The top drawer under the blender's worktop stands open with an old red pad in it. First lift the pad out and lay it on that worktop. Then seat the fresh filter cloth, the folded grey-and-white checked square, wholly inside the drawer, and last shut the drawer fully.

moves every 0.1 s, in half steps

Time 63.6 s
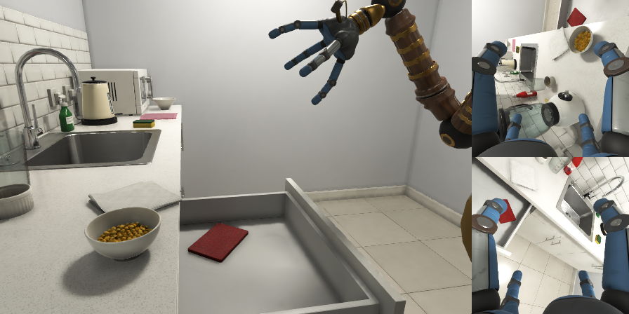C517 R543503471419559502499495600195t500390679i609500679m500609679r391500679e661545461 L425503318505555584586541469195t500610679i610500679m500390679r390500679e483543229

R503498499t500501500m500498500r502500500 L503498499
Rt500506501m500498499r509500502
Rt500532508m500498499r520500505
Rt500532508m500497500r520500505
Rt500532506m500494501r520500504
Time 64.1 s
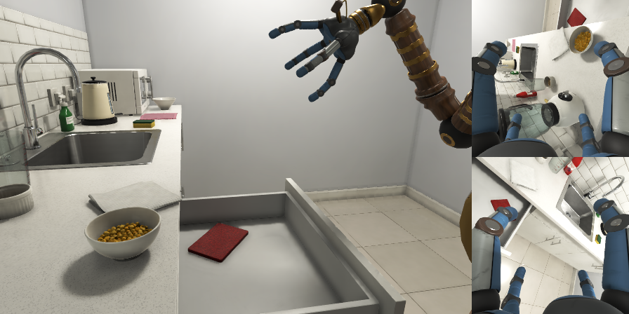C517 R543503471419559502499495600171t500416686i609500679m500606678r407500683e662545461 L425503318505555584586540469195t500610679i610500679m500390679r390500679e483543230

Rt500520501m500494500r520500502
Rt500513500m500494501r521500502
Rt500509499m500494500r520500501
Rt500508498m500494500r520500499
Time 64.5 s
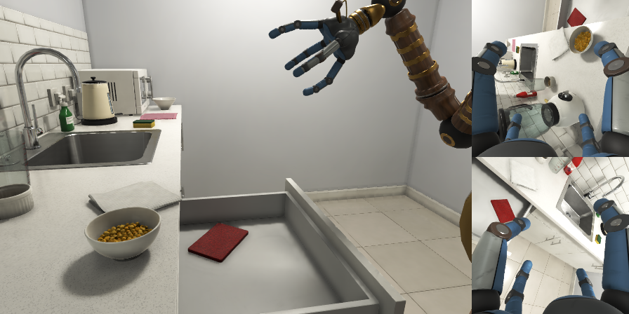C517 R543503471419559502499495600143t500436687i609500679m500599679r430500686e662545461 L425503318505555584586540469195t500610679i610500679m500390679r390500679e483543230

Rt500507498r520500498
Rt500508497r520500497
Rt500509496r520500496
Rt500510495r519500495
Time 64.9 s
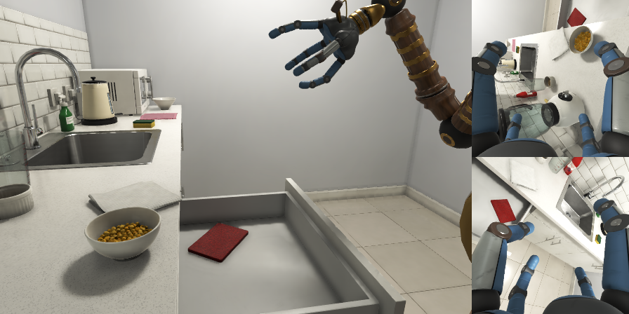C517 R543503471419559502499495600127t500447683i609500679m500594679r454500683e662545461 L425503318505555584586540469195t500610679i610500679m500390679r390500679e483543230

Rt500508496r519500494
Rr518500493
Rt500502499r518500492
R504498498r517500491
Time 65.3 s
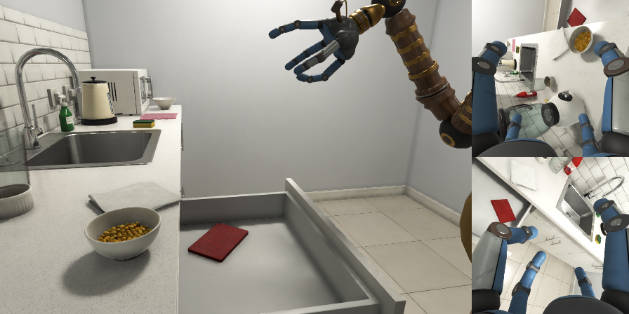C517 R543503471419559502499495600120t500455679i609500679m500594679r477500675e662545461 L425503318505555584586540469195t500610679i610500679m500390679r390500679e483543230

Rr517500491
Rr516500490
Rr515500489
Rr514500488
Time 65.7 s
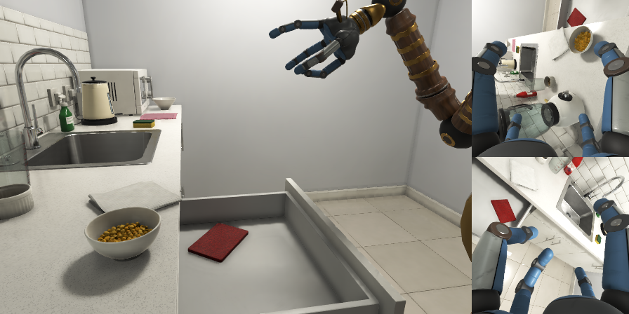C517 R543503471419559502498495600119t500455679i609500679m500594679r496500663e662545461 L425503318505555584586540469195t500610679i610500679m500390679r390500679e483543229

R499504497500498500500r514500487
R487520487499492497500r513500487
R472536476499482494500r512500486
R459554463499474490500r511500486
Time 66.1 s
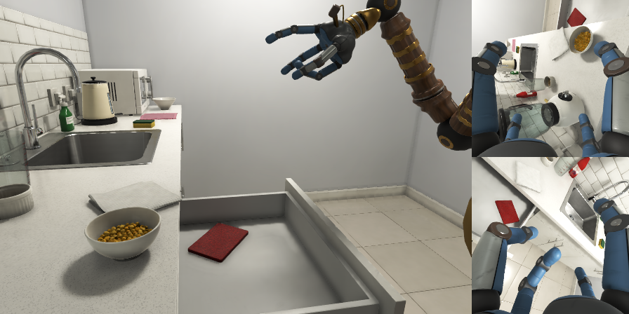C517 R540507468421561496491495599119t500455679i609500679m500594679r512500648e659547461 L425503318505555584586540469195t500610679i610500679m500390679r390500679e483543229

R451566454500468488500r510500485
R444576447501464487500r509500485e456510506
R440580442502462485500r508500485e452506510
R438582441504460486500r506500487e445504513
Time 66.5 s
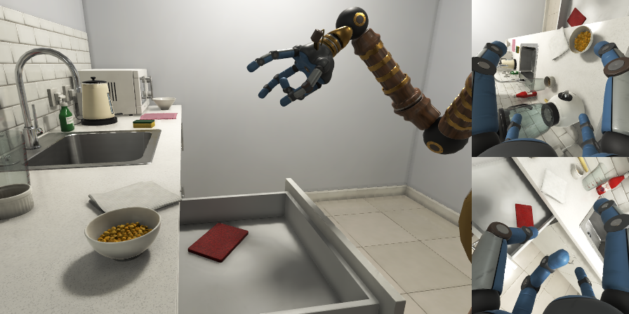C517 R527525456431569476464497593119t500455679i609500679m500594679r524500630e649549462 L424503318505555584586540469195t500610679i610500679m500390679r390500679e483543230

R436582440504460486500r503500489e439502515
R438582441506462487500r501500492e436496517
R438584441507462488500r500500493e432494515
R438584441507462488500r499500494e426494513
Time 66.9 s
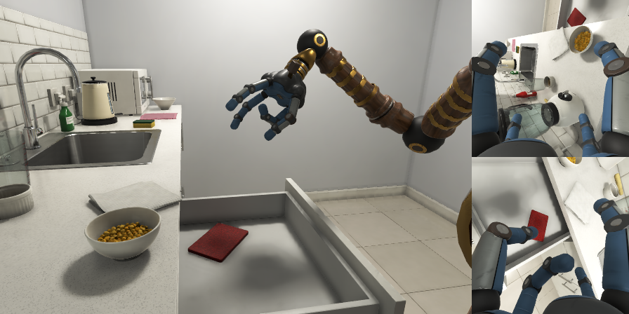C517 R513544442449576460437498578119t500455679i609500679m500594679r526500618e635549465 L424503318505555584586540469195t500610679i610500679m500390679r390500679e483543229

R440586442509462489500e424492510
R445592445510466492500e430496504
R452598452510470492500r500500499
R460604459509476494500
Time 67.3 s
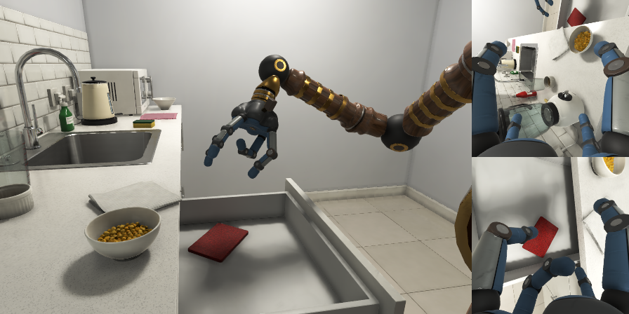C517 R501565429468582454418500557119t500455679i609500679m500594679r526500614e619549466 L424503317505555584586540469195t500610679i610500679m500390679r390500679e483543229

R468608468508482495500
R480608479507488497500e478520479
R489602487506492499500e492520479
R496590495504496500500e500524477
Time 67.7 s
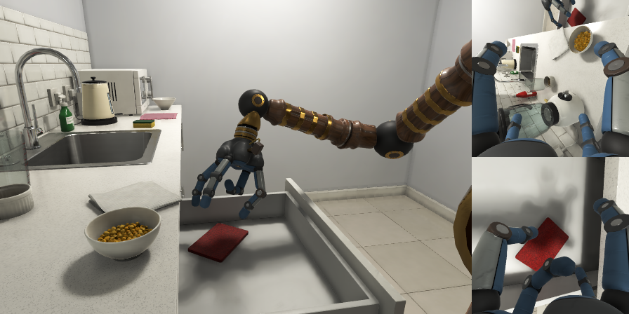C517 R495590424476585454412501547119t500455679i609500679m500594679r526500614e614553461 L424503317505555584586540469195t500610679i610500679m500390679r390500679e483543229

R500576500504500500500e506522478
R503556502
R503536502
R503518499
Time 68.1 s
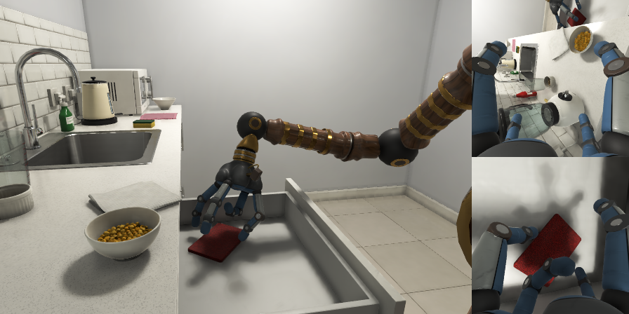C517 R495603424476586455412500547119t500455679i609500679m500594679r526500614e615557457 L424503317505555584586540469195t500610679i610500679m500390679r390500679e483543229

R503504499
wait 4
R502498501
hold
R503498502
hold
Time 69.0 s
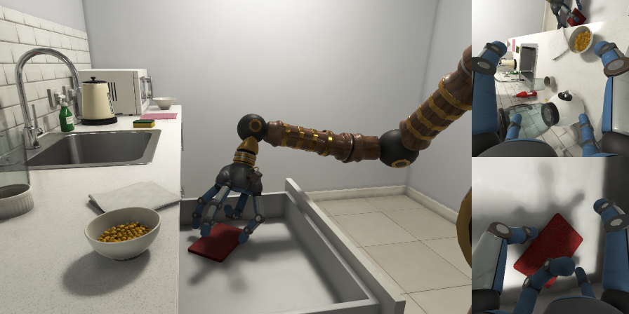C517 R495604424476586456412500547119t500455679i609500679m500594679r526500614e615558457 L424503317505555584586540469195t500610679i610500679m500390679r390500679e483543229

hold
hold
R503502499
R503506499
R504508500501500498500
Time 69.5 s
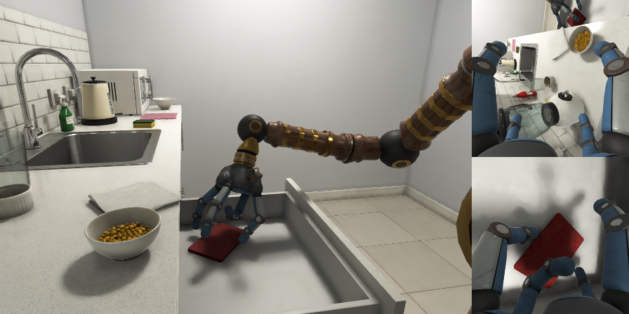C517 R495605424476586456412500547119t500455679i609500679m500594679r526500614e616558456 L424503317505555584586540469195t500610679i610500679m500390679r390500679e483543229

R506508499
R504510500
R503510499
R502510501
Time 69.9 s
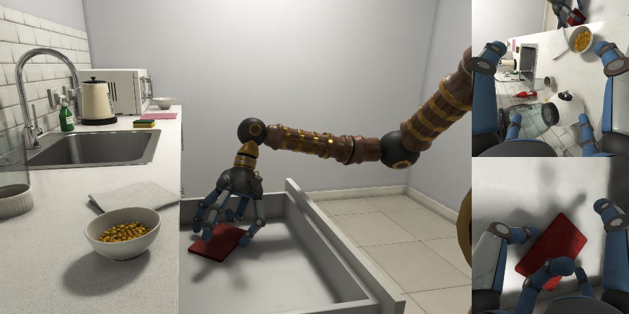C517 R496607423477587456412501547119t500455679i609500679m500594679r526500614e616558456 L424503317505555584586540469195t500610679i610500679m500390679r390500679e483543229

R502510501
R503510499
R503510499
R502498501m500501500
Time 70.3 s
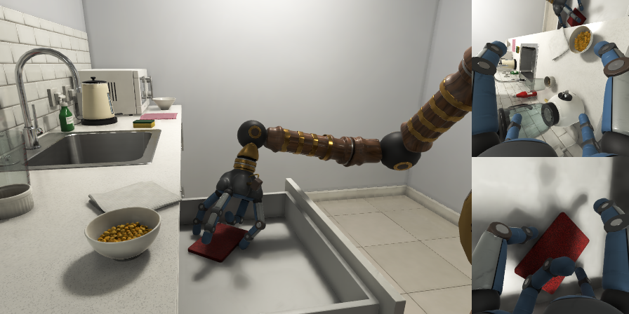C517 R496608424477587456412501547119t500456679i609500679m500595679r526500614e616559455 L425503317505555584586541469195t500610679i610500679m500390679r390500679e483543229

R502498501t500499500m499500500
hold
hold
hold
Rm500499500
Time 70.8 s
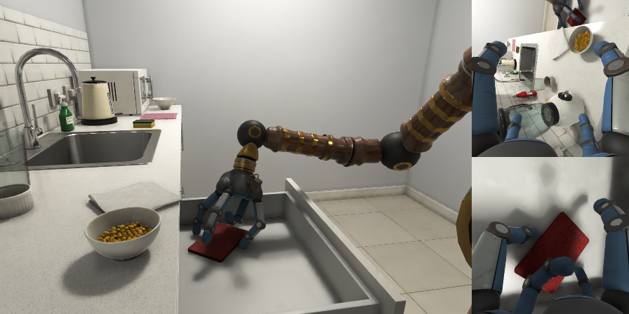C517 R495608424477587456412500547120t500455679i609500679m500595679r526500614e616559455 L424503317505555584586540469195t500610679i610500679m500390679r390500679e483543229

hold
R503496499
R503494499
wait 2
Rt500505500m500495500
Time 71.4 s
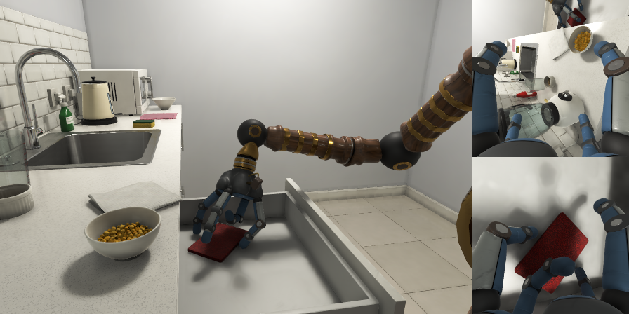C517 R496608423477587456412500547120t500455679i609500679m500594679r526500614e616559455 L424503317505555584586540469195t500610679i610500679m500390679r390500679e483543229

Rt500507502m500487502
Rt500508502m500487502
Rt500509501m500487501
Rt500509501m500487501
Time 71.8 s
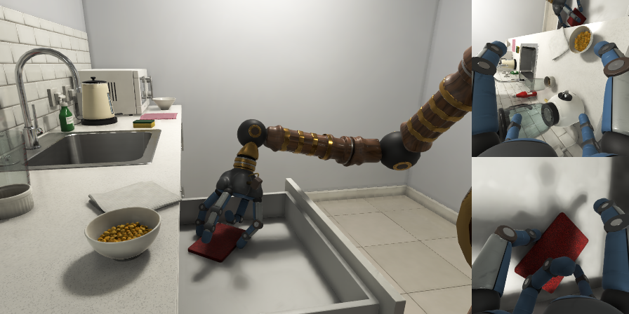C517 R496608423477587456412500547098t500464681i609500679m500581681r526500614e616559455 L424503317505555584586540469195t500610679i610500679m500390679r390500679e483543229

Rt500509501m500487500
Rt500510500m500487500
hold
Rt500510499
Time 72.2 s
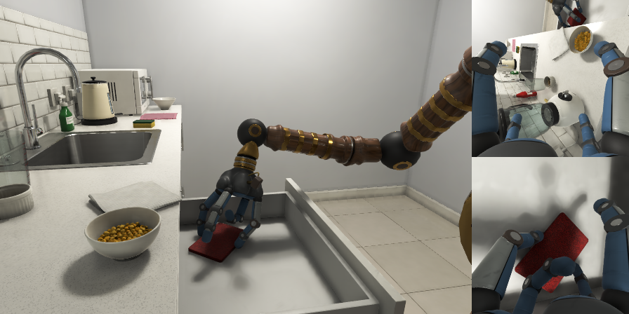C517 R496607424477587456412501547090t500469683i609500679m500578681r526500614e616559456 L425503317505555584586540469195t500610679i610500679m500390679r390500679e483543229

R502502501t500510499
Rt500510499
Rt500510499
R500502500
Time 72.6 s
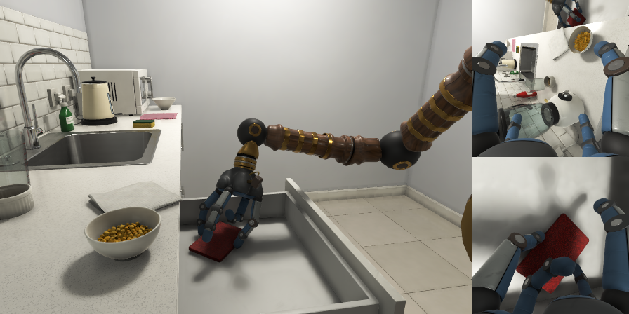C517 R496607424477587456412501547087t500472685i609500679m500578681r526500614e616559456 L425503317505555584586540469195t500610679i610500679m500390679r390500679e483543230

R500498500502500504500
R503490499
R507480500
R511468502t500507498m500491500
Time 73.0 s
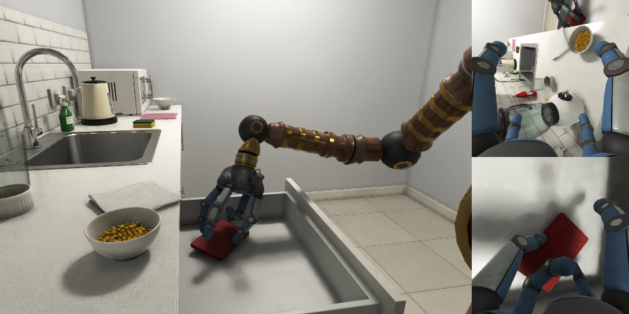C517 R496604424476587456412499547077t500476685i609500679m500572681r526500614e616559456 L424503317505555584586540469195t500610679i610500679m500390679r390500679e483543229

R518448504t500509497
R526430504t500511496e510480522
R524418503t500511496m500493500e505474526
R520412503500502500500t500511496m499491500e498472527
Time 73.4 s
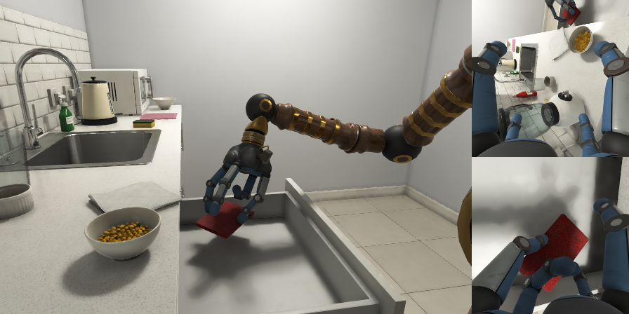C517 R501588424475587457412499548074t500480684i609500679m500574681r526500614e619555460 L425503317505555584586540469195t500610679i610500679m500390679r390500679e483543229

R512404503498504499500t500511496e488468530
R504400500498504499500e477462533
R490406501500506500500e467458531
R475418503500508500500e457458528
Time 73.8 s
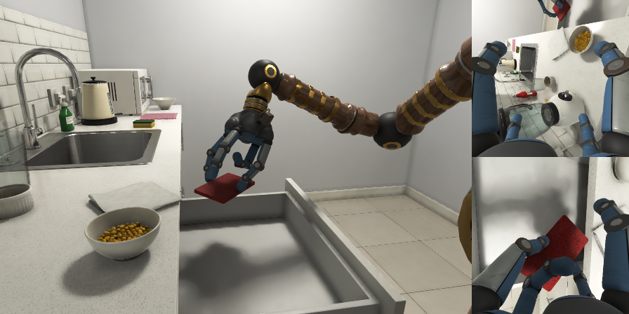C517 R500567425474587459415499552071t500484683i609500679m499575681r526500614e615547467 L424503317505555584586540469195t500610679i610500679m500390679r390500679e483543229

R451436507497510501500e441460523
R427452512497512501500e431460516
R409472515499514502500e422462509
R399488515499516502500e422466501
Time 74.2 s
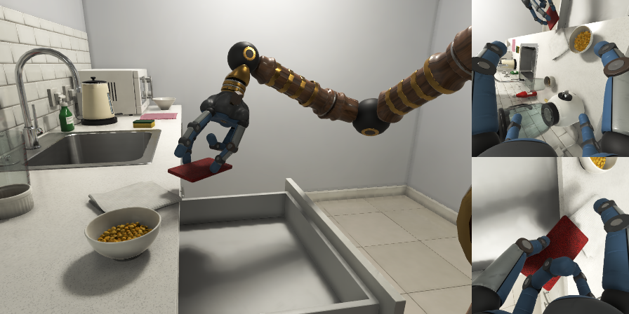C517 R482558428470587460420500560069t500485683i609500679m499574681r526500614e601538471 L424503317505555584586540469195t500610679i610500679m500390679r390500679e483543229

R396498516501516503500
R397502519501516503500
R397504519501516503500
R398504517501516503500e423466483
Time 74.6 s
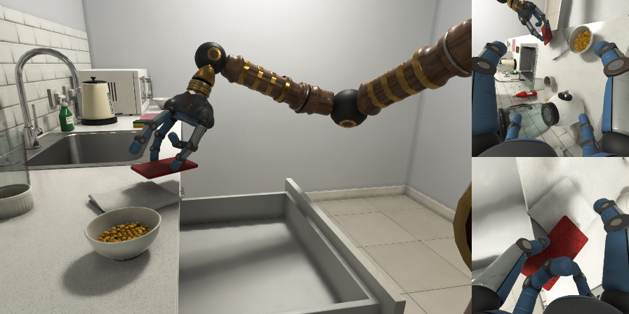C517 R458559432466587463427501568068t500485682i609500679m499573681r526500614e583531469 L424503317505555584586540469195t500610679i610500679m500390679r390500679e483543229

R397504519503516502500e423462481
R397502519502516504500e421462475
R395502518501516503500e421462468
R397504519502518504500e417460463
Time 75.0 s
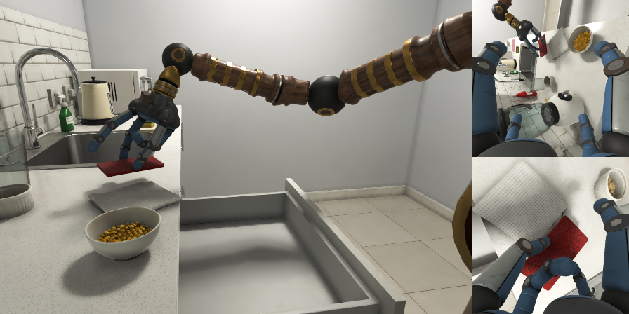C517 R434559435463587467435501576067t500486682i609500679m499573681r526500614e565521463 L424503317505555584586540469195t500610679i610500679m500390679r390500679e483543229

R397506519502518504500e419460455
R399508520502516504500e413456447
R407516518503514502500e420458439
R420526516503514502500e427464436
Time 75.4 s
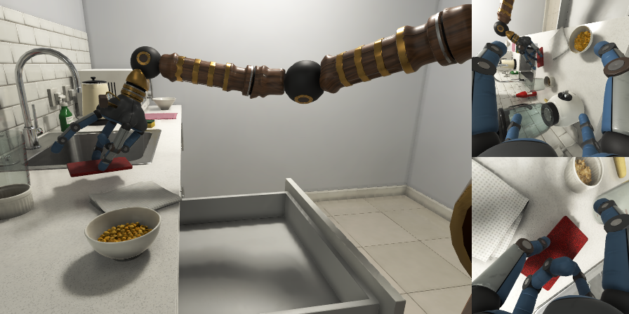C517 R412562439460587472444501583066t500486682i609500679m499572681r526500614e547511452 L424503317505555584586540469195t500610679i610500679m500390679r390500679e483543229

R443536512502510504500
R469542509502508504500
R489540507
R501532506
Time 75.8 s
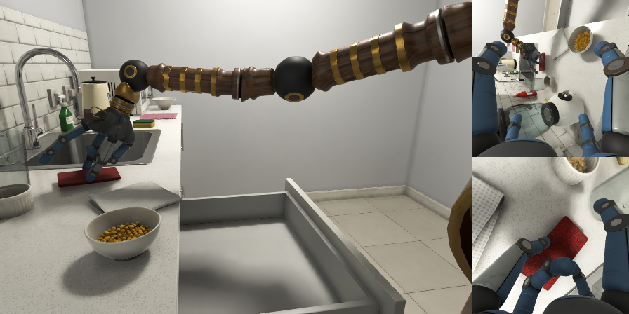C517 R405570441458587474447500585066t500486682i609500679m499572681r526500614e539509444 L424503317505555584586540469195t500610679i610500679m500390679r390500679e483543229

R505518503
R504506500
hold
hold
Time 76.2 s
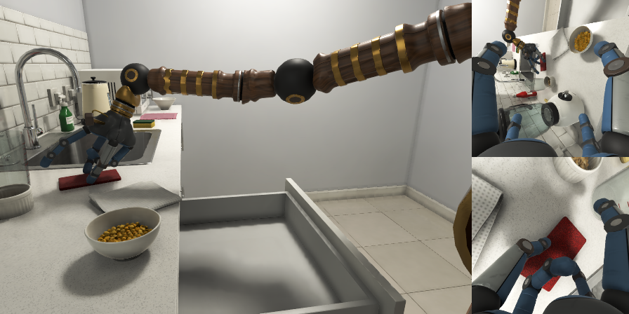C517 R405571441457587475448499585062t500488681i609500679m500570681r526500614e539510443 L425503317505555584586540469195t500610679i610500679m500390679r390500679e483543229

Rt500493501m500512500
Rm500513500
Rt500493501
Rt500493500m499513499
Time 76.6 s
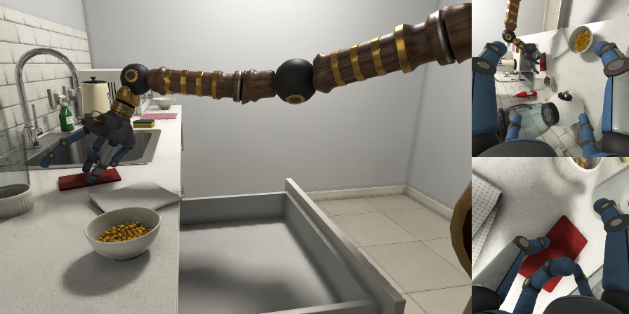C517 R405571441457587475448499585077t500485680i609500679m500581681r526500614e539511443 L424503317505555584586540469195t500610679i610500679m500390679r390500679e483543229

Rt500493500
Rt500493500m500507500
Rt500493500
Rt500493499
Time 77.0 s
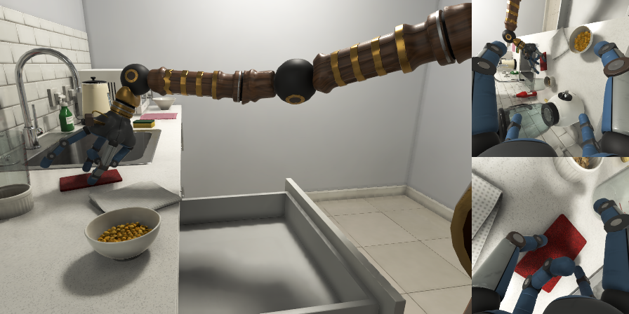C517 R405572441457587475448499585092t500478679i609500679m500590681r526500614e539511443 L424503317505555584586540469195t500610679i610500679m500390679r390500679e483543229

Rt500493499
Rt500493499
Rt500492499
Rt500489501
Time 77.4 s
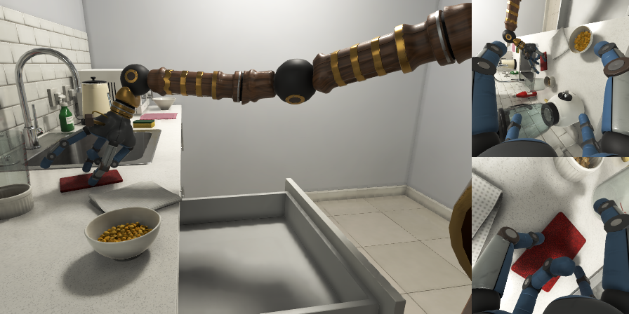C517 R405572441457587475448499585101t500469677i609500679m500590681r526500614e539511443 L424503317505555584586540469195t500610679i610500679m500390679r390500679e483543229

Rt500484504
Rt500478506
Rt500483505
Rt500488505
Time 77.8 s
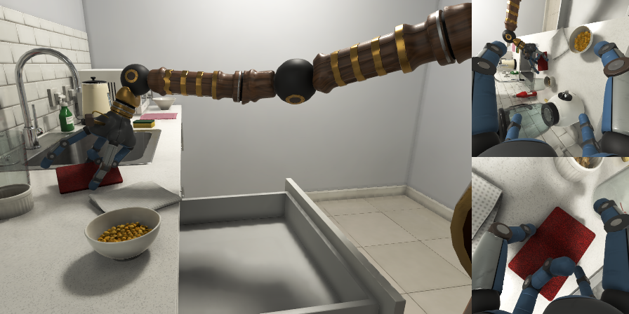C517 R405572441457587475448499585121t500449683i609500679m500590681r526500614e539511443 L424503317505555584586540469195t500610679i610500679m500390679r390500679e483543229

R504482500496500507500t500504501
R507460500491500515500t500517499
R517442499485500524500t500517496m500501499
R531434495483498527500t500509496m500502499e563544546
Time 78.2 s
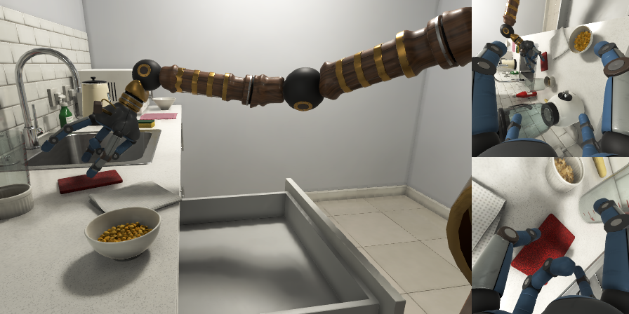C517 R406562440446578468448499585107t500463682i609500679m500590681r526500614e546516449 L424503317505555584586540469195t500610679i610500679m500390679r390500679e483543229

R551442489484494523500t500501497e569546545
R567456478487490518500t500499498m500502499
R585472468491488511500
R603484462495484504500
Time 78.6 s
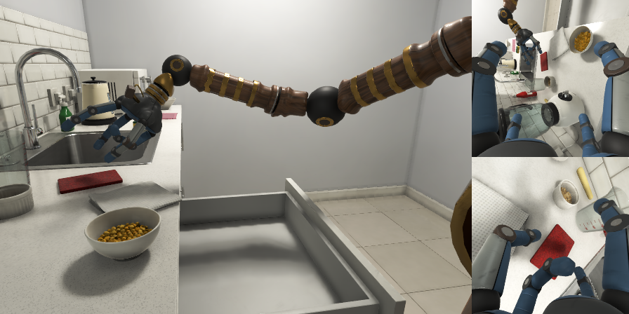C517 R422553434440569459442499582109t500463679i609500679m500592680r526500614e564528458 L424503317505554584586540469195t500610679i610500679m500390679r390500679e483543229

R609492459497482501500e570544520
R604494461497482501500e565538516
R591496467498484499500e551532508
R579498471497486498500e540526503
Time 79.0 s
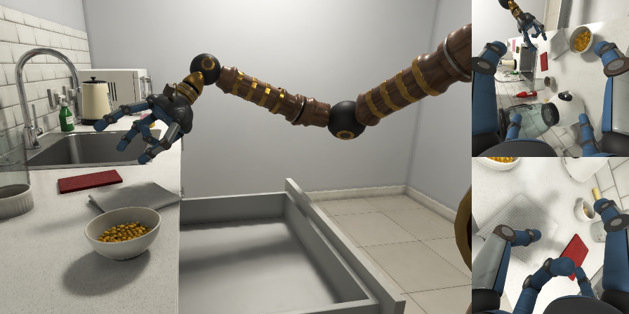C517 R443552426445568452434499575110t500463679i609500679m500592679r526500614e580538462 L425503317505555584586540469195t500610679i610500679m500390679r390500679e483543229

R561498477497488498500
R545498483498490499500
R528500489
hold
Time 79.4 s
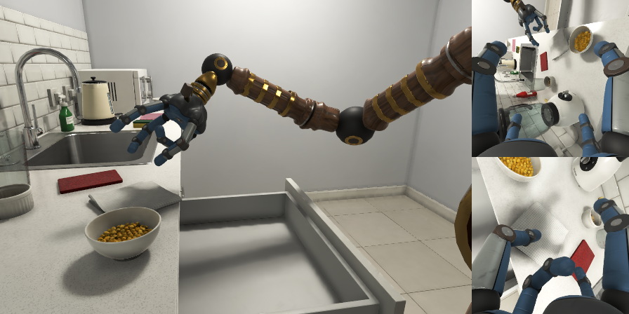C517 R451552423447568449430499572110t500463679i609500679m500592679r526500614e586542462 L424503317505555584586540469195t500610679i610500679m500390679r390500679e483543229

hold
hold
R491500480501500498500
R475504457502500497500
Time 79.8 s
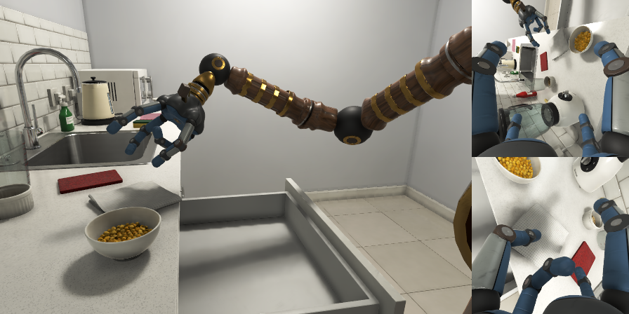C517 R449553420448569449430500571110t500463679i609500679m500592679r526500614e584542461 L425503318505555584586540469195t500610679i610500679m500390679r390500679e483543229

R459508437504500498500e448484485
R450508425504500498500e440480480
R445510417504500498500e431480472
R443512413504500498500e429480466
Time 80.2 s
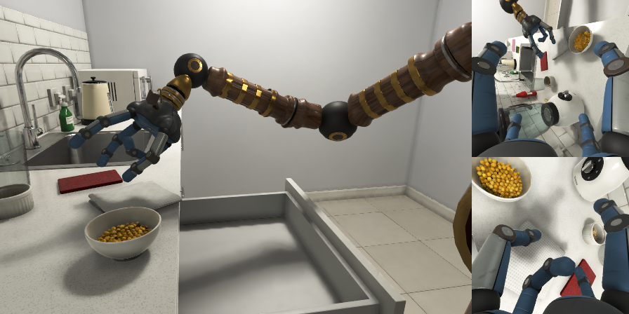C517 R437555403451572451430500571110t500463679i609500679m500592679r526500614e572538457 L424503317505555584586540469195t500610679i610500679m500390679r390500679e483543229

R451518423505500496500e437482466
R462524439505500496500e450488467
R476538462504500498500e470500472
R491550480504502498500e485508479
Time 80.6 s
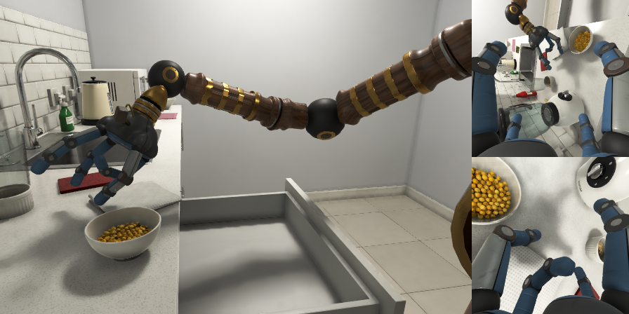C517 R429563391454575453429501571110t500463679i609500679m500592679r526500614e561535450 L424503317505555584586540469195t500610679i610500679m500390679r390500679e483543229

R500550496504502498500
R506542501504500498500
R513528510501502498500
R518512520500506500500
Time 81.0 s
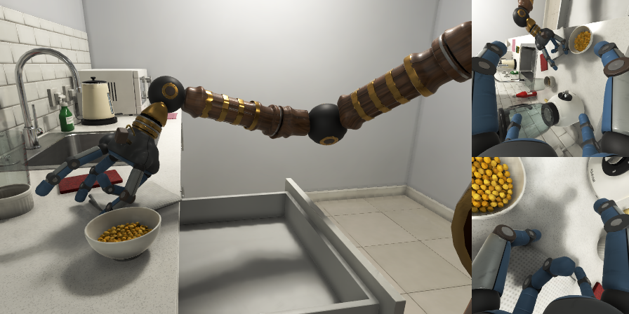C517 R431571392454577455430501572110t500463679i609500679m500592679r526500614e562538448 L424503317505555584586540469195t500610679i610500679m500390679r390500679e483543229

R520502529500514500500
R518498532500522500500
R518498532500526500500m500500499
R518498532500528500500e528514508
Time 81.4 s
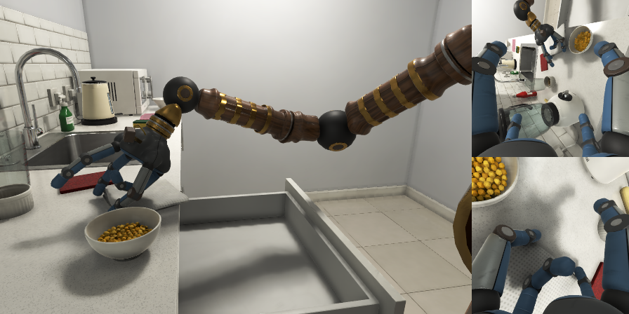C517 R434571400447577463444501583110t500463679i609500679m500592679r526500614e568543450 L424503317505555584586540469195t500610679i610500679m500390679r390500679e483543229

R520498533500530500500
R521498531500530500500
R520500529500528500500
R518498528502526501500m499500501
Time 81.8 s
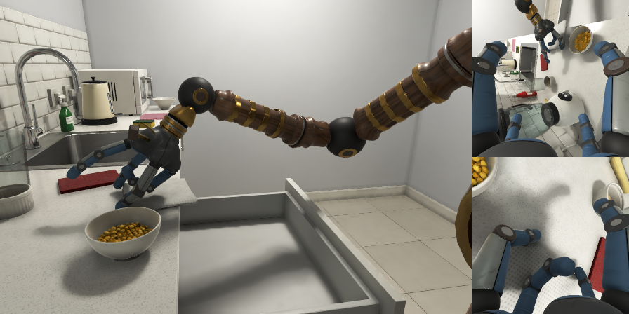C517 R437572407440577476464501593110t500463679i609500679m500592679r526500614e575548450 L424503317505555584586540469195t500610679i610500679m500390679r390500679e483543230

R515496521503520499500
R511492513501512498500
R504478505500506500500e493490507
R500460500499502502500e485480512
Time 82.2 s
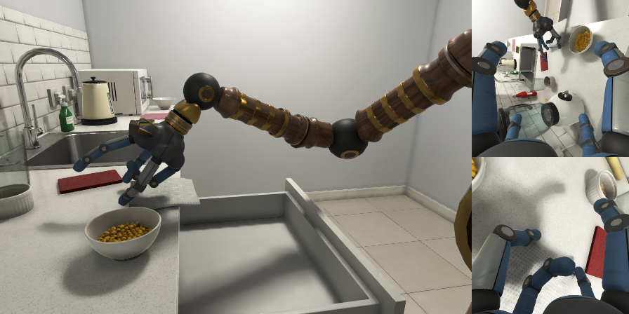C517 R439568409438577482472500596110t500463679i609500679m499592679r526500614e577549450 L424503317505555584586540469195t500610679i610500679m500390679r390500679e483543229

R503444502500500504500m501500500e490482513
R510438504498500508500e500488512
R512446503498500508500e505494510
R511460502498500508500e503496507
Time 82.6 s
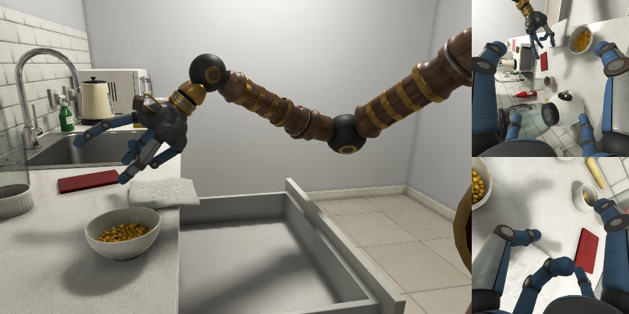C517 R440556410435573481472500596110t500463679i609500679m500592679r526500614e577546453 L425503317505555584586540469195t500610679i610500679m500390679r390500679e483543229

R506478501e501498503
hold
hold
hold
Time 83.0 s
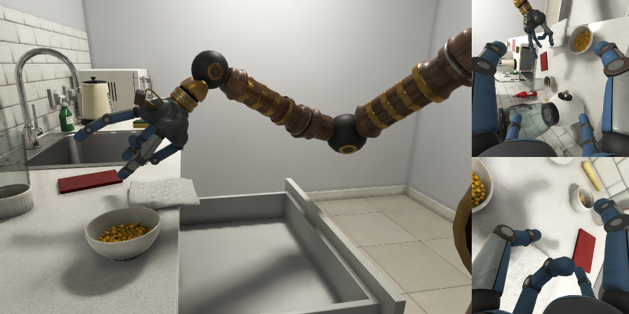C517 R440555410434572480472500596110t500463679i609500679m500592679r526500614e577546454 L424503317505555584586540469195t500610679i610500679m500390679r390500679e483543229

Rt500484500i498500499m500504501r498500510
R504498500t500476502i481500505m500507500r494500515
Rt500469504i480500506m500507500r494500516
Rt500469501i480500504m500508499r492500515
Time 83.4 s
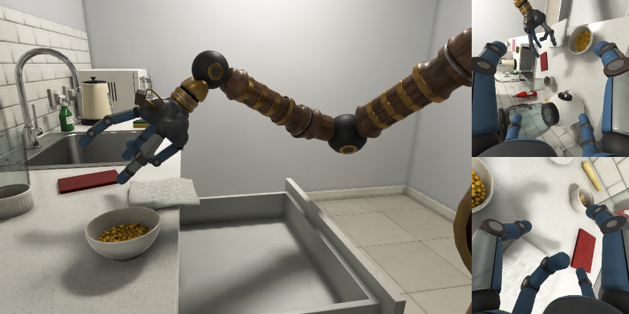C517 R440555410434572480472500596144t500435682i593500683m500599680r521500628e577546454 L424503317505555584586540469195t500610679i610500679m500390679r390500679e483543229

Rt500471499i480500503m500508499r491500515
Rt500476498i479500502m500507499r491500515
Rt500485499i480500501m500507499r490500514
Rt500489500i480500500m500507499r489500514
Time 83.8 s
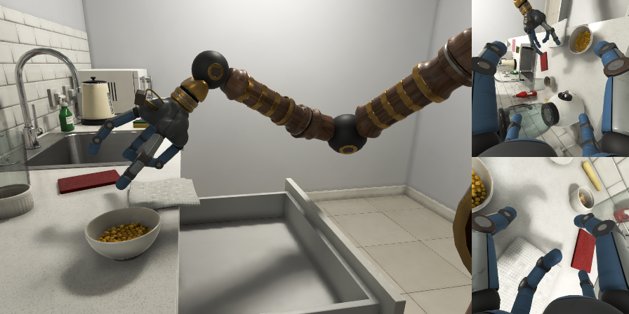C517 R440555410434572480472500596182t500407681i570500685m500608678r510500646e577546454 L424503317505555584586540469195t500610679i610500679m500390679r390500679e483543229

Rt500491500i480500499m500506499r488500514
Rt500491499i480500497r487500512
Rt500490498i480500496r486500512
Rt500490498i481500496r485500511
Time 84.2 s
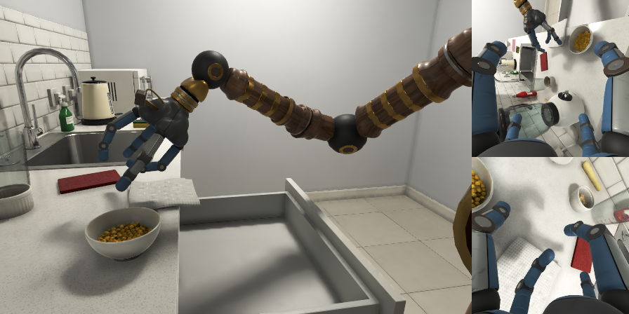C517 R440555410434572480472500596195t500394679i546500682m500613678r495500661e577546454 L424503317505555584586540469195t500610679i610500679m500390679r390500679e483543229

R506498501t500491499i484500497r485500511
R524498510501500503500t500492498i487500497r484500510
R545498523499500506500t500492498r483500509
R568496535498500508500t500495498r485500507
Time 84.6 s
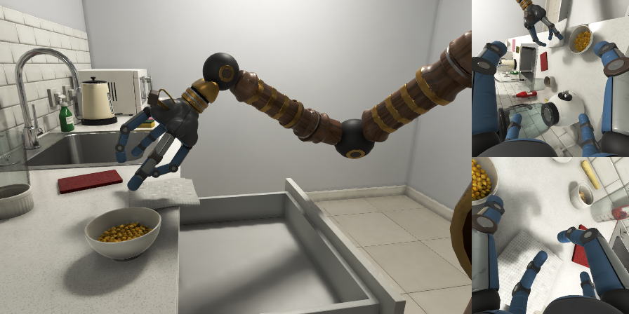C517 R447554413432570480472500596195t500383677i531500679m500613678r476500674e583550454 L424503317505554584586540469195t500610679i610500679m500390679r390500679e483543229

R587498542498500508500r486500505e589542501
R596500547496498510500r487500503e602546494
R601500550495498511500r487500502e606550480
R598506543496500510500r487500502e603550467
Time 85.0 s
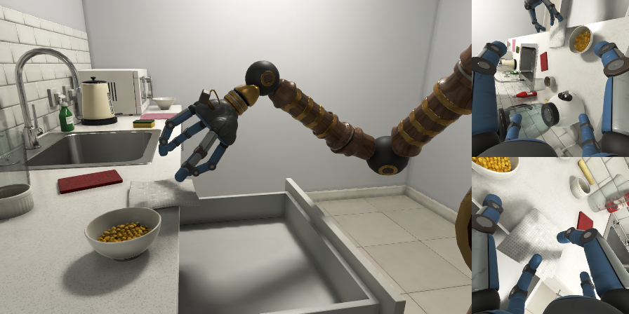C517 R467554424426563478472500596195t500382676i530500679m500613678r460500678e606561451 L425503317505554584586540469195t500610679i610500679m500390679r390500679e483543229

R591512539498500508500r487500501e593546459
R581518533498498508500r487500501e581542451
R569524526497498505500r487500500
R555524517498500503500r487500500
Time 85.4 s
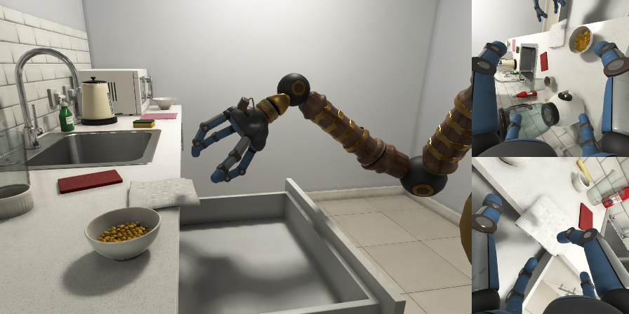C517 R484558430422558477472500596195t500382676i530500679m500613678r445500679e625572439 L425503317505554584586540469195t500610679i610500679m500390679r390500679e483543229

R540520511498500503500r491500500
R525514506
hold
R503500502
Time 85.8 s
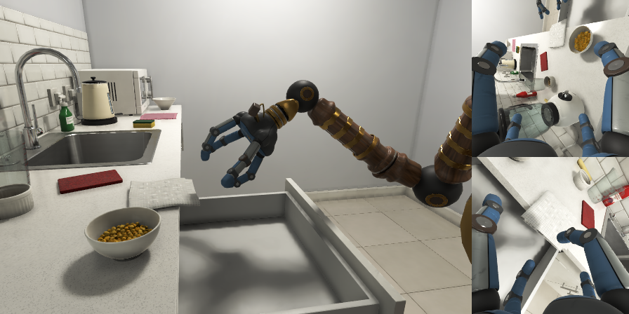C517 R487561431421557477472500596195t500382676i530500679m500613678r438500679e630576431 L424503317505555584586540469195t500610679i610500679m500390679r390500679e483543230

hold
R504500500t500499499
R498514499499500502500
R489534498500498504500
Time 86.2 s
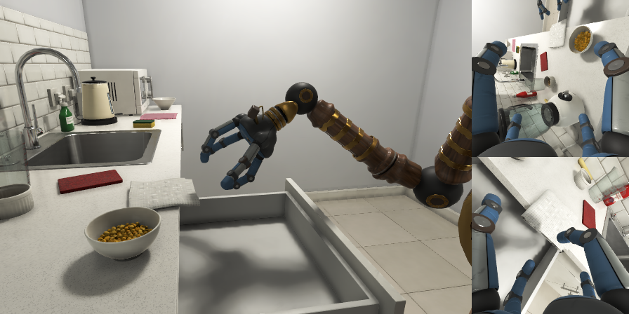C517 R487563431421557476471500596195t500381676i530500679m500613678r438500679e630576431 L425503317505555584586540469195t500610679i610500679m500390679r390500679e483543230

R478544494499498506500e498512473
R467542489497498505500
R460530489498500503500
R456516484
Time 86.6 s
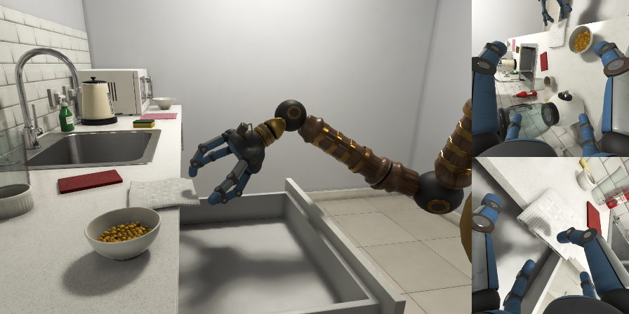C517 R478571429420554474470501595195t500381675i530500679m500613678r438500679e628578427 L424503317505555584586540469195t500610679i610500679m500390679r390500679e483543230

R454506483501500503500
R451500484
R457494486
R467492489
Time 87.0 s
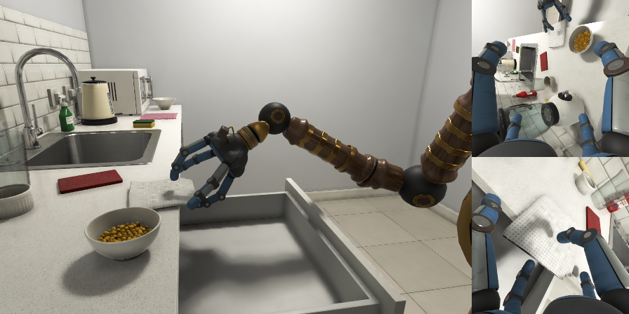C517 R468571425420553474470500595195t500381675i530500679m500613678r438500679e620576431 L424503317505555584586540469195t500610679i610500679m500390679r390500679e483543230

R481482493e480486525
R492472498
R500466500
R503470499
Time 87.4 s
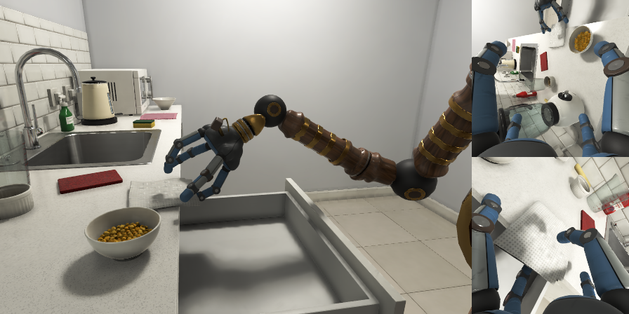C517 R466566425419553475470500595195t500381675i530500679m500613678r438500679e617573436 L424503317505555584586540469195t500610679i610500679m500390679r390500679e483543230

R501480498
hold
hold
hold
Ri493500500r509500501
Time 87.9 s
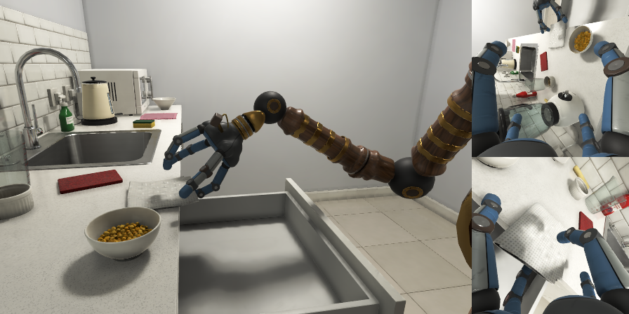C517 R465564424419553475470500595195t500381675i530500679m500613678r438500679e616572437 L424503317505555584586540469195t500610679i610500679m500390679r390500679e483543230

Rr506500502
Rr506500502
Ri493500500r506500502
Ri493500500r506500502
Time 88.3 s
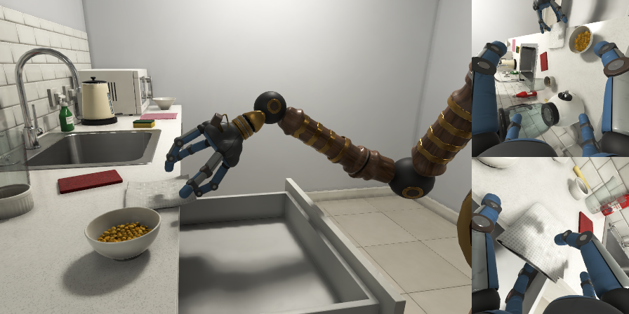C517 R465564424419553475470500595195t500381675i523500679m500613678r444500681e616572437 L424503317505555584586540469195t500610679i610500679m500390679r390500679e483543230

Ri492500499r506500502
Ri490500497r506500502
Ri489500496r506500502
Ri489500495r506500501
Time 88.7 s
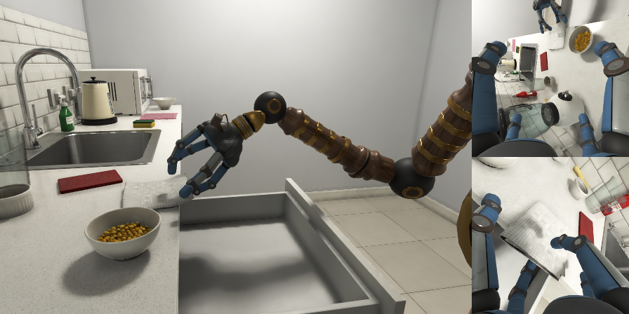C517 R465564424419553475470500595195t500381675i512500677m500613678r451500684e616572437 L424503317505555584586540469195t500610679i610500679m500390679r390500679e483543230

Ri489500495r507500501
Ri490500495r508500500
Rr509500500
Rr510500499
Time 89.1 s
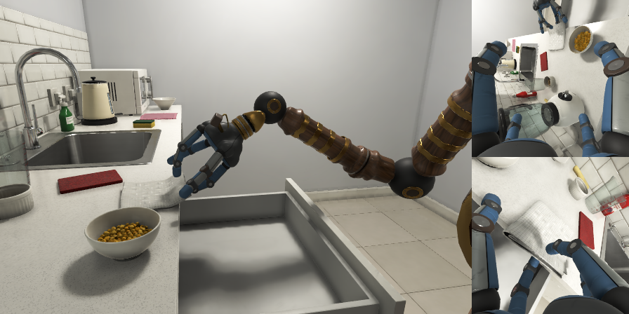C517 R465564424419553475470500595195t500381675i500500671m500613678r459500685e616572437 L424503317505555584586540469195t500610679i610500679m500390679r390500679e483543230

Rr511500498
Rr512500497
Ri498500499r512500497
Ri497500498
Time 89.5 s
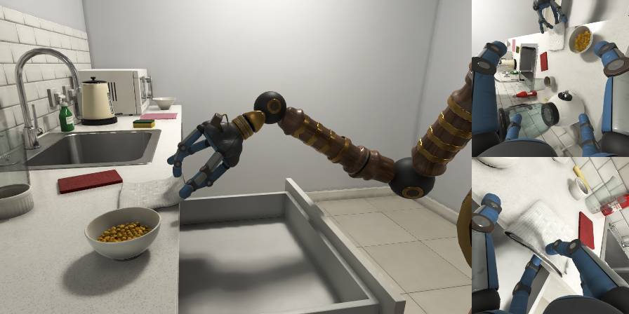C517 R465564424419553475470500595195t500381675i501500672m500613678r465500684e616572437 L424503317505555584586540469195t500610679i610500679m500390679r390500679e483543230

Ri495500496
Ri494500495
Ri493500494
Ri493500495
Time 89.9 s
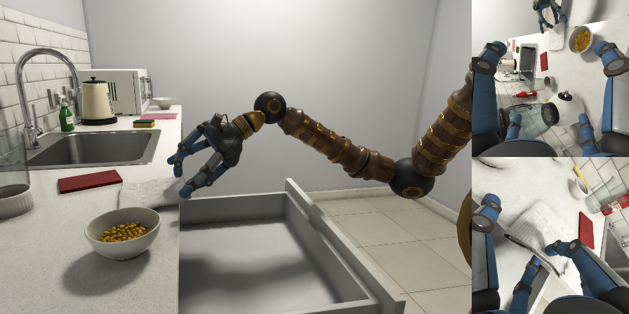C517 R465564424419553475470500595195t500381675i498500669m500613678r466500685e616572437 L424503317505555584586540469195t500610679i610500679m500390679r390500679e483543230

hold
R504496500
R504490500
R506482501
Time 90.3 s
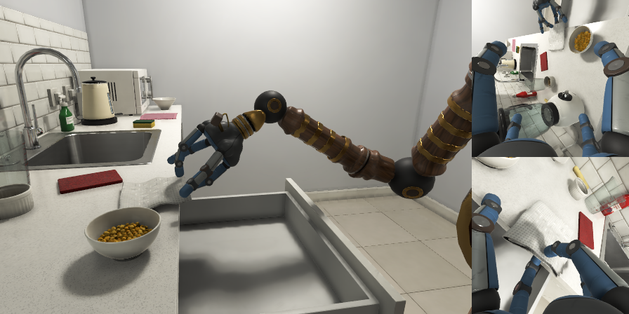C517 R465564424419553475470500595195t500381675i497500668m500613678r465500685e616572437 L424503317505555584586540469195t500610679i610500679m500390679r390500679e483543230

R515476502501498498500
R527468505502496497500
R541454509500492496500e509476539
R553444505500488496500e512468550
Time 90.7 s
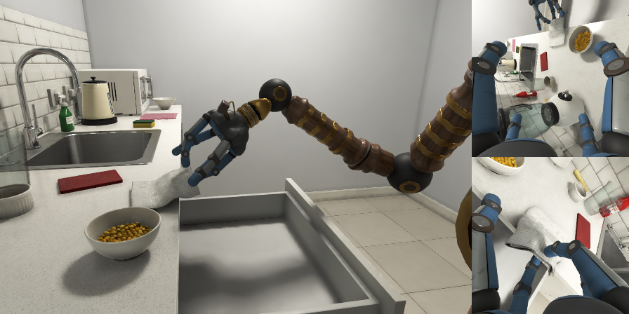C517 R471557425421555473467500594195t500381675i497500668m500613678r465500685e617569442 L424503317505555584586540469195t500610679i610500679m500390679r390500679e483543230

R560444494501482494500
R559454480502476492500
R553468467501470494500
R547478458503470495500
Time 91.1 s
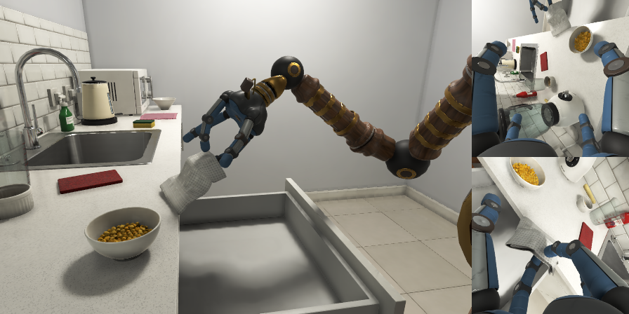C517 R483547421429559461452500588195t500381675i497500668m500613678r465500685e620563451 L425503317505555584586540469195t500610679i610500679m500390679r390500679e483543229

R543486456503470495500e498474529
R541490452503468495500
R540492454503470495500
R536496456503472495500
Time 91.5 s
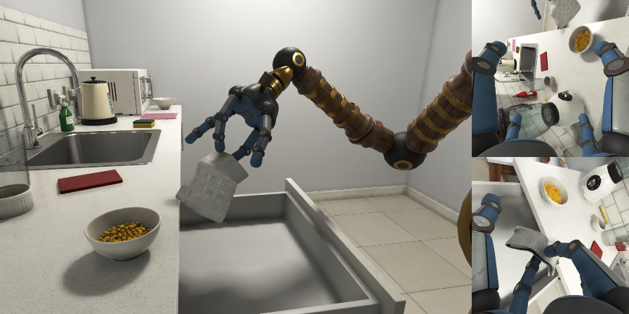C517 R492545411441563449434499575195t500381675i497500668m500613678r465500685e620559456 L424503317505555584586540469195t500610679i610500679m500390679r390500679e483543230

R530508462503476495500
R522526471504482493500
R512550484507490493500e501502498
R504570493510496492500e504506493
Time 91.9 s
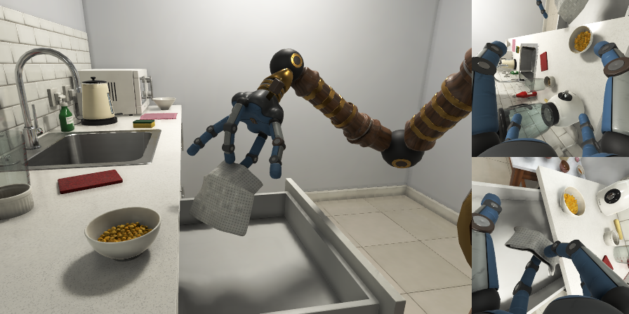C517 R497551404452568444425500566195t500381675i497500668m500613678r465500685e619558457 L424503317505555584586540469195t500610679i610500679m500390679r390500679e483543230

R499580497511498490500
R500582500511498490500
R504580505510500492500
R510572511510502492500e515510488
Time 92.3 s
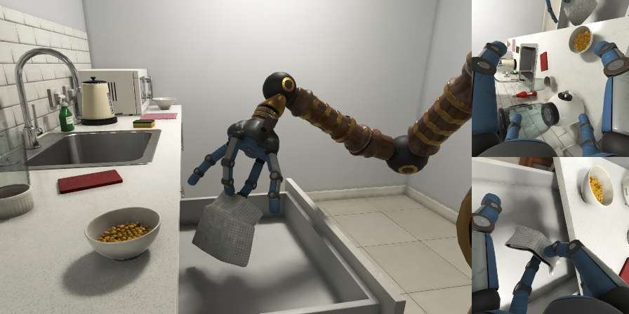C517 R497570404457575449424500565195t500381675i497500668m500613678r465500685e621562452 L424503317505555584586540469195t500610679i610500679m500390679r390500679e483543230

R519562519509502494500e520506494
R525554527506500494500
R530550532505500496500
R531548533505500496500
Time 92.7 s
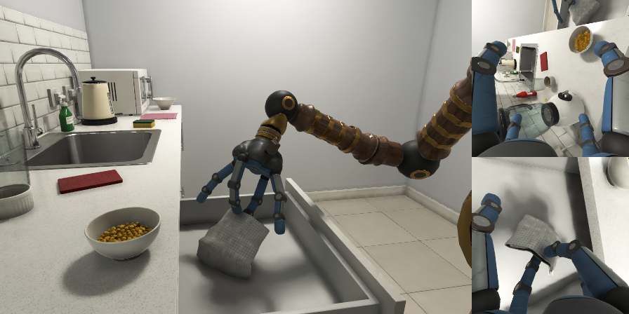C517 R502583410460579453424500565195t500381675i497500668m500613678r465500685e628564450 L424503317505555584586540469195t500610679i610500679m500390679r390500679e483543230

R531546533505500496500
R530546535505500496500
R530546535506500494500e528496501
R530544532e524494503
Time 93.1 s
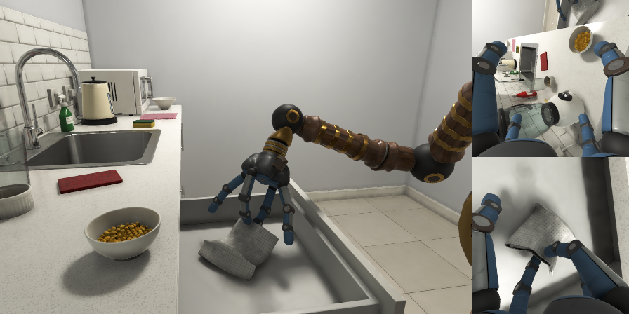C517 R508594417462581456424500565195t500381675i497500668m500613678r465500685e635565448 L424503317505555584586540469195t500610679i610500679m500390679r390500679e483543230

R524536526505500496500
R519526519i504500504
R511512509i505500505
Ri506500505
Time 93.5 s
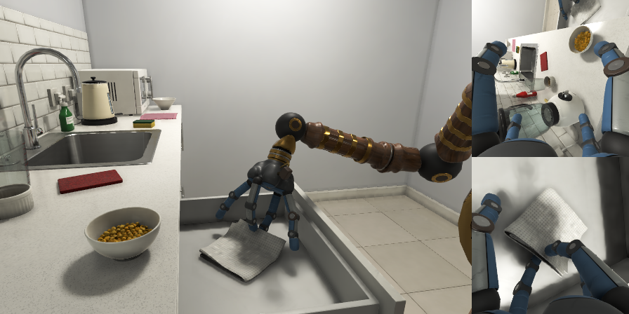C517 R512600422463583457424500565195t500381675i499500671m500613678r466500685e639565447 L424503317505555584586540469195t500610679i610500679m500390679r390500679e483543230

Ri504500504
Ri502500502
Ri507500502r495500501
Rr491500501
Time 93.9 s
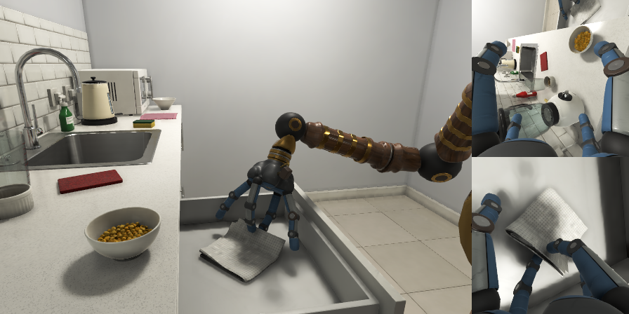C517 R512600422464583458424500565195t500381675i504500674m500613678r468500684e639565447 L424503317505555584586540469195t500610679i610500679m500390679r390500679e483543230

Ri506500501r490500501
Ri514500507r495500500
Ri514500507r501500499
Ri515500507r504500499
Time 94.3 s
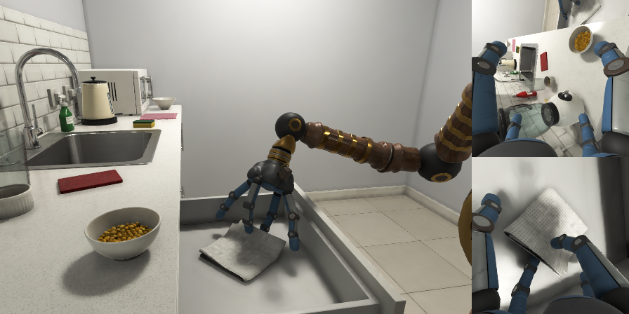C517 R512600421464583458424500565195t500381675i517500679m500613678r460500685e639565447 L424503317505555584586540469195t500610679i610500679m500390679r390500679e483543230

Ri515500506
Ri515500505
Ri516500505
Ri516500504
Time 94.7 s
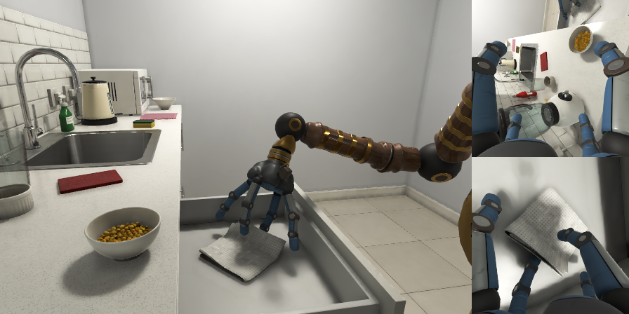C517 R512600421464583458424500565195t500381675i535500686m500613678r463500684e639565447 L424503317505555584586540469195t500610679i610500679m500390679r390500679e483543230

Ri516500503
Ri516500502
Ri516500502
Rt500501501i519500501
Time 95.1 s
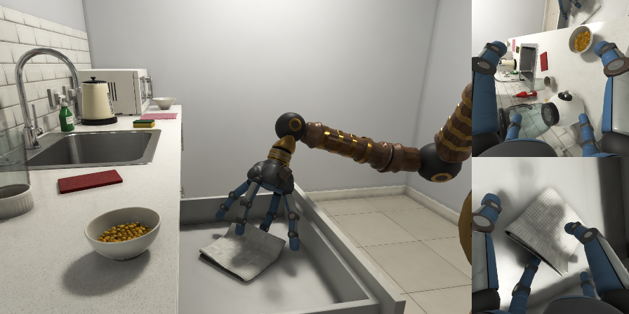C517 R512600421464583458424500565195t500381675i554500689m500613678r463500684e639565447 L424503317505555584586540469195t500610679i610500679m500390679r390500679e483543230

Ri517500500e500478526
Ri515500499e504460547
Ri514500498e504456551
Ri514500498e501458548
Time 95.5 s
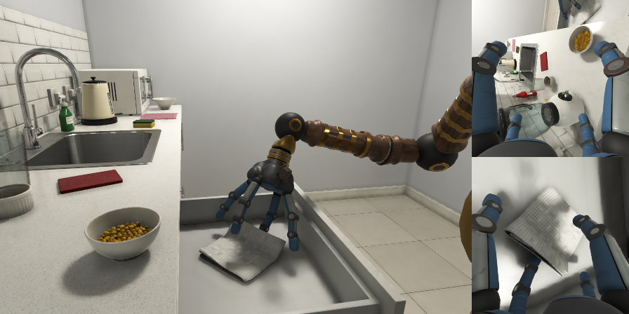C517 R512600421464583458424500565195t500382676i573500689m500613678r463500684e640558455 L424503317505555584586540469195t500610679i610500679m500390679r390500679e483543230

Ri514500497e501456545
Ri515500497e499454544
Rt500501500i514500496e496452545
Ri515500496e495450542
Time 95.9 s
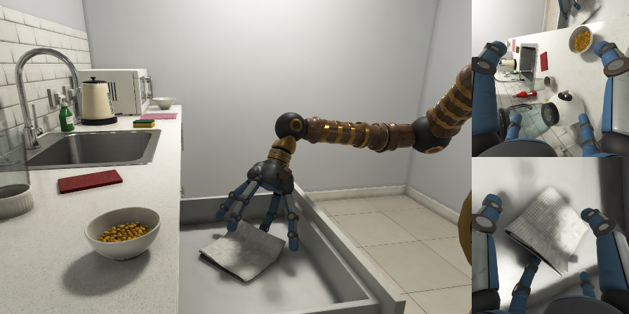C517 R512600421464583458424500565195t500382677i590500686m500613678r463500684e640548465 L424503317505555584586540469195t500610679i610500679m500390679r390500679e483543229

Rt500501500i514500495e492450540
Rt500501500i515500495e490450539
Ri511500496e489450538
Ri507500497e486448534
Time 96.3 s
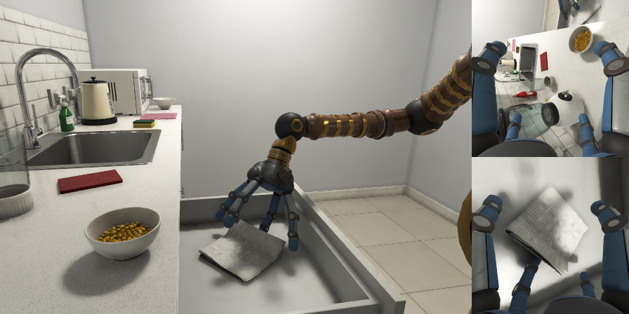C517 R512600422464583458424500565195t500384677i607500680m500613678r463500684e639536474 L424503317505555584586540469195t500610679i610500679m500390679r390500679e483543229

Re485448533
Rt500501500e483446532
Re481446531
Re479446527
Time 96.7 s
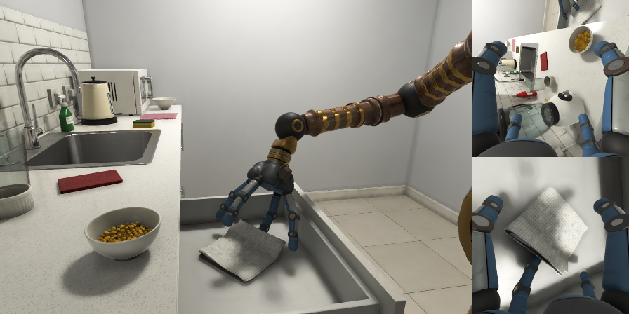C517 R512600421464583458424500565195t500385677i609500679m500613678r463500684e636524481 L424503318505555584586540469195t500610679i610500679m500390679r390500679e483543230

Rt500501501e477446526
Re475446525
R503498502e476448520
R513486510e493456515
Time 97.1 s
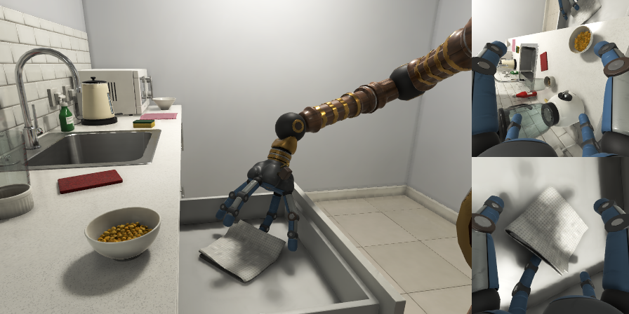C517 R512600422464583458424500565195t500386678i609500679m500613678r463500684e631512487 L424503318505555584586540469195t500610679i610500679m500390679r390500679e483543230

R521476520
R523468524
R521460523497500501500r498500498
R515446514492500505500r494500499
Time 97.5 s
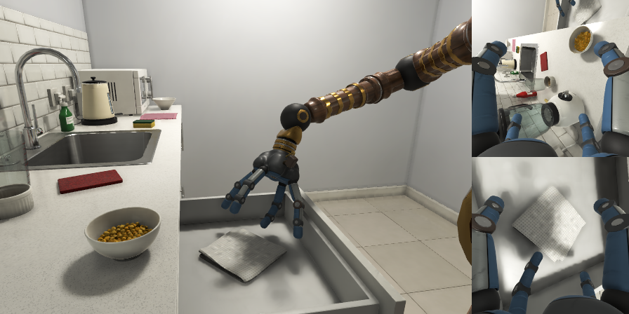C517 R516593426463583457424500565195t500386678i609500679m500613678r463500684e637506488 L425503317505555584586540469195t500610679i610500679m500390679r390500679e483543229

R507430507490500508500r492500499
R504414505489500510500r494500498e533482499
R505404503485500512500e542482497
R517412506485502512500r500500497
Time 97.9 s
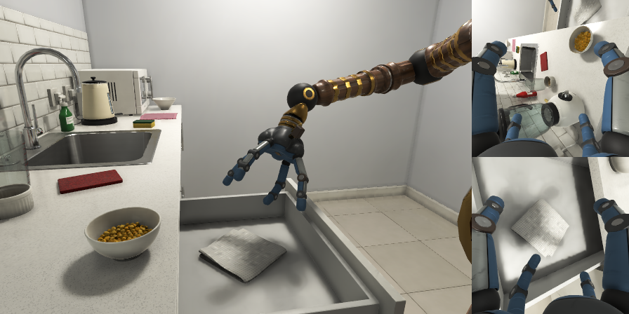C517 R517575427457576451424500566195t500386678i609500679m500613678r457500681e646502488 L424503318505555584586540469195t500610679i610500679m500390679r390500679e483543230

R530426512488508512500r501500498
R550448519490514508500
R569468526491518506500e600482470
R586488532494524506500e619472458
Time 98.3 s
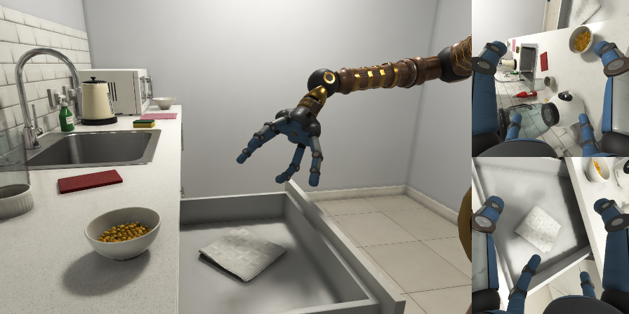C517 R527562431448569450431500573195t500386678i609500679m500613678r458500679e666499483 L425503318505555584586540469195t500610679i610500679m500390679r390500679e483543230

R599502537498528503500e634482439
R605506539498530503500e627452435
R608506538496530502500e608400442
R610510539497532501500e592374442 Le499500502
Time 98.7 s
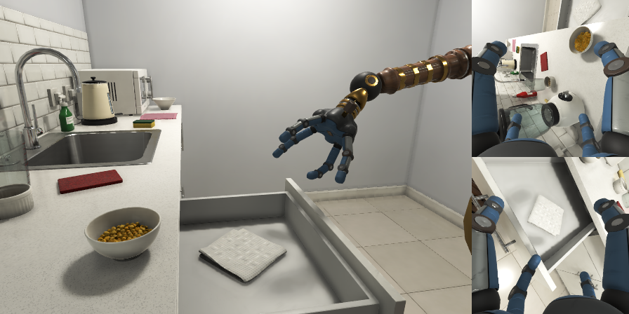C517 R549563440436567463450500587195t500386678i610500679m500613678r458500679e694486469 L425502318505555584586541469195t500610679i610500679m500390679r390500679e483543230

R609510541499532502500e580384434
R594514534499526502500e565426436
R570520524499520502500e534448460
R552522518499516502500e507442485
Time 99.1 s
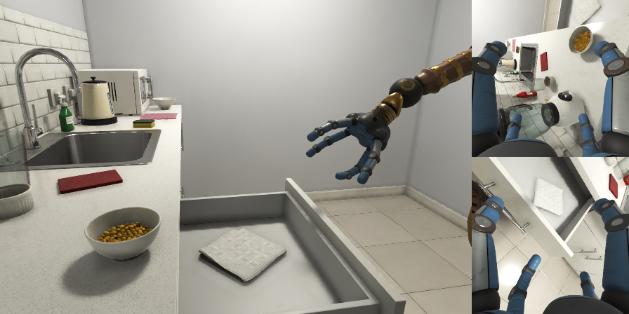C517 R569567448428565477469500595195t500386678i610500679m500613678r458500679e709467455 L425503317505555584586541469195t500610679i610500679m500390679r390500679e483543230

R548524518500514500500e496444495
R543536517500512500500e496470500
R540550515500512500500e499496502
R535562512500510500500e500522504
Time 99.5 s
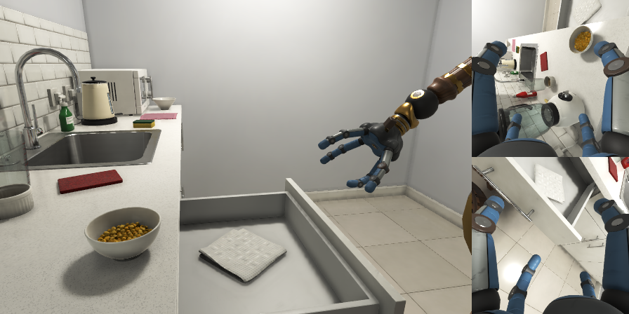C517 R578575453425565484479500598195t500386678i610500679m500613678r458500679e709461454 L424503318505555584586540469195t500610679i610500679m500390679r390500679e483543230

R525584508500508500500e503558507
R513604506e499594509
R504612500500502500500e496604507
R497606498e489598507
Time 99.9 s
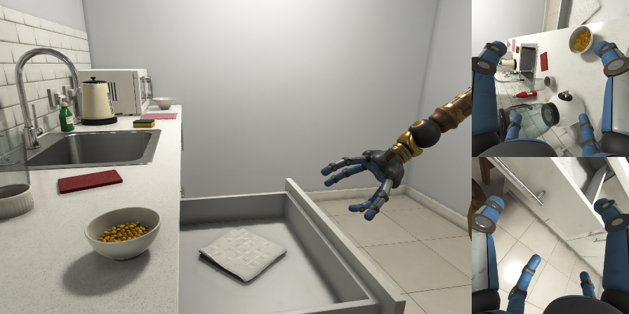C517 R582597454424564487483500599195t500386678i610500679m500613678r458500679e711481453 L425503318505555584586540469195t500610679i610500679m500390679r390500679e483543230

R490592496e482582510
R484572495e472562518
R472550492
R459530491
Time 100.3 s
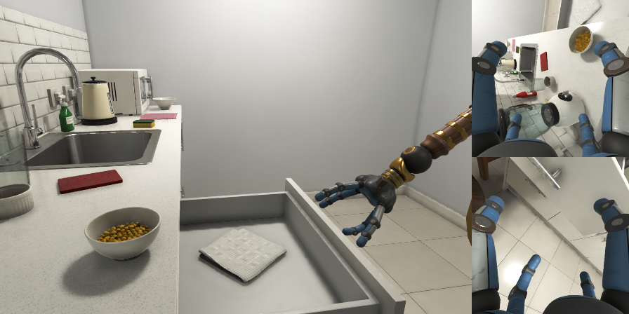C517 R577614453424564487483500599195t500386678i609500679m500613678r458500679e706497456 L425503318505555584586540469195t500610679i610500679m500390679r390500679e483543230

R456514492
R462504493
R480498495
hold
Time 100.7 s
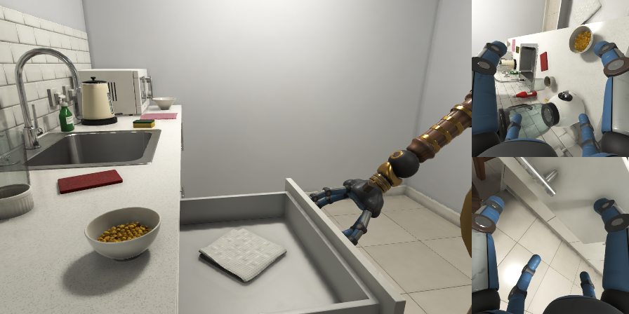C517 R569616452424564487483500599195t500386678i609500679m500613678r458500679e698499463 L424503318505555584586540469195t500610679i610500679m500390679r390500679e483543230

hold
hold
hold
hold
R498500499
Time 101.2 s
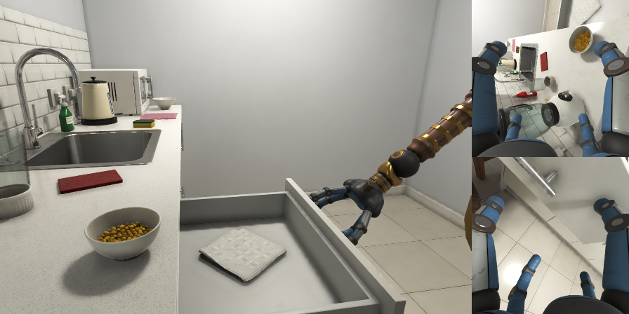C517 R570616452424564487484500599195t500386678i609500679m500613678r458500679e698498463 L425503318505555584586540469195t500610679i610500679m500390679r390500679e483543230

hold
hold
R498498499
R486498496
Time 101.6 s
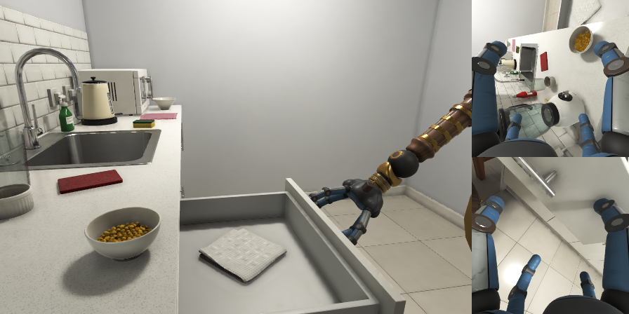C517 R569616452424564487483500599195t500386678i609500679m500613678r458500679e697498464 L425503318505555584586540469195t500610679i610500679m500390679r390500679e483543230

R471498494
R454500491i503500500
R444500489501500498500
R431500486501500498500
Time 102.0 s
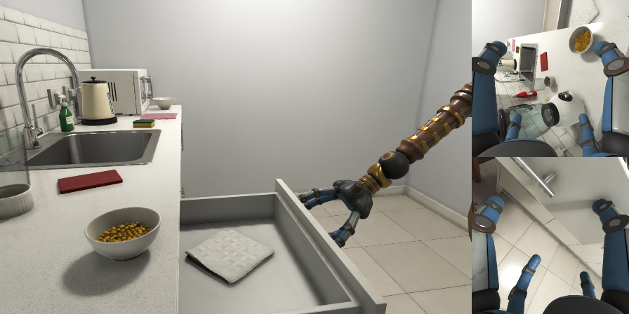C517 R559616450423563487484500599195t500386678i608500680m500613678r458500679e691500469 L425503318505555584586540469195t500610679i610500679m500390679r390500679e483543230

R419500483500500500500i507500498
R410502482i509500497
R406502482502500501500i511500495e388508556
R404500481e389510547
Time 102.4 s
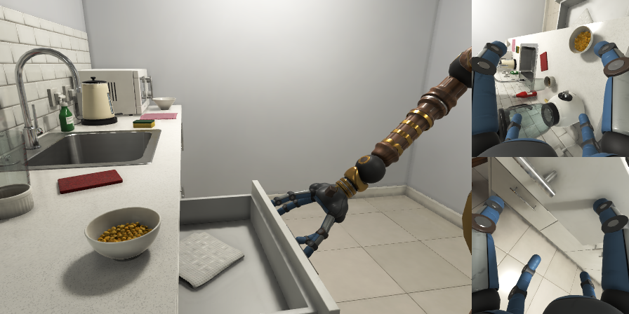C517 R540616447422561487483500599195t500386678i610500680m500613678r458500679e672504479 L425503318505555584586540469195t500610679i610500679m500390679r390500679e483543230

R404498481i507500496
R404498481500500500500i507501495
R404498481501500503500
R406500482i507500496
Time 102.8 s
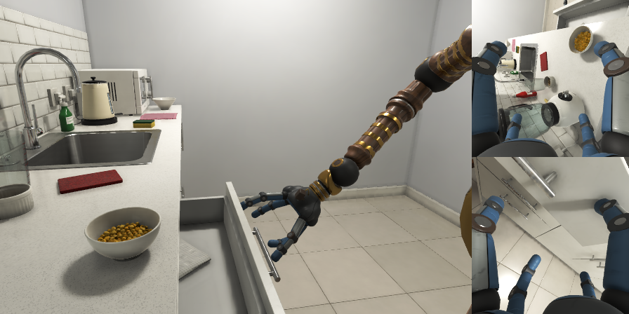C517 R519617443421560487483500599195t500386678i609501677m500613678r458500679e651508485 L425503318505555584586540469195t500610679i610500679m500390679r390500679e483543230

R404498484502500501500i507499498
R403498483499500502500i503499500
R403498483i498498503
R408500481502500501500i496498504e390500503
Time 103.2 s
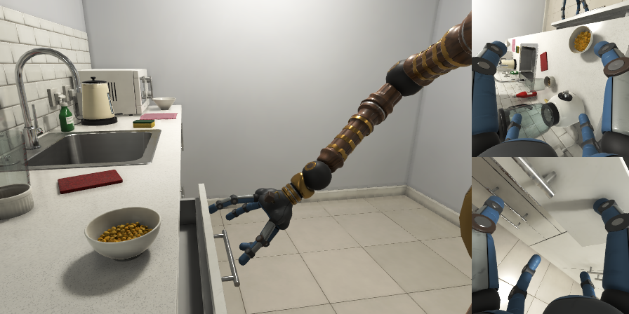C517 R498617440420559486483500599195t500386678i608500679m500613678r458500679e630511487 L425503318505555584586540469195t500610679i610500679m500390679r390500679e483543230

R413500482502500501500i495499504e393500498
R425500485500500500500i498499502e412500495
R437500487500500500500i500499500e429500494
R450500490i507500496
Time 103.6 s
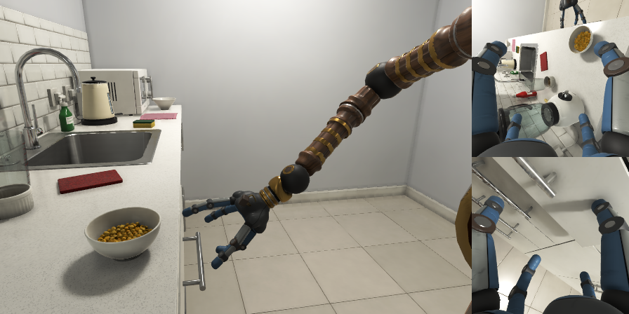C517 R483617437419557486483500599195t500386678i607500681m500613678r458500679e614513486 L424503317505555584586540469195t500610679i610500679m500390679r390500679e483543230

R458498493
R474498496i507501496
Ri507501496
R500498500i507501495
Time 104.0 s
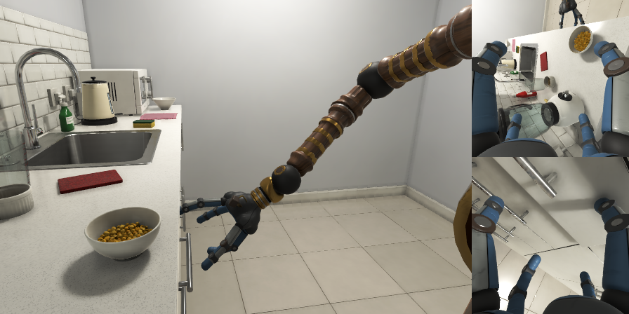C517 R478617436419557486483500599195t500386678i611500678m500613678r458500679e607512485 L424503317505555584586540469195t500610679i610500679m500390679r390500679e483543229

Ri506501496
R500498500500500500500i504501498
R497498501i500500501
R492498502i495499504
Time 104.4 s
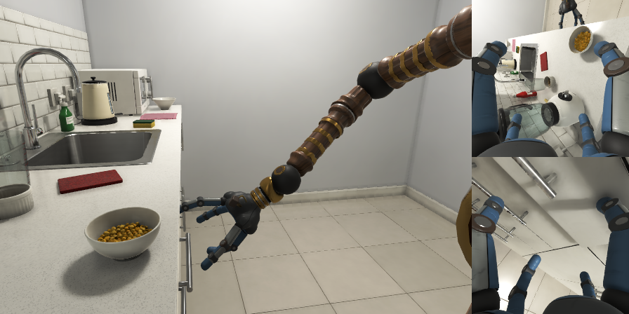C517 R478617436419557486483500599195t500386678i612500677m500613678r458500679e607512485 L425503317505555584586540469195t500610679i610500679m500390679r390500679e483543230

R488498500500502500500i493499505
R488500497i493500505
R489500498i493500504
R491498499i500501500
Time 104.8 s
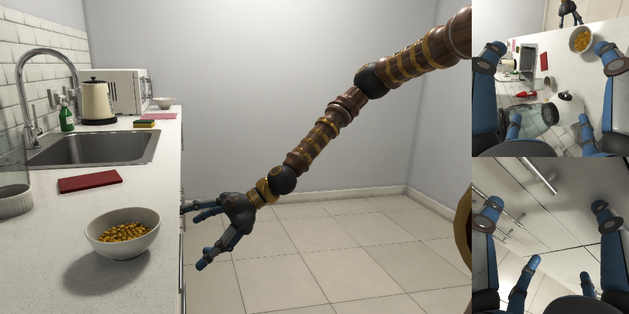C517 R475617436419557487484500599195t500386678i605500682m500613678r458500679e605513485 L424503317505555584586540469195t500610679i610500679m500390679r390500679e483543230

R491498499i503500498
R491498499i504500497
R493498500i503500498
R491498499i506500497
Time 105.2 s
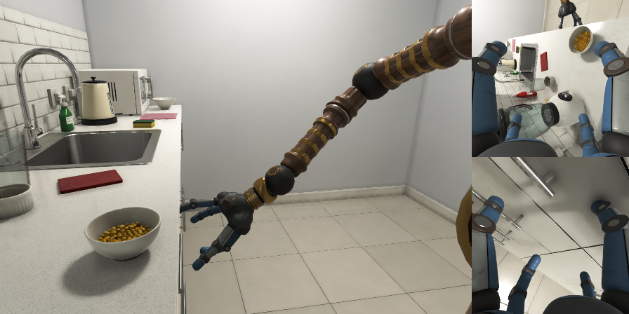C517 R473617436419557487484500599195t500386678i605499681m500613678r458500679e603513484 L425503318505555584586540469195t500610679i610500679m500390679r390500679e483543230

R488500497i510501495
R486500496i512502494
R500500500500500500500i516503493
R503500499500500496500i518504493
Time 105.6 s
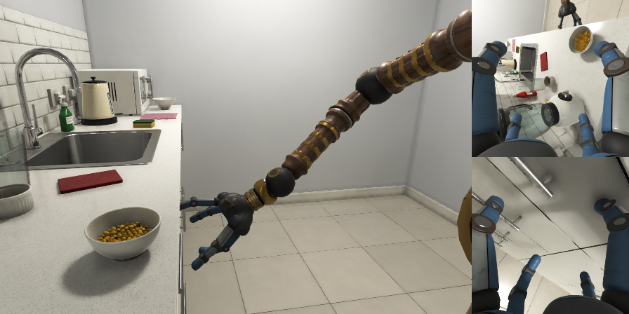C517 R473617436417555487484500599195t500386678i613501676m500613678r458500679e606516483 L424503318505555584586540469195t500610679i610500679m500390679r390500679e483543230

hold
R498498499500500496500i504500500
R497498498i499497502
Ri495495504
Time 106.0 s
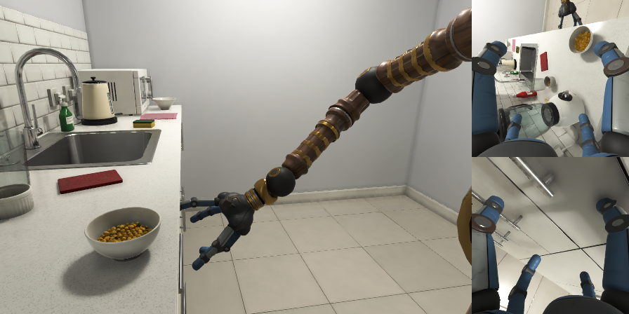C517 R473617436417555487484500599195t500386678i612502678m500613678r458500679e606516484 L425503318505555584586540469195t500610679i610500679m500390679r390500679e483543230

Rt500502500i492494503m500496500r494500501
R510496499501500491500t500511501i489498500m500490501r439500499
R532488501502498489500t500505501i495499499m500497501r438500500
R554476507504498490500t500501501i504502499m500501501r446500497
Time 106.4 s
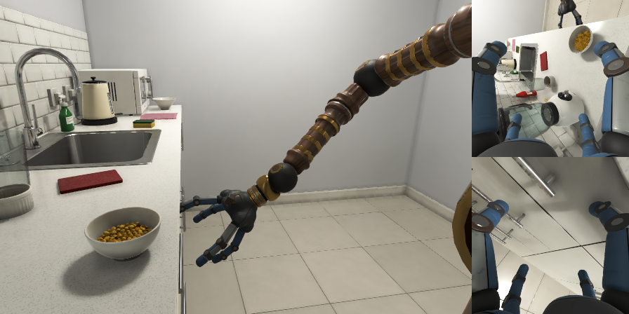C517 R477615436420558487484500599195t500393679i603499679m500607679r405500682e605511485 L424503317505555584586540469195t500610679i610500679m500390679r390500679e483543229

R573470512501500491500i508501499r476500496
R576470514501500491500e517422522 L507496500
R567472513500500493500e513430517
R553476509501500494500
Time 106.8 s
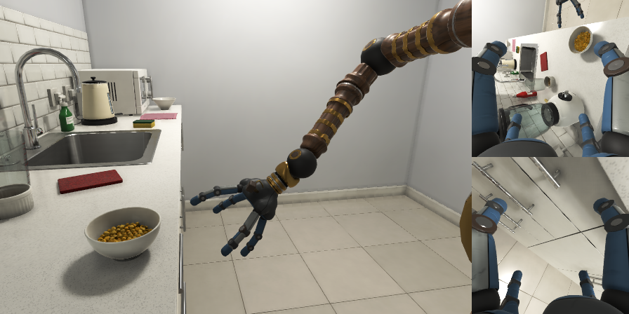C517 R493609439423563488484500599195t500390679i609500679m500610679r391500679e610495490 L425503317505555584586541469195t500610679i610500679m500390679r390500679e483543229

R544482506500500496500
R527488502 L502498501
hold
hold
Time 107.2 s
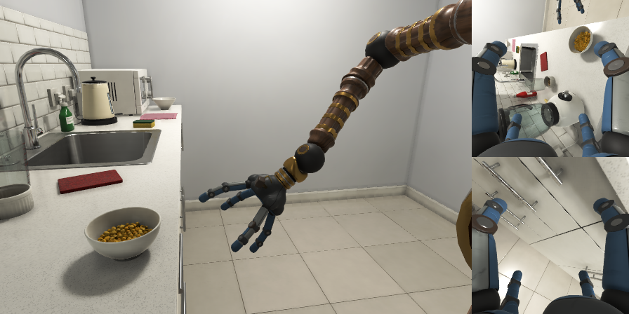C517 R497607440424564488484500599195t500390679i609500679m500610679r391500679e613491491 L425503317505555584586540469195t500610679i610500679m500390679r390500679e483543230

hold
hold
hold
hold
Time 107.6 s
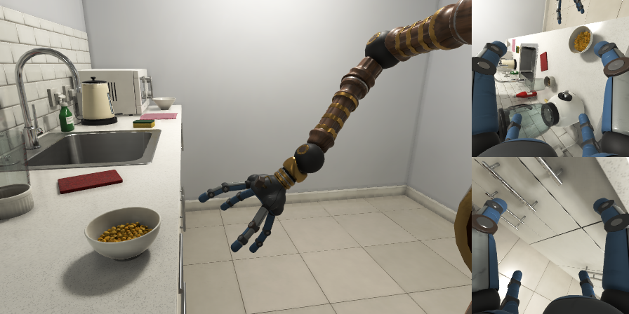C517 R497607440424564488484500599195t500390679i609500679m500610679r391500679e613491491 L425503317505555584586540469195t500610679i610500679m500390679r390500679e483543230

hold
hold
hold
hold
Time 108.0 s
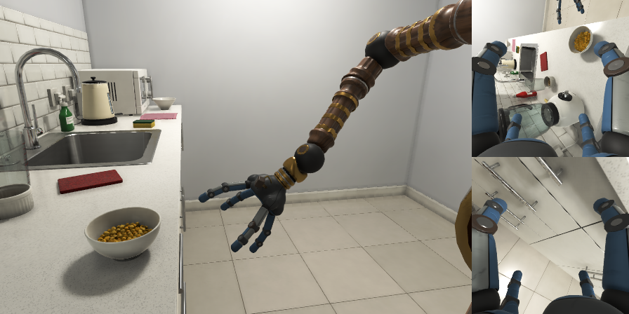C517 R497607440424564488484500599195t500390679i609500679m500610679r391500679e613491491 L425503317505555584586540469195t500610679i610500679m500390679r390500679e483543230

done
